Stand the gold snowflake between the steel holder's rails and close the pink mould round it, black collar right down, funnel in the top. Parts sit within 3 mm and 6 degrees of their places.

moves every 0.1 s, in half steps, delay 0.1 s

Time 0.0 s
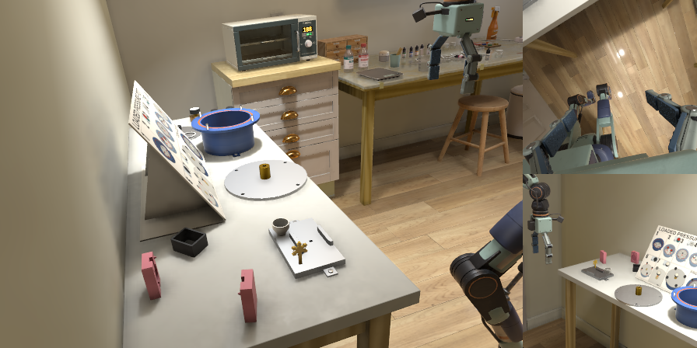C526 R608563477499600501491499600138e665443433

hold
B504500500
B515500500
B530500500
B543500500
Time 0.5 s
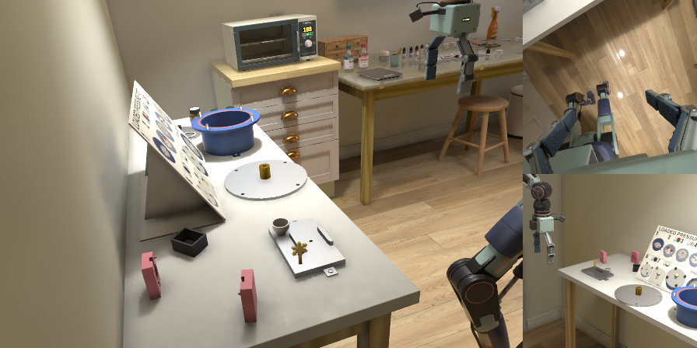C526 R604563477499600501491499600138e663443433

B553500500
B558500500
B559500500
B556500500
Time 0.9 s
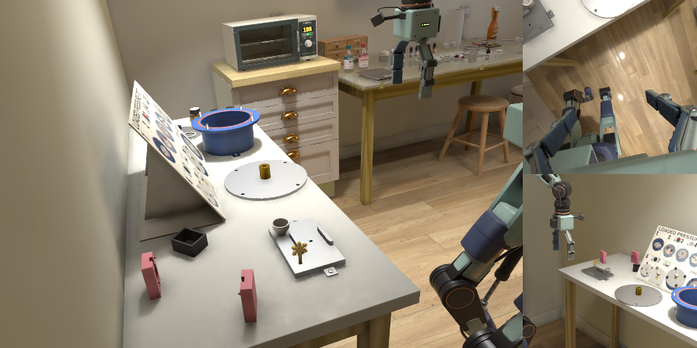C526 R580563475499600501491499600138e641443431

B549500500
B537500500
B523500500
B509500500
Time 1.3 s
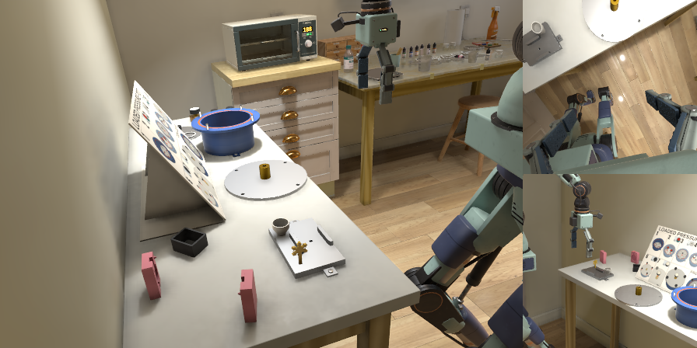C526 R560563473500600501491499600138e619443429

hold
hold
hold
hold
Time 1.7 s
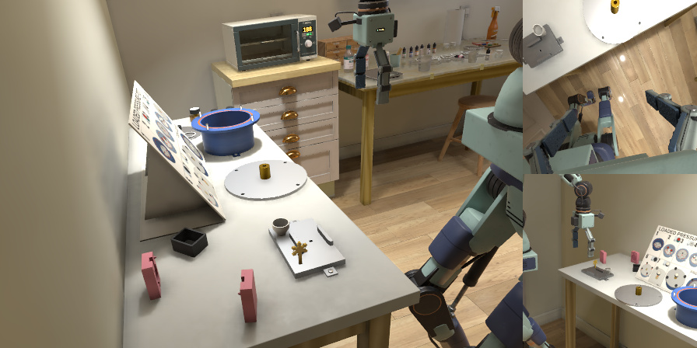C526 R560563473499600501491499600138e617443429

hold
R492504488500500500460
R482510473500498500460
R466520448500496500460
R454528426500494500460
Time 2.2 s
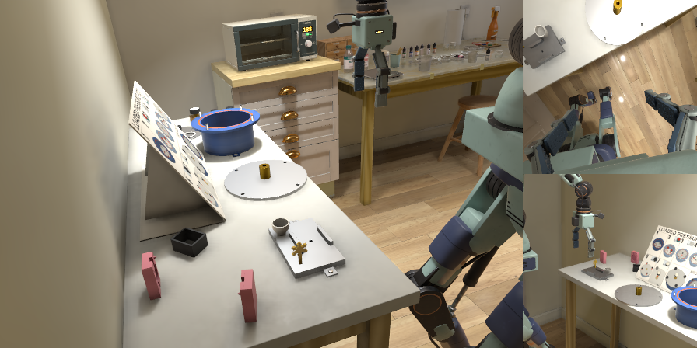C526 R558564470499600501490499600132e616443429

R443534408500492500460
R438536401500492500460
R435538399500494500460
R435538401499494501460
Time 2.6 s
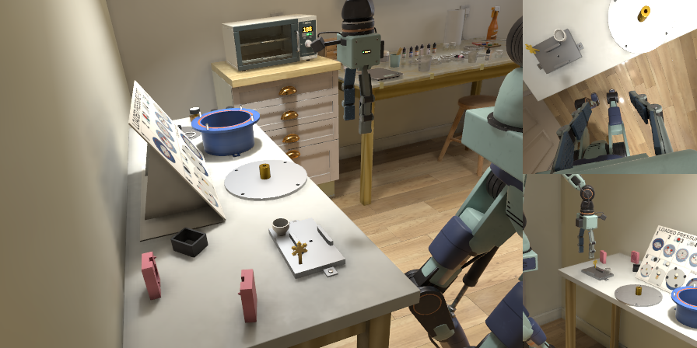C526 R546571451500600501485499599077e608444427

R435536401497492500466
R435536401497492500500
R435538399499492501500
R435538399499492501500
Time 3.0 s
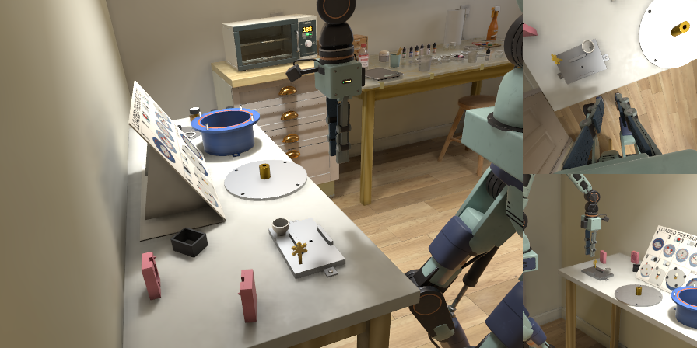C526 R531580429501600501480499598029e593449423

R435538399499492501500
R435538401499494501500
R438536407499494501500
R445534418499494501500
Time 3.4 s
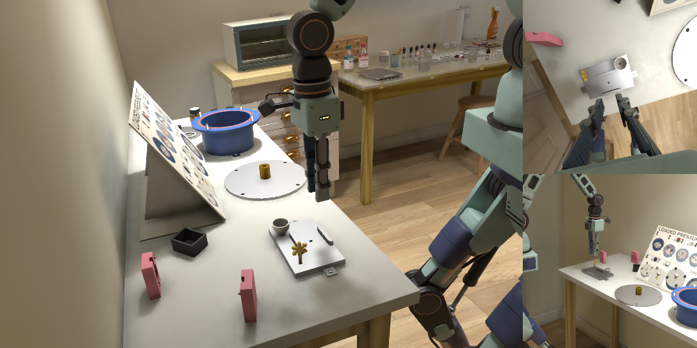C526 R517588407501600501474499597029e578456415

R462528447499496501500
R480522474
R492514490
R499506499499498501500
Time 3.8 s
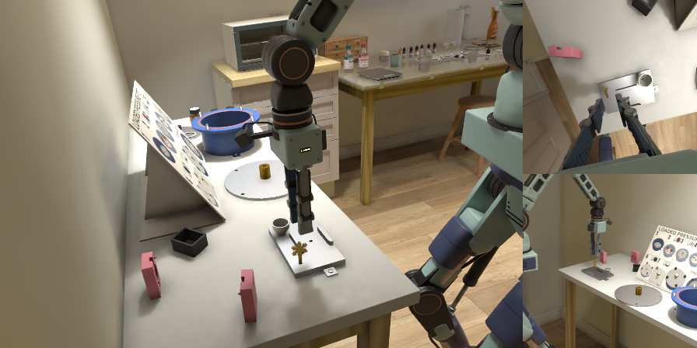C526 R509594394501600501471500596029e569464409

hold
hold
hold
hold
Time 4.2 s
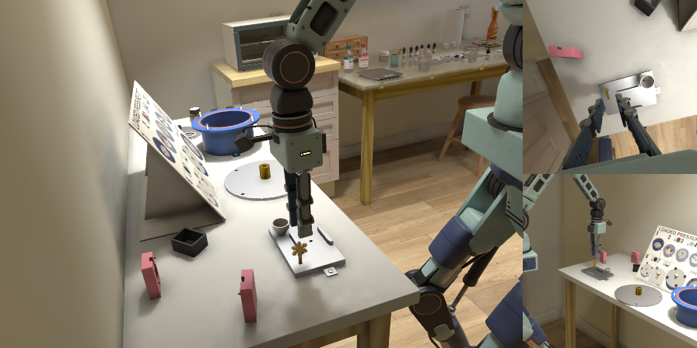C526 R508595394500600500471500596029e569464409

R496512496
R491526492501500501500
R493546493
R496558496500498500486
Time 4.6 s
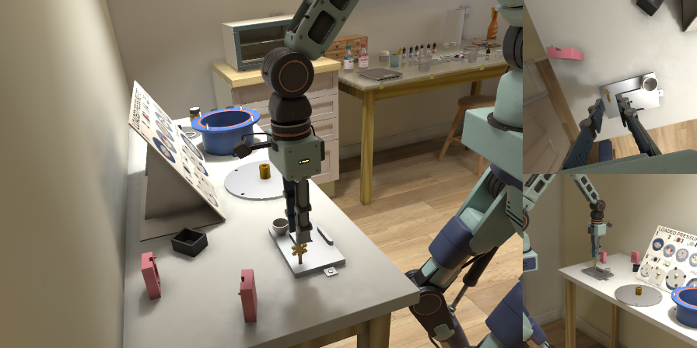C526 R507599393500600501471499596029e567466408

R497552497
R499536499500500500500
R501518501
hold
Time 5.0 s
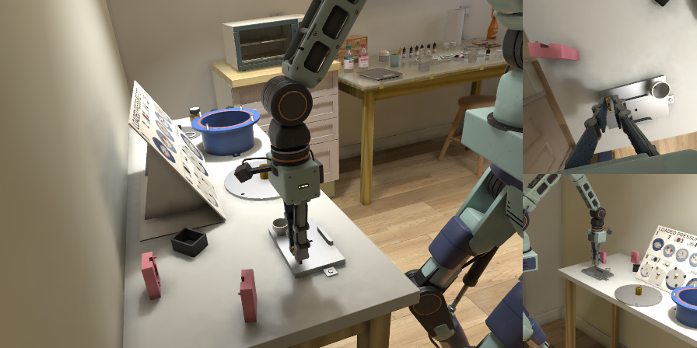C526 R507609393501600501470500595015e561472406

hold
R501500499500500500485
hold
R500500500
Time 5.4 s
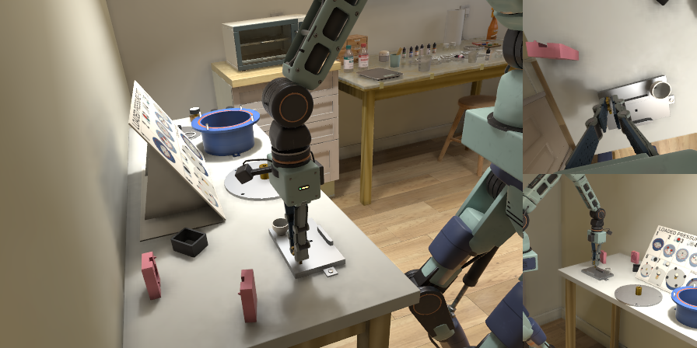C526 R507609393500600501470499595007e561472406

hold
hold
hold
hold
hold
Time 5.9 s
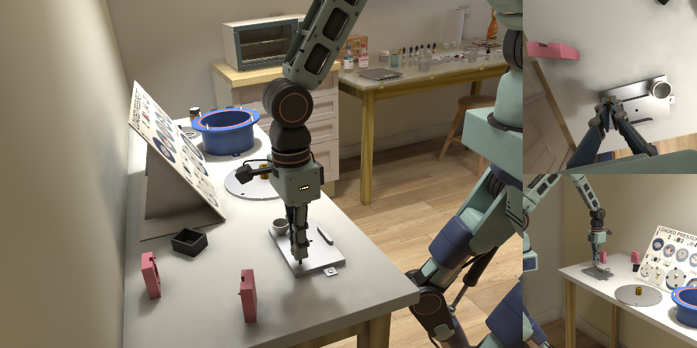C526 R507609392500600500470500595004e561472406

R499488501
R500476503
R505460510
R510452522
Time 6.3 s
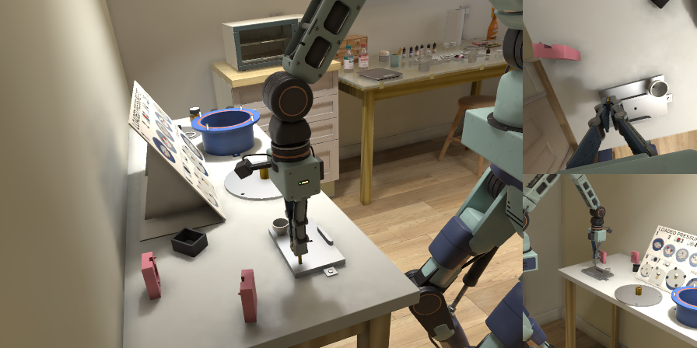C526 R507606393500600500470500595004e562470406

R518460543
R526482564
R526506564
R521522551500500500500
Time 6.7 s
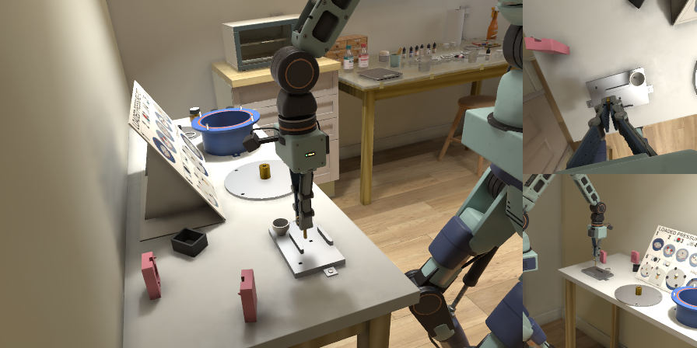C526 R511599404500600500470500595004e568464412

R511526529
R505522510
R501514501
R500506500
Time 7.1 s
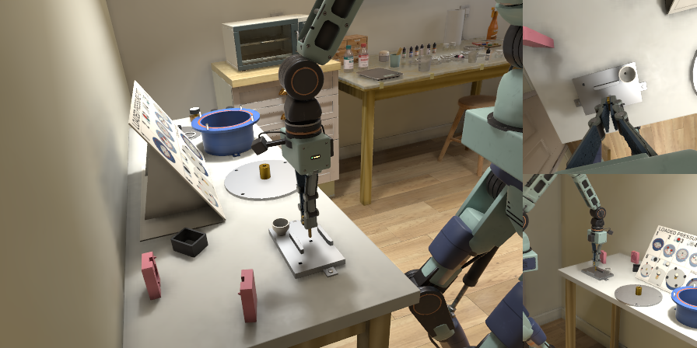C526 R514604409500600501470499595004e566465415

R500502500
hold
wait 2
R500502500
R500506500
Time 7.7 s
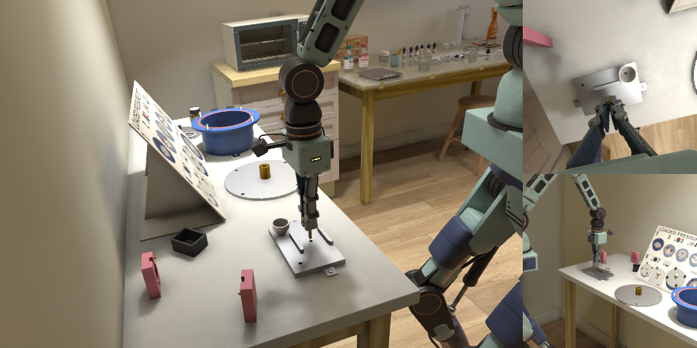C526 R514605409500600501470499595004e566465415

R500510500
R500510500
R500510500
R501510501
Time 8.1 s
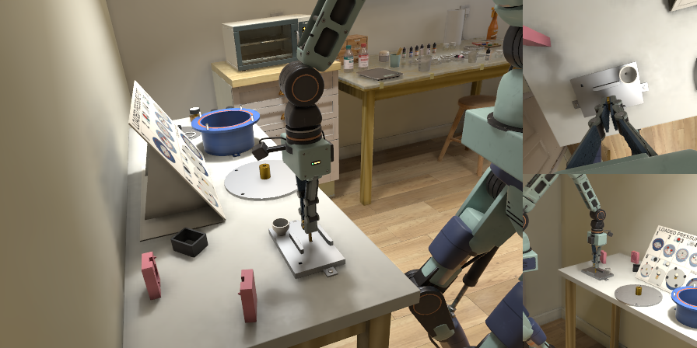C526 R514607409500600501470499595004e565466415

R501510501
R501510501
R500508500
hold
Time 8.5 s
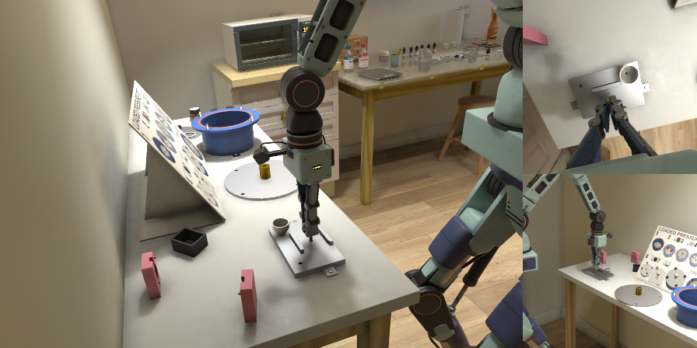C526 R514609409500600501470499595004e564467415

hold
hold
R500500500500500500515
hold
hold
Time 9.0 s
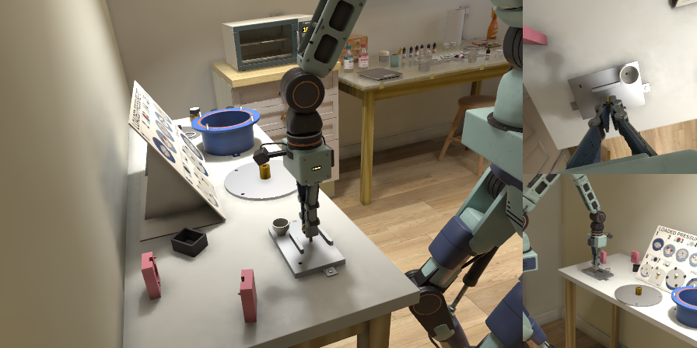C526 R514609409500600501470499595006e563467415

hold
hold
hold
hold
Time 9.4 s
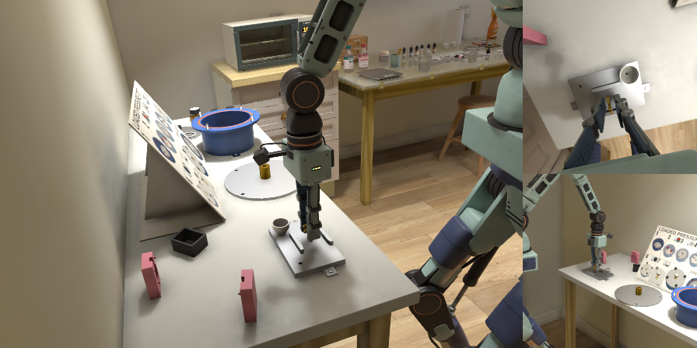C526 R514609409500600501470499595021e563467415

R500498500500500500540
R499484499500500500540
R491468498500500500540
R466456490499500504540
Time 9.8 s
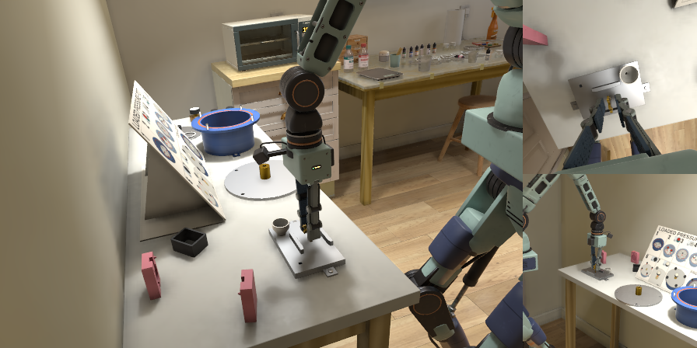C526 R514608409500600501470499595030e564467415

R432454479499502507536
R405466468498502509500
R385480464498502509500
R378490463496502510500
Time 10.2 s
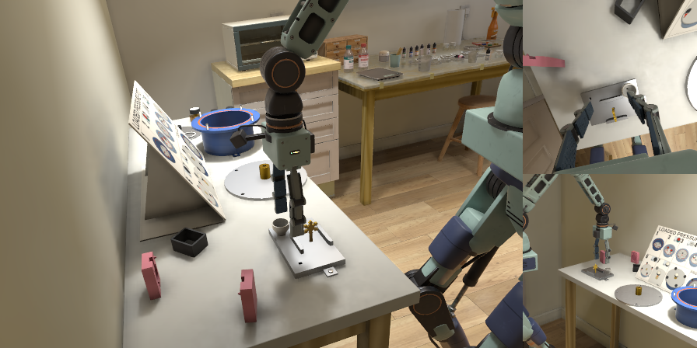C526 R500599405495600500471499596078e564467414

R375492460496502513500
R376492461496502513500
R378492463496502513500
R373494461496502513500
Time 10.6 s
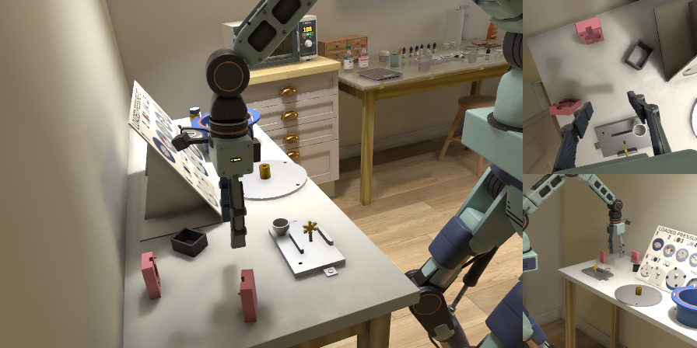C526 R474596397488599498473499596078e554479411

R376494461495502514500
R389496465496502513500
R401496470498502511500
R427506477498502509500
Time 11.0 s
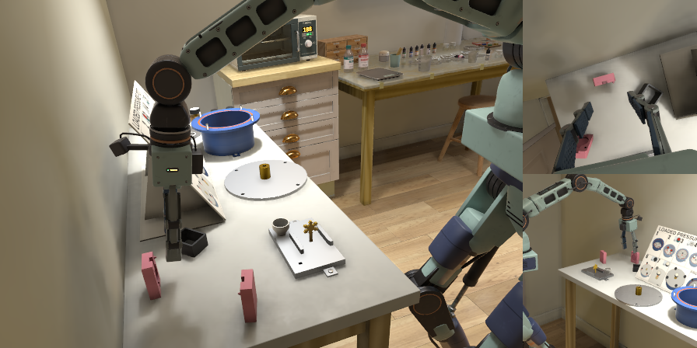C526 R448595389480598495474499597078e543498407

R458514487499502507500
R480510495497500506500
R493504499
hold
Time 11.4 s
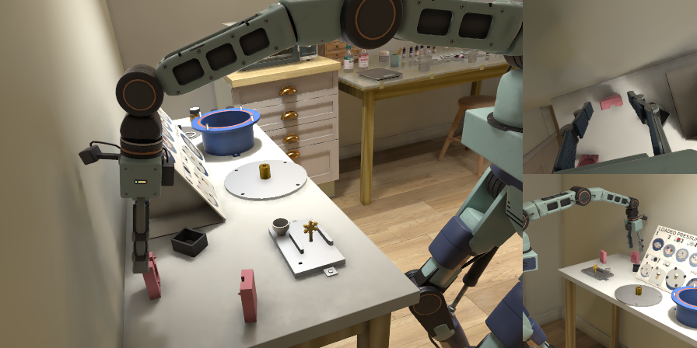C526 R437596385476597495475499597078e538513406

hold
R499510499
R497522500
R497538500
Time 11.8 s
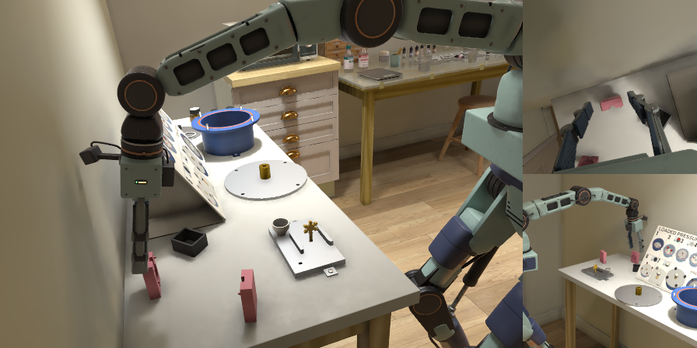C526 R437597386476597494475500597078e538513406

R497544500500498500484
R497540500
R497526500
R500512500
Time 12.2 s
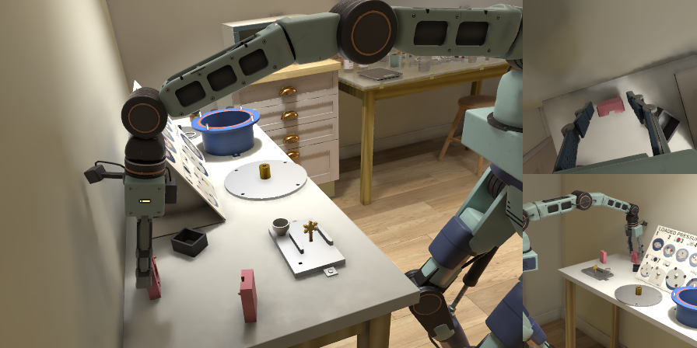C526 R436606386476597494474500597069e537519406

hold
hold
R500500500500500500476
hold
hold
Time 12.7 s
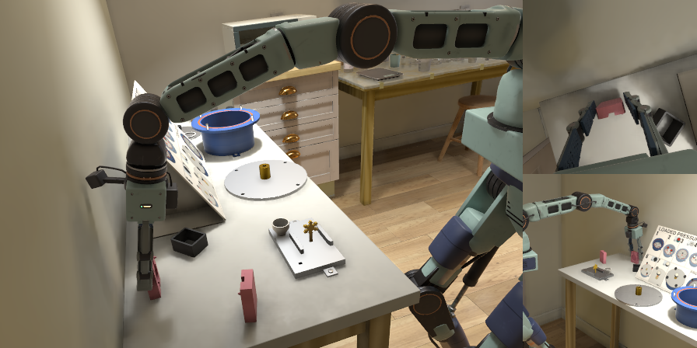C526 R436607386476597494474500597062e537520406

hold
hold
hold
hold
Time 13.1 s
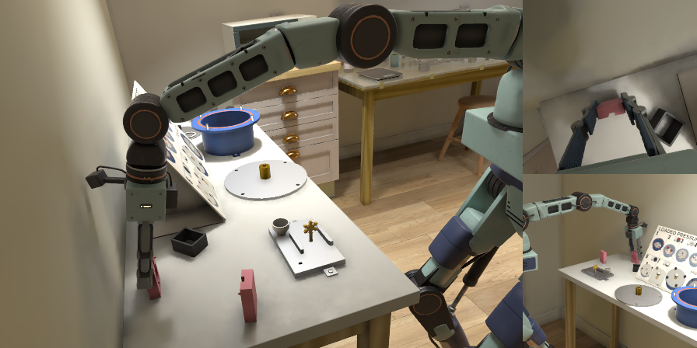C526 R436607386476597494474500597051e537520406

hold
R503488500500502500500
R510474504500506500500
R530464514500518497500
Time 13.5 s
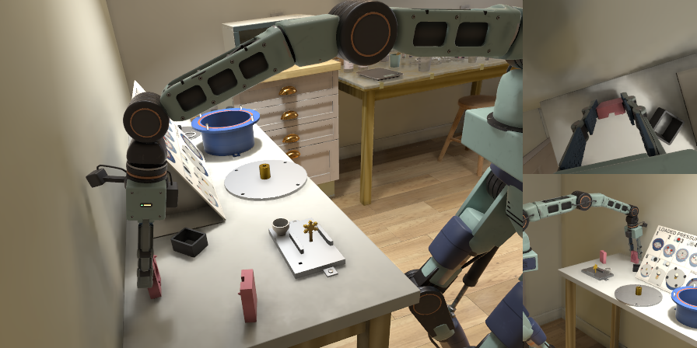C526 R437606386476597494475500597051e537519406

R555466525500532494500
R581470538501548493500
R600476547500558492500
R610482551500564492500
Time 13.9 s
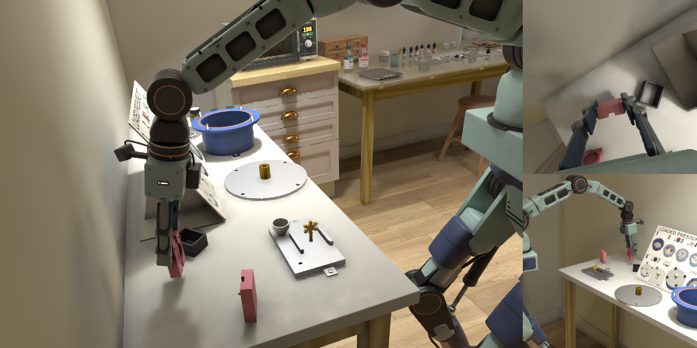C526 R450599392478598500503501600051e543499405

R613484551501566493500
R613484551504566493500
R613482551504566496500
R610482551506564497500
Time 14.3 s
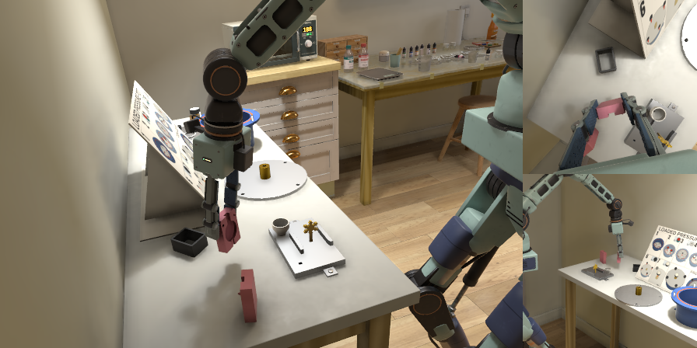C526 R475595403483598509550501586051e557478401

R610482551507564498500
R607484548507564501500
R602486546506562503500
R588496539506552503500e544480469
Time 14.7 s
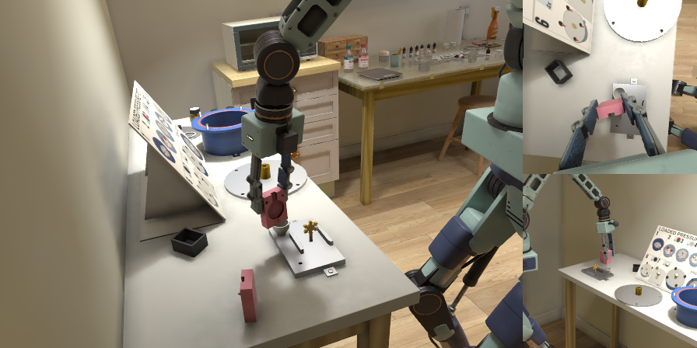C526 R498592413488598519585500553051e570467395

R565508529507538501500
R539520516506524500500
R516524509
R504516504501502499500
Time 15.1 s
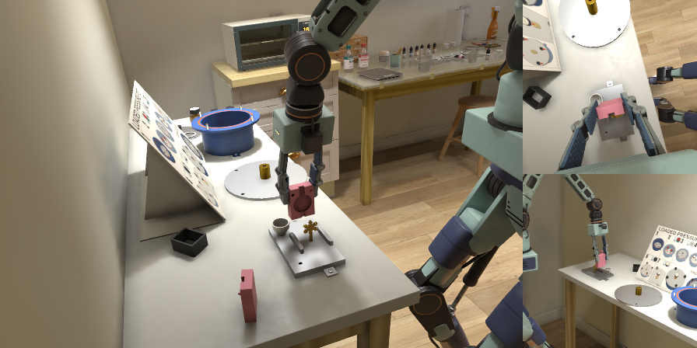C526 R511594419492597524595500530051e577464390

R500506500
hold
hold
hold
R500514500
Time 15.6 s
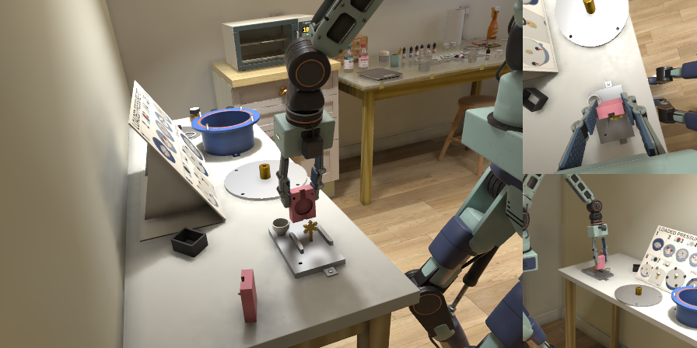C526 R511595419493597524595500530051e576465389

R501530499
R501538496
R504536490499500501500
R508524483
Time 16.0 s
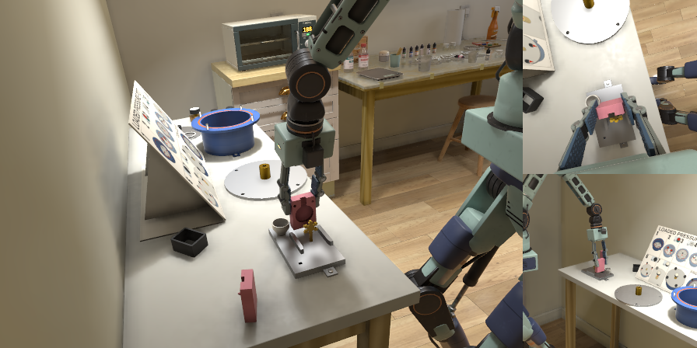C526 R511601418493597524595500530051e573468388

R507510480
R505502486
R503502494
hold
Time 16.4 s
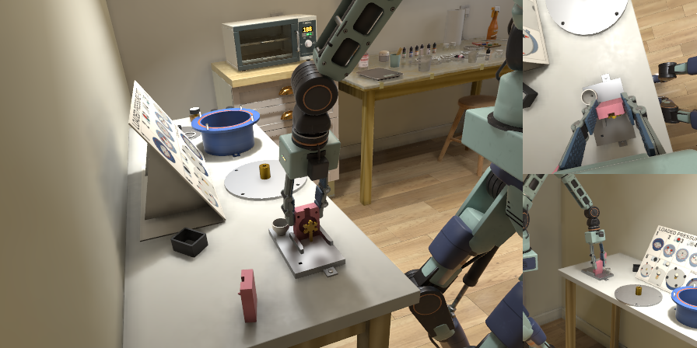C526 R512604415492597524595500530051e573469386

hold
hold
R501500499
R503500494
R504500493
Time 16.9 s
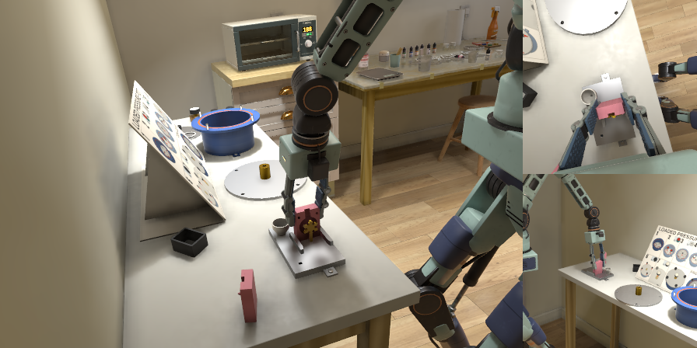C526 R512604415492597524595500530051e573469386

R503500494
R503500494
R503500494
R501500496
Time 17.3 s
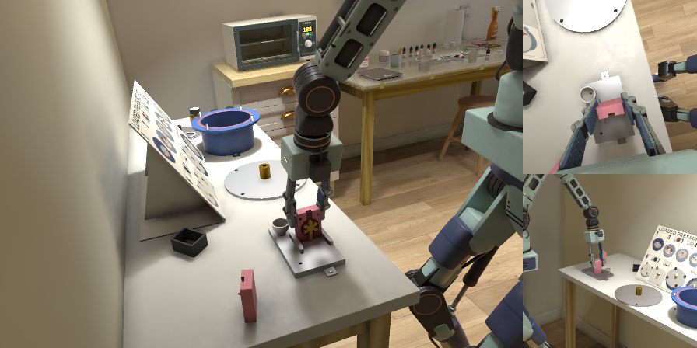C526 R513604413492597524595500530051e573469385

hold
hold
R500500500500500500514
hold
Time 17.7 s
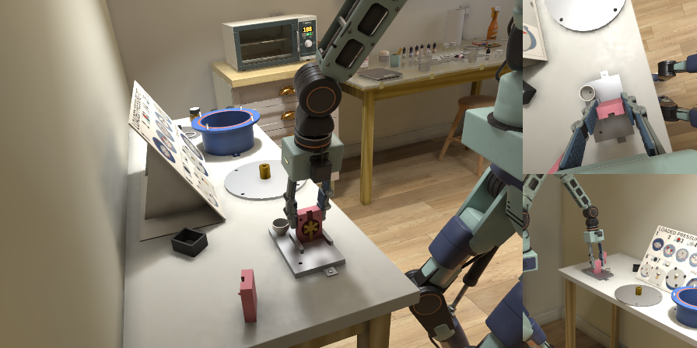C526 R513604413492597524595500530051e574469385

hold
hold
hold
hold
R500488500500500500513
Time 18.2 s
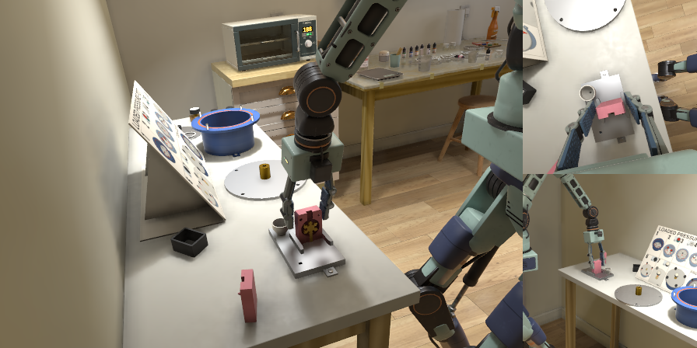C526 R513604413492597524595500530065e574469385

R500472500
R498450496499498499500
R495436490500494497500
R482438473498478493500
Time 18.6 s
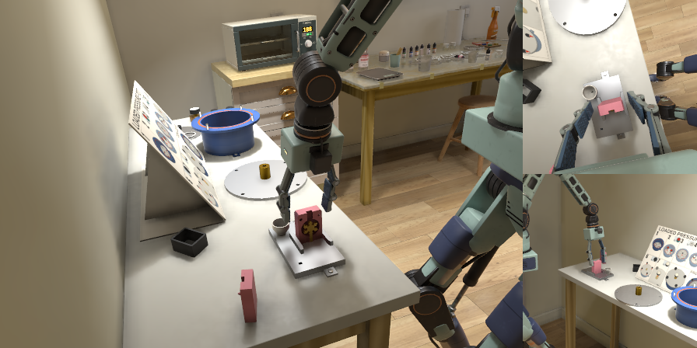C526 R513599412492597523595500531078e577466386

R469454451495462488500
R451472429492444485500
R443490414491432483500
R438506404488424484500
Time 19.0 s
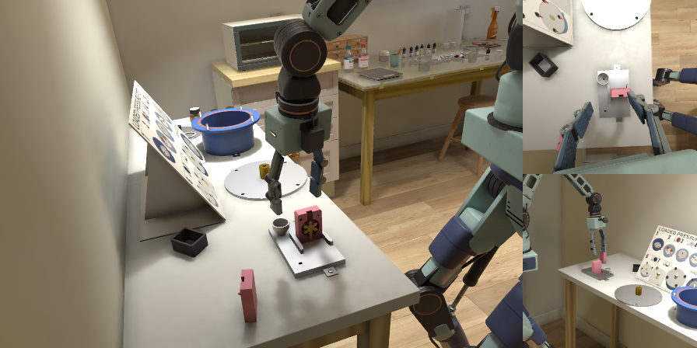C526 R507588403494598519583495555078e578463390

R440516405488424486500
R441520407487426488500
R444522412487430491500
R452522427487440494500
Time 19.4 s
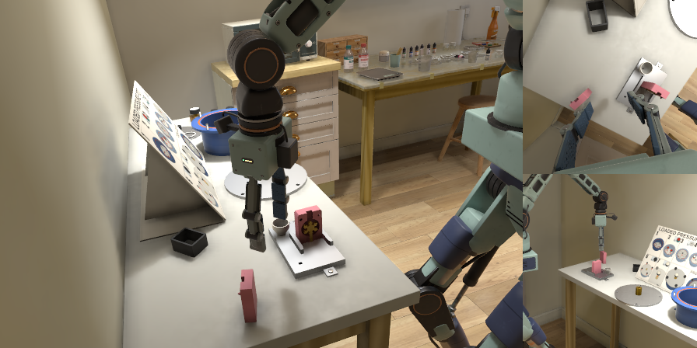C526 R493590382498600508539493592078e566472391

R463522442490452496500
R477520463493470499500
R488518481494486500500
R495512493
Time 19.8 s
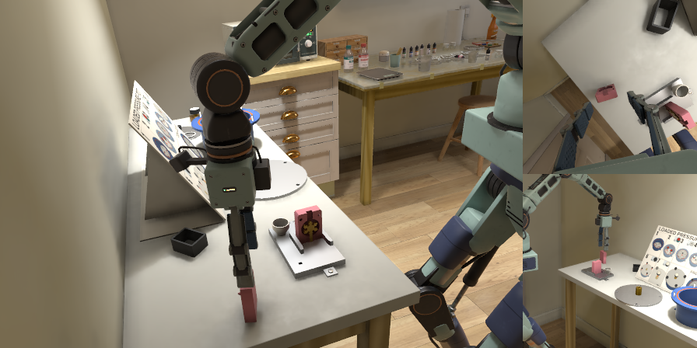C526 R485594369500600502503498600078e557482392

R499506499
hold
hold
hold
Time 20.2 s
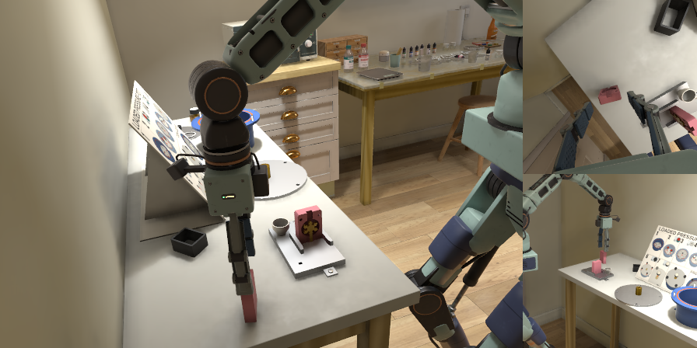C526 R484596368500600500502500600078e557483392

R500510500
R500520500
R501536501
R501546501500498500484
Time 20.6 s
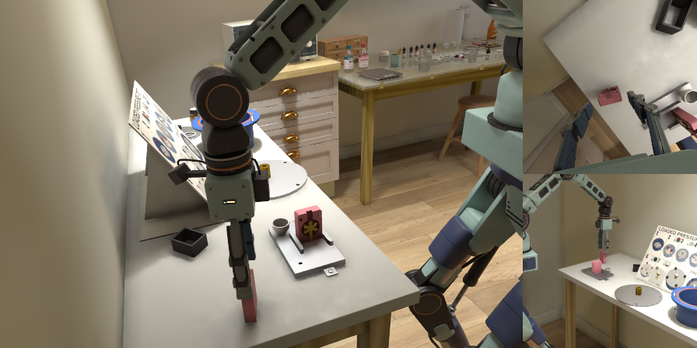C526 R484599368500600500502500600078e556484392

R501542499
R501526499
R500512500
hold
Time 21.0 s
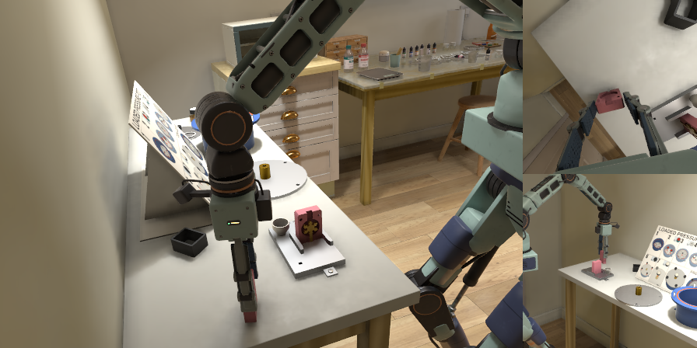C526 R484607368500600500501500600062e554488391

hold
R500500500500500500476
hold
hold
hold
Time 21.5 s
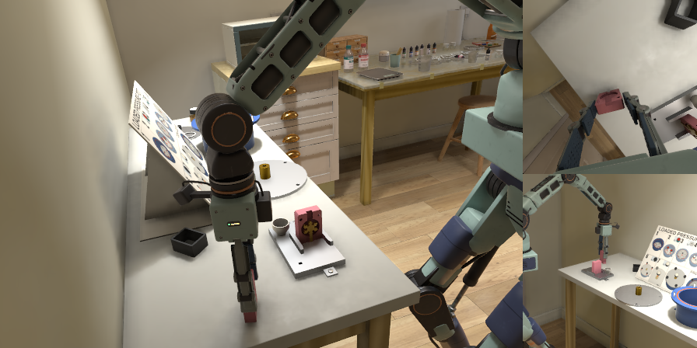C526 R484607368500600500501500600055e553488391

hold
hold
hold
hold
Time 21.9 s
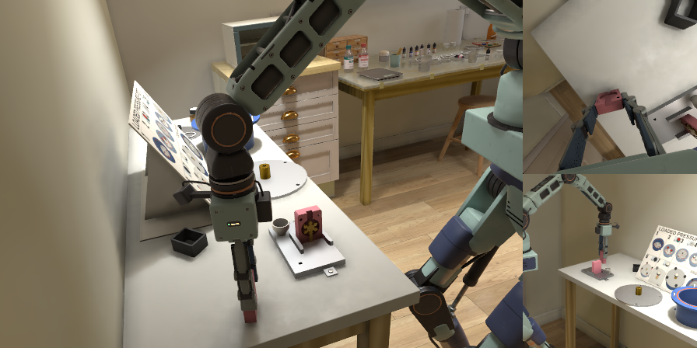C526 R484607368500600500501500600051e553488391

R501488501500502500500
R506476505500506500500
R519468517500522500500
R534468534500540500500
R551474551501558499500
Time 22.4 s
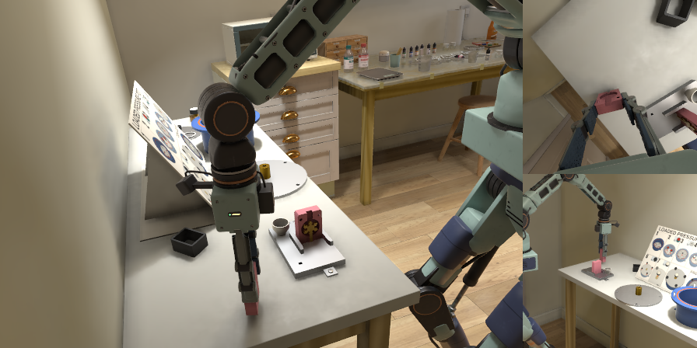C526 R486603370500600500508500600051e556484391

R564482563501570499500
R572488570503578500500
R575488573503582500500
R572488570501580499500
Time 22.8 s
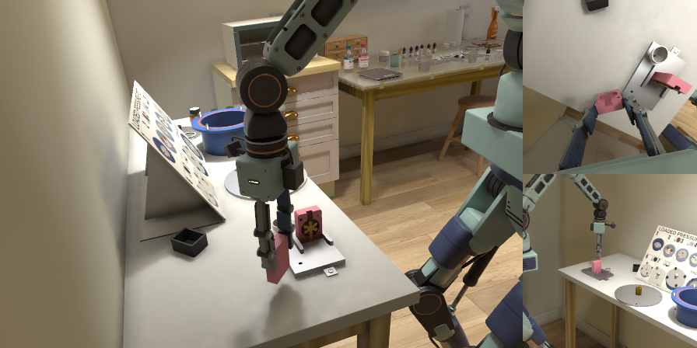C526 R499599383499600500556500583051e565472394

R563490565501574499500
R551494551501560499500
R540500539501546499500
R524508524501526499500
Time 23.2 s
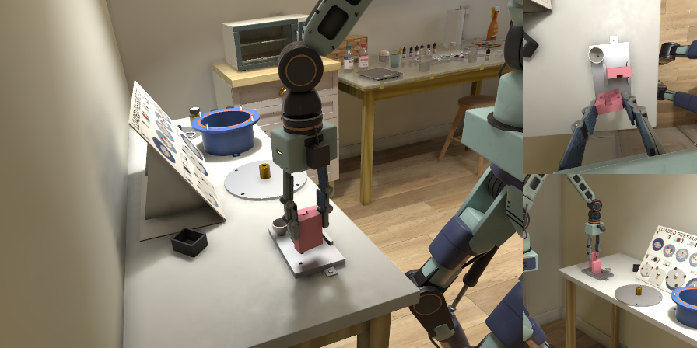C526 R513597396499600500591500542051e574463396

R510514509500510500500
R503512503500504500500
hold
R500500500
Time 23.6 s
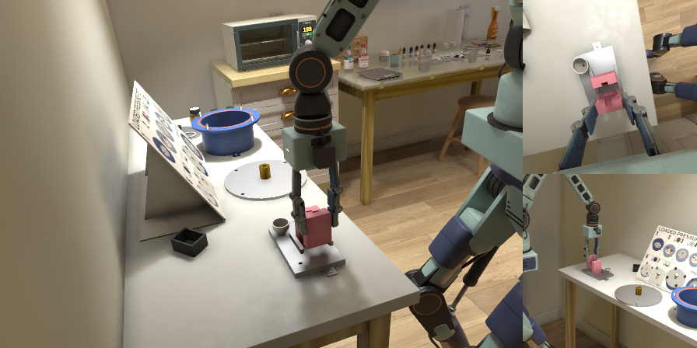C526 R517599400500600500596500529051e574463396

hold
hold
R500508500
R500518503
R498520509
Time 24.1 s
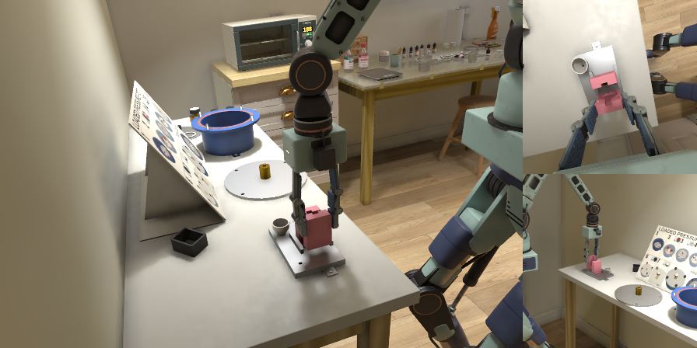C526 R517600400500600500596500529051e574463396

R497518516
R495510517
R495504517
R498502511
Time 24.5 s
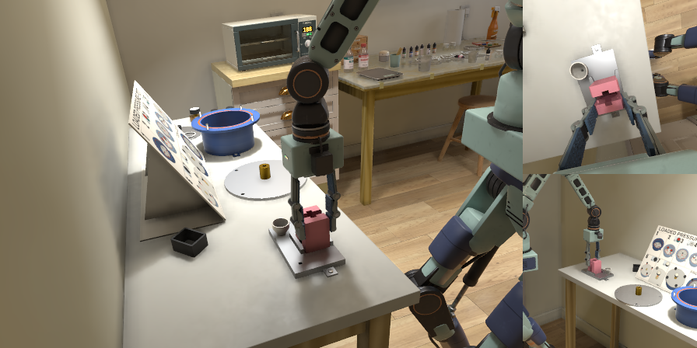C526 R516604403500600500596500529051e571465397

R499504504
hold
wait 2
R500502503
R499500504
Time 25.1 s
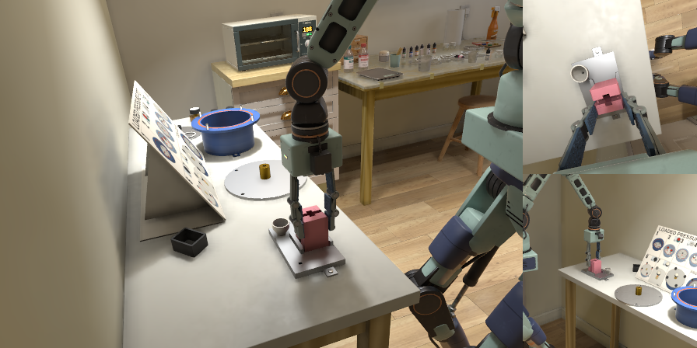C526 R516604404500600500596500529051e570465398

R497500506
R498500509
R498500509
R499500507
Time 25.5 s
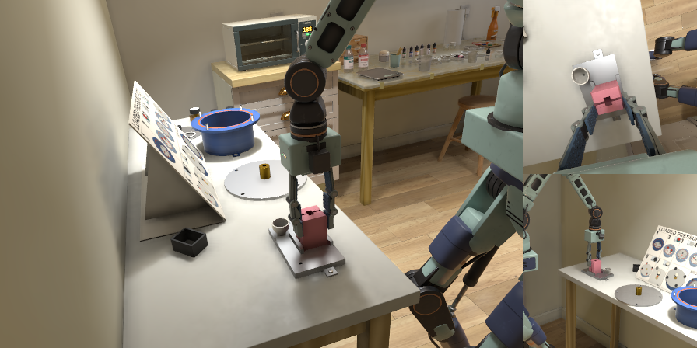C526 R515604405500600500596500529051e570466399

hold
R499500501
hold
R500500500
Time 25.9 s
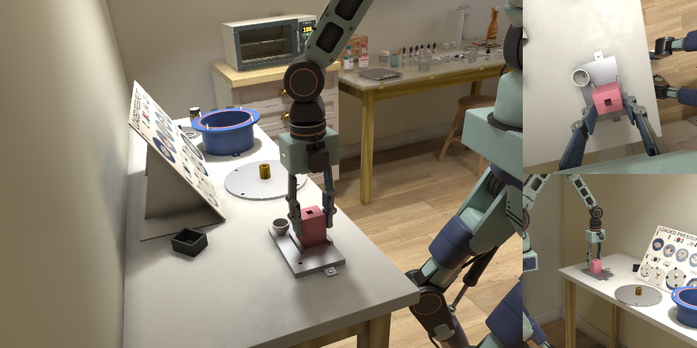C526 R515604406500600500596500529051e570466399

hold
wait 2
R500500500500500500513
hold
hold
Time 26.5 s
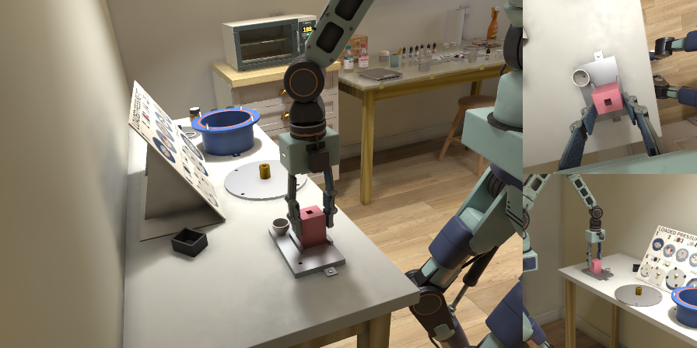C526 R515604406500600500596500529059e570466399

hold
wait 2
R500484500500500500511
R497466500
R492444500501498501500
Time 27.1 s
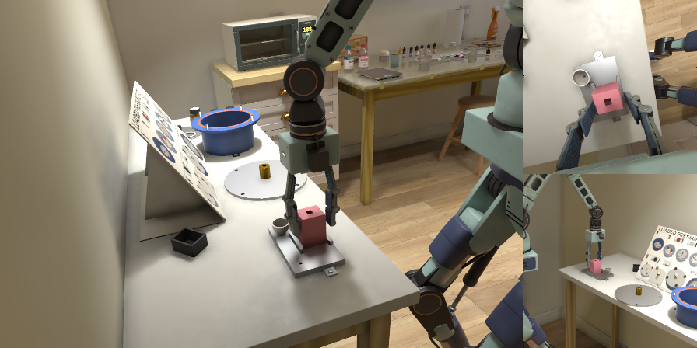C526 R515603406500600500596500529066e571465399

R479434503501492501500
R445444507504482504500
R410466513506472508500
R386490516508464510500
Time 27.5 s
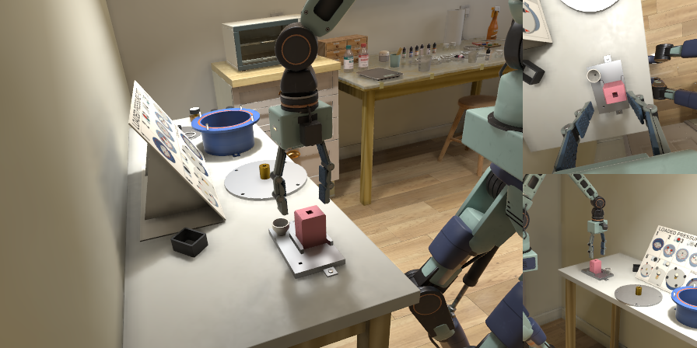C526 R509590407497600502593502536075e575461400

R375506517509460508500
R375520517510460509500
R373526518512460511500
R373532518512460511500
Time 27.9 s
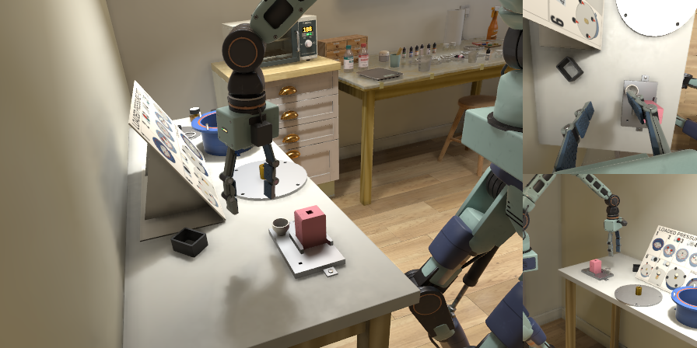C526 R483590411491599507579503561075e562472401

R378538516512460511500
R393548514510466509500
R414554512509474508500
R447548508506484505500
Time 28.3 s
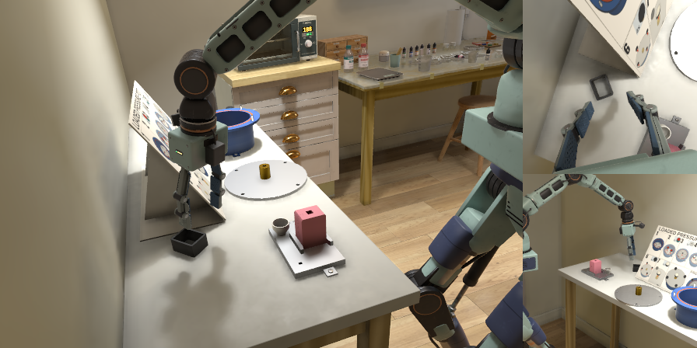C526 R457598415483598512559500581075e548490403

R476536503502492504500
R493520499
R499510499
hold
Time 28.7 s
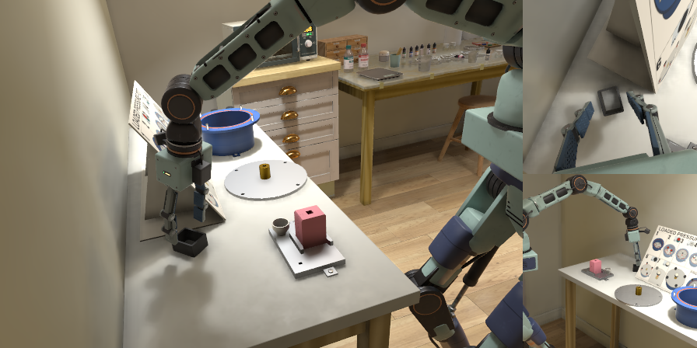C526 R450606416480597513552499585075e543499405

hold
hold
R500516500
R501532501500500500484
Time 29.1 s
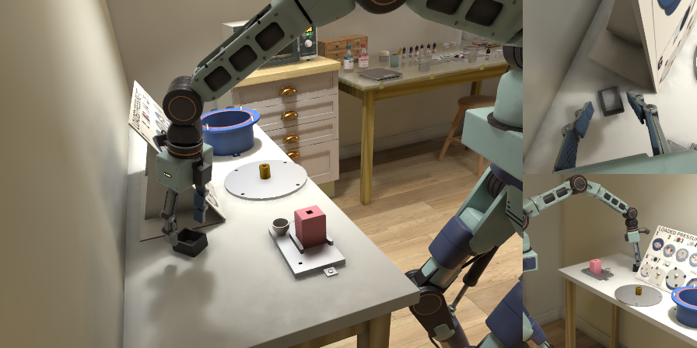C526 R450606416479597513552500585075e543499405

R501540501
R501536501
R499522501
hold
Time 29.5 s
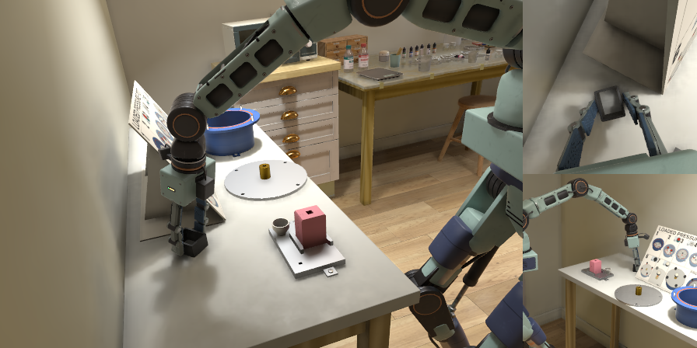C526 R450614416479597513552500585059e541503405

R500500500
R501500499500500500476
hold
R500500500
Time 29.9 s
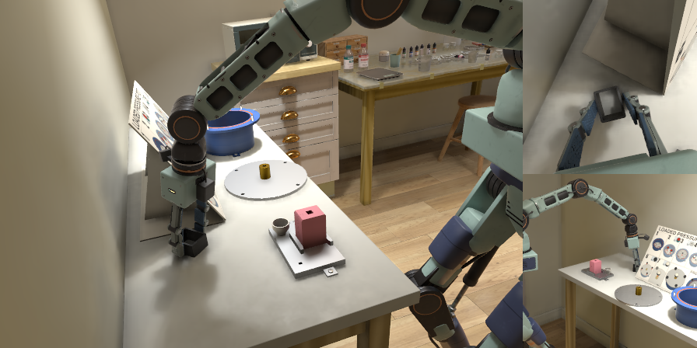C526 R450615416479597513552500585055e541504405

hold
hold
hold
hold
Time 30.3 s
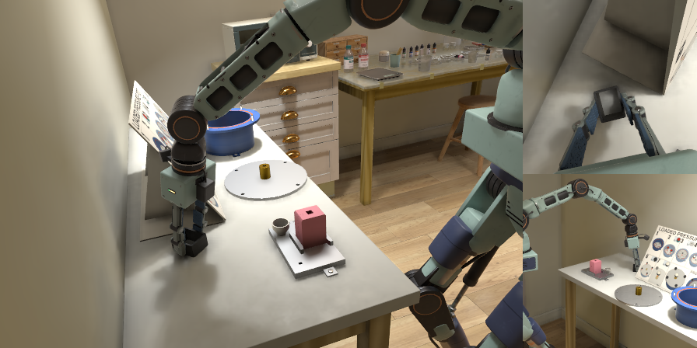C526 R450615416479597513552500585048e541504405

hold
R506488500
R514476499500496500500
R538466497500486500500
R565462494500476497500
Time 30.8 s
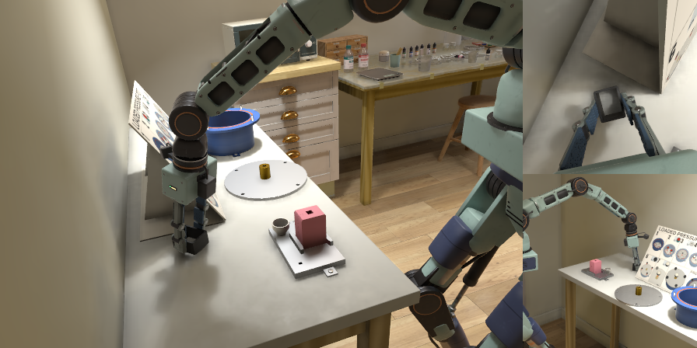C526 R451612416479597513551500586048e542501404

R589456491498466496500
R603454490498462496500
R611452490498460496500
R613454488500458497500
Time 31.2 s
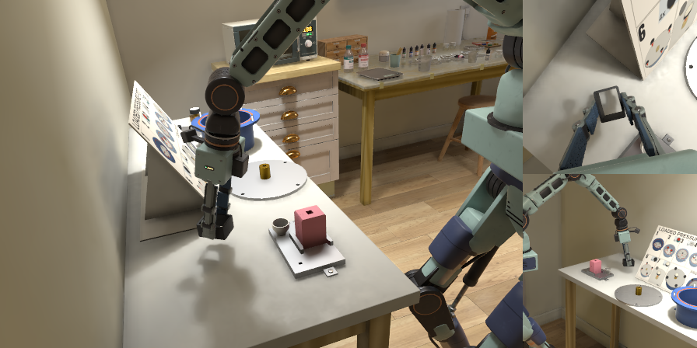C526 R469603414477597507530500595048e553480407

R611454490500458497500
R611454490500458497500
R609456490500458497500
R603466490499460499500
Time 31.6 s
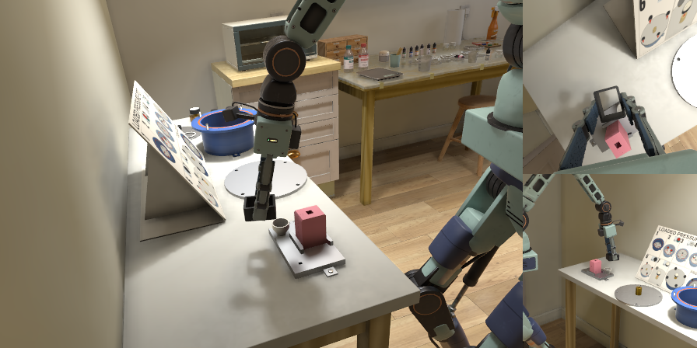C526 R494593411476597500498500600048e571461415

R589486491499468499500
R568504494500476500500
R538518497501484499500
R514524499
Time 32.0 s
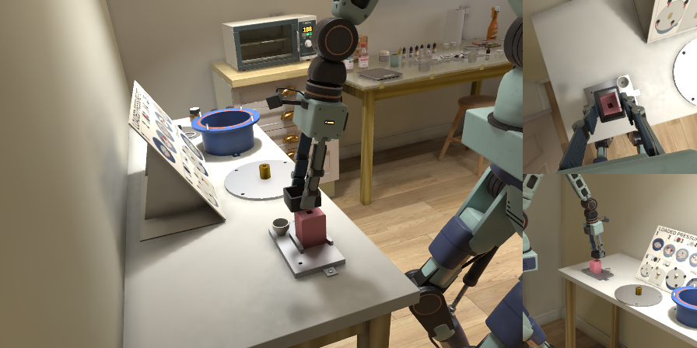C526 R513589409476597494473499596048e584453421

R503518500
R500508500
hold
hold
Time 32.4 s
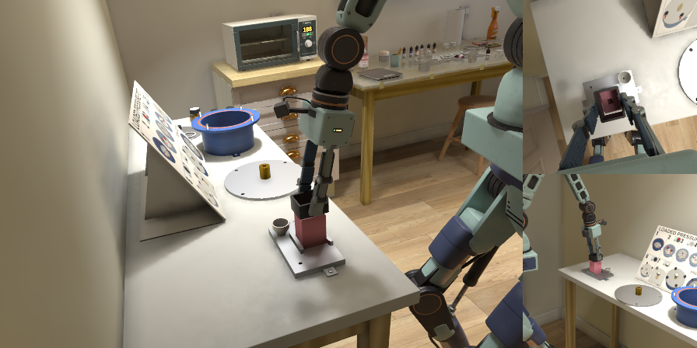C526 R515593409477597494471499596048e582454421

hold
R500504500
R500508500
R500510500
R500512500
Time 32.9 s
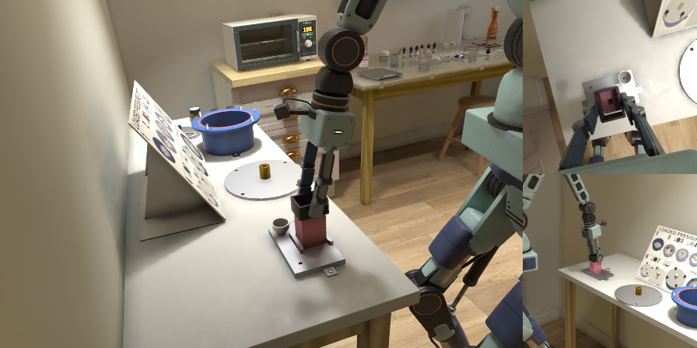C526 R515594409477597494471499596048e581454421

R500516500
R500518500
R500522500
R500526500
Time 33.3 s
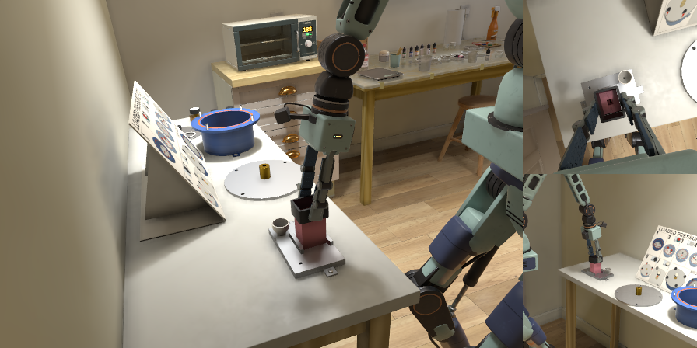C526 R515596409476597494471499596048e579455421

R501524499
R500518500
hold
hold
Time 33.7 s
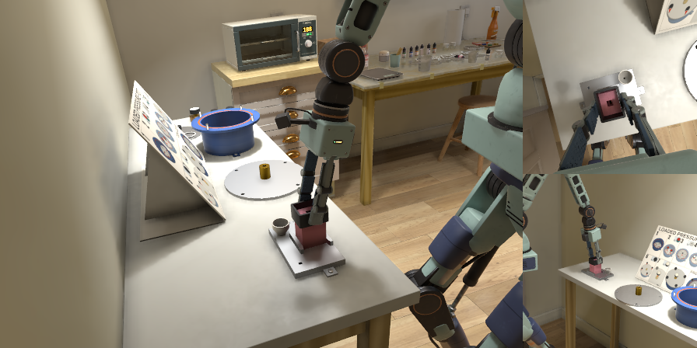C526 R515598409476597494471499596048e577456421

hold
R501522499
R503532500
R501542501
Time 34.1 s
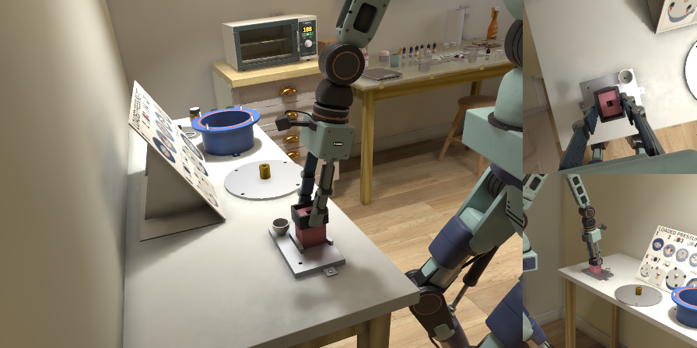C526 R515600409476597494471499596048e576457421

R501546501
R500548500
R501544499
R503534500
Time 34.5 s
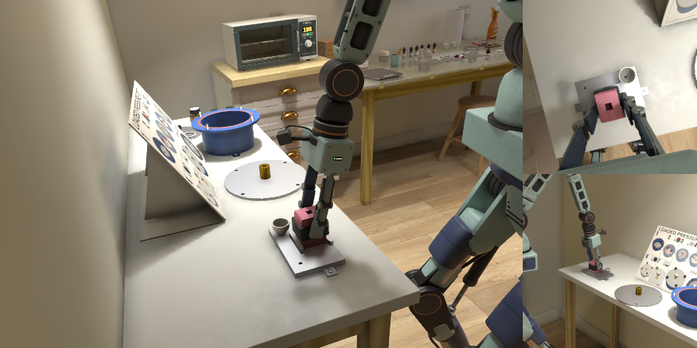C526 R515607409476597494471499596048e571461421

R501526501
R501520501
hold
hold
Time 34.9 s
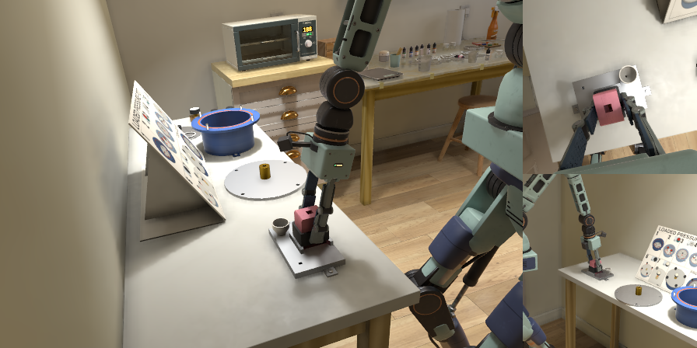C526 R515609409476597494471499596048e568462421

R500510500
R501506499500500500513
R503504500
R500502500
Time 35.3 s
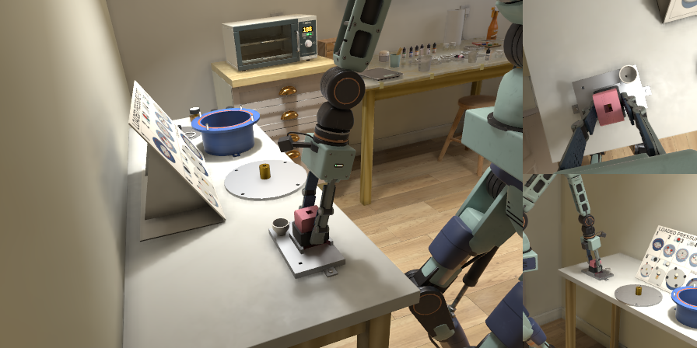C526 R515610409476597493471499596055e569462421

hold
hold
hold
R500486500
R500470500
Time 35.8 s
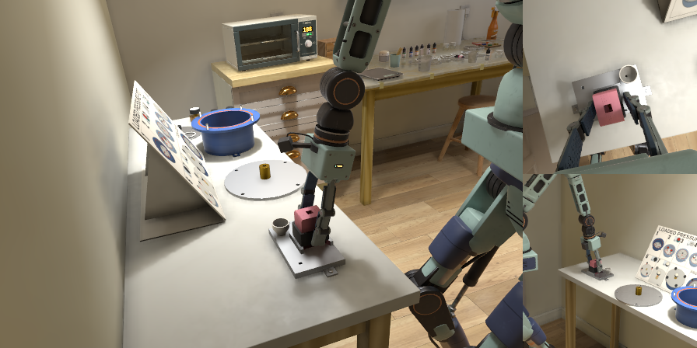C526 R515610409476597493471499596061e568463421

R500444500
R500422500500500497500
R493416502500502494500e562464497
R483422507501506493495e548474492
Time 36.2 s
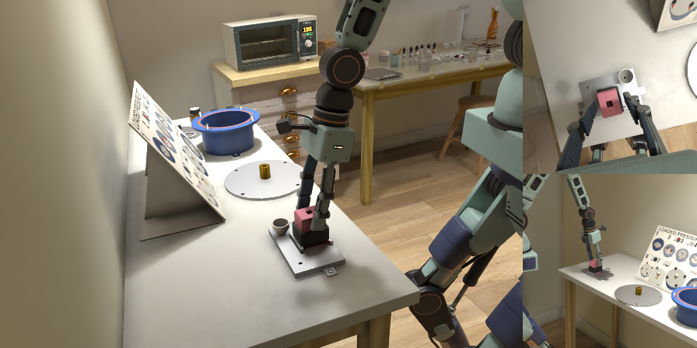C526 R515598409477597493471499596061e577456421

R468450514501514487500
R453482525502522480500
R445518528504526474500
R446542527506526476500
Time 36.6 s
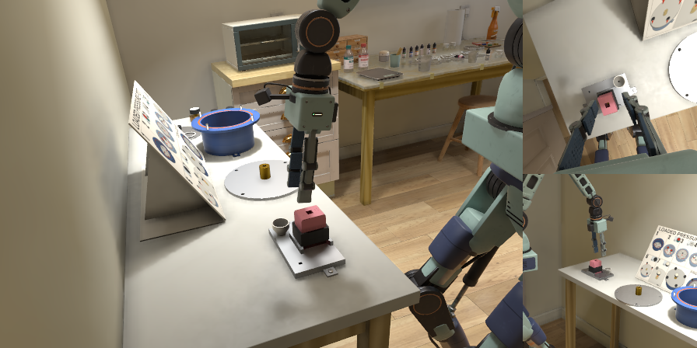C526 R509586413486599496481501598056e580455420

R459562522505520483500
R475570515502512491500
R489554506
R496534502501502501500
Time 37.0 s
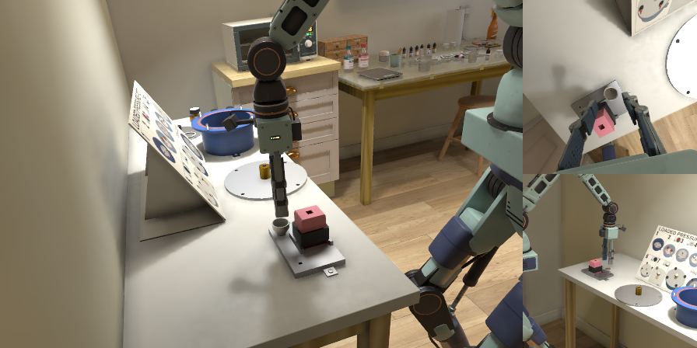C526 R500598417500600500496500600056e563468418

R500516500
R500506500
hold
hold
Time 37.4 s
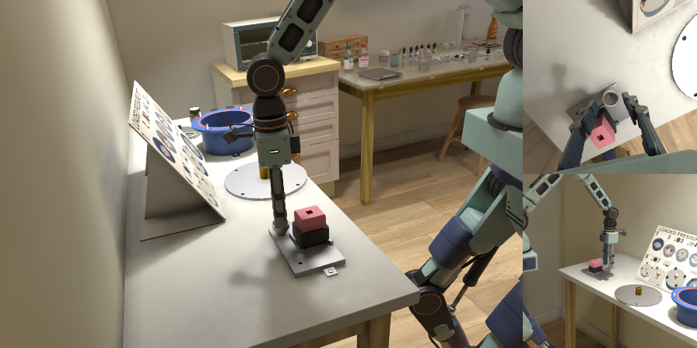C526 R499603418500600500497500600056e560470418

R500512500
R500524500500500500490
R501530501
R500526500
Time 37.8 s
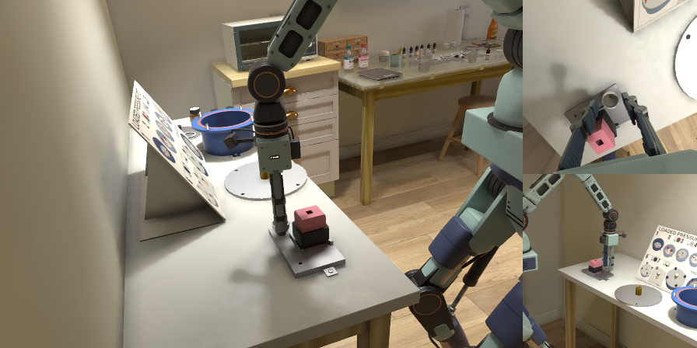C526 R499607418500600500497499600049e559472417

R500516500
hold
hold
R500500500500500500486
R500500500
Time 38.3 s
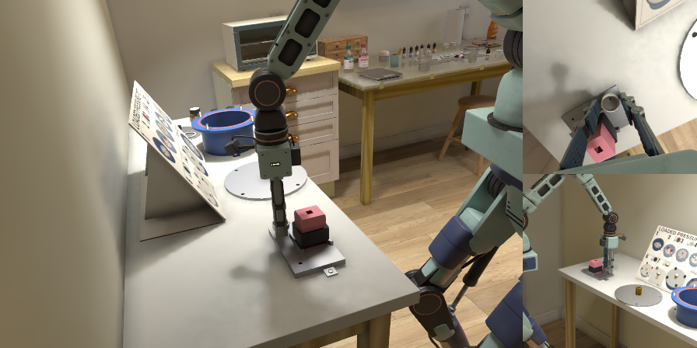C526 R499609418500600500497500600046e557474417

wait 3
R500500500500500500496
hold
hold
R500486500
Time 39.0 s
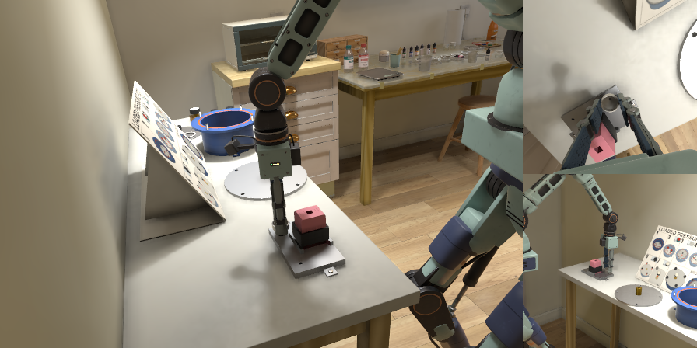C526 R499609418500600500497500600035e557474417

R500470500
R500444500
R501422499
R508406494
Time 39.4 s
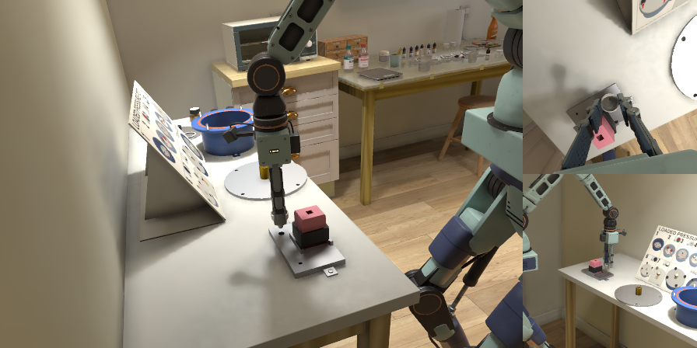C526 R499600418499600500497499600035e560470418

R518410489
R539436478
R556468467
R558494466
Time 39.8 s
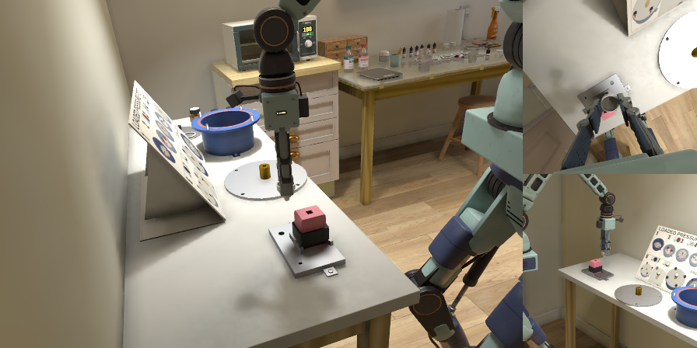C526 R505584414499600500497500600035e572460417

R548512473
R528522484500500497500
R511522494
R503516497
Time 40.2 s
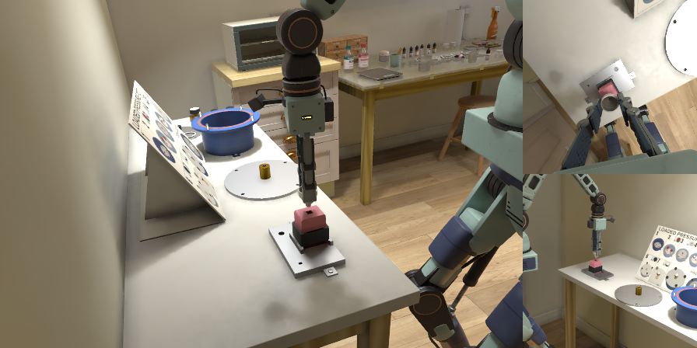C526 R514586409500600501497499600035e578456415

R500508500
hold
hold
hold
R500502500
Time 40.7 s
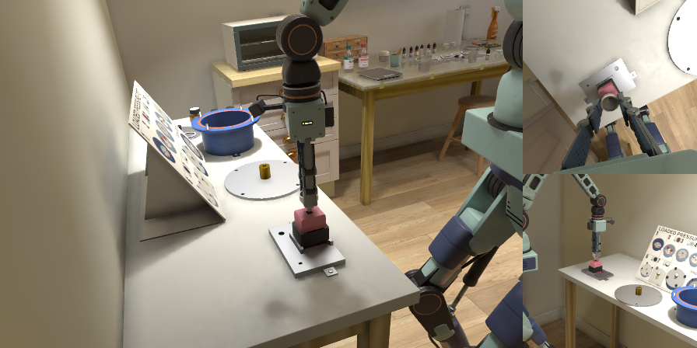C526 R514588409500600501497499600035e576457415

R500506500
R500510500
R500510500
R500510500
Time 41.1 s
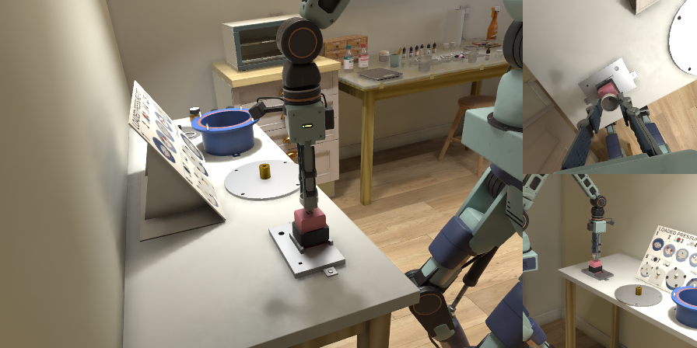C526 R514590409500600501497499600035e576458415

R500508500
R500508500
R500508500
R500506500
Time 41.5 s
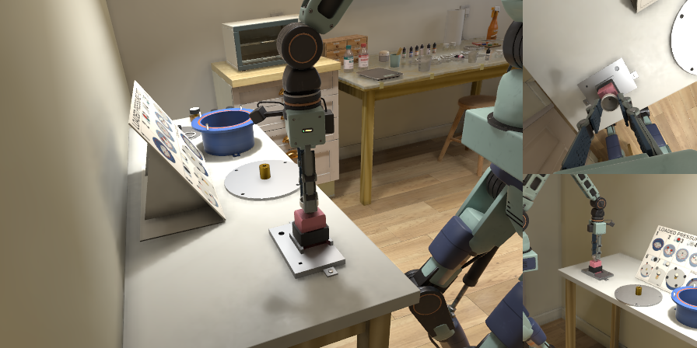C526 R514592409500600501497499600035e575459414

R500504500
hold
hold
R500500500
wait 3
R500500500500500500514
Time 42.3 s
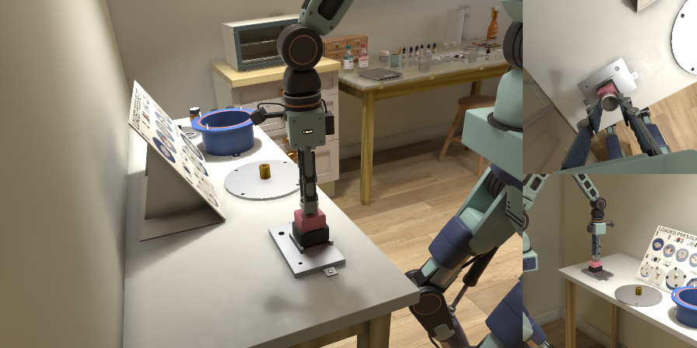C526 R514592409500600501497499600035e574459414

hold
hold
hold
hold
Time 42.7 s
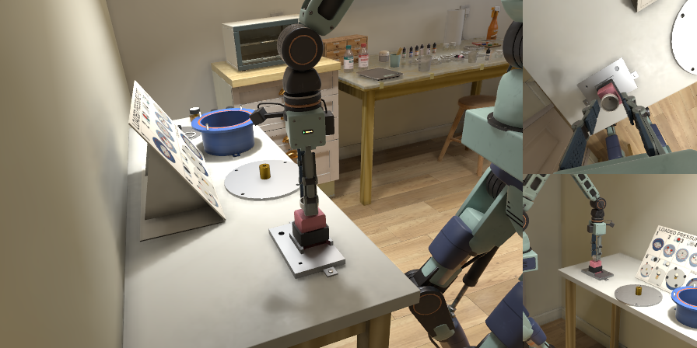C526 R514592409500600501497499600049e574459414

hold
R500486500500500500536
R500466500
R500438500
R500422500
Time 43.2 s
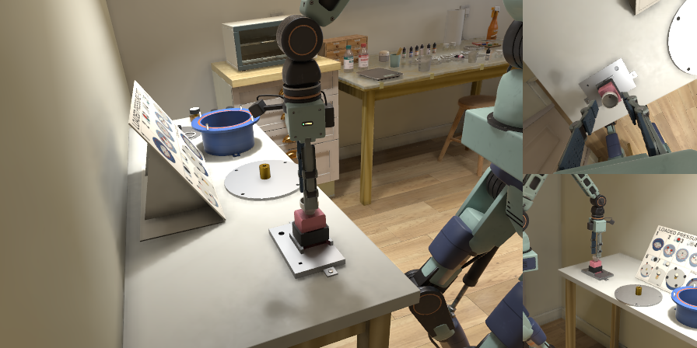C526 R514587409500600501497499600061e576457415

R500432500
R500454500
R500480500
R500494500
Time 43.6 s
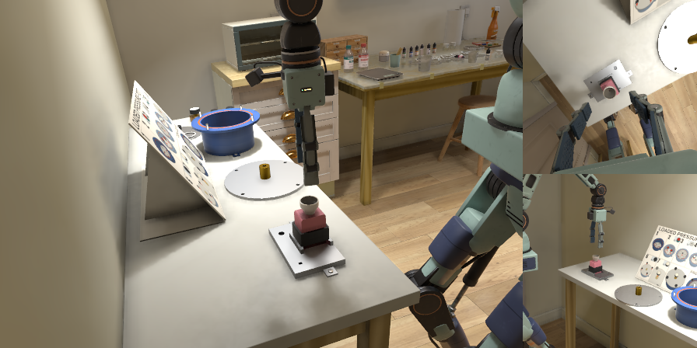C526 R514574409500600501497499600085e584453416

hold
hold
R500500500
hold
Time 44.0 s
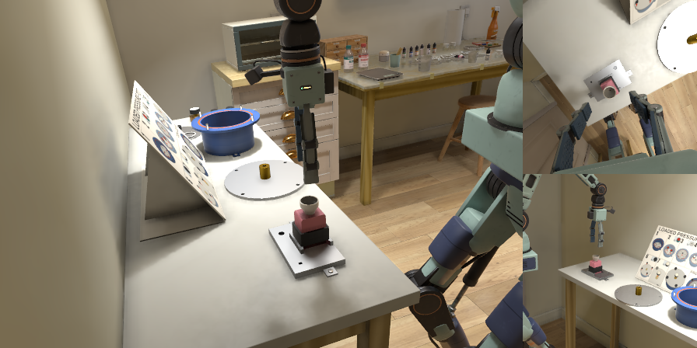C526 R514574409500600501497499600085e585452416

hold
hold
hold
hold
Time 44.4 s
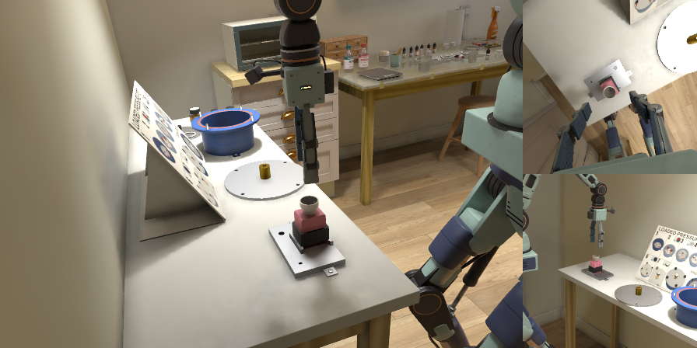C526 R514573409500600501497499600085e585452416

done
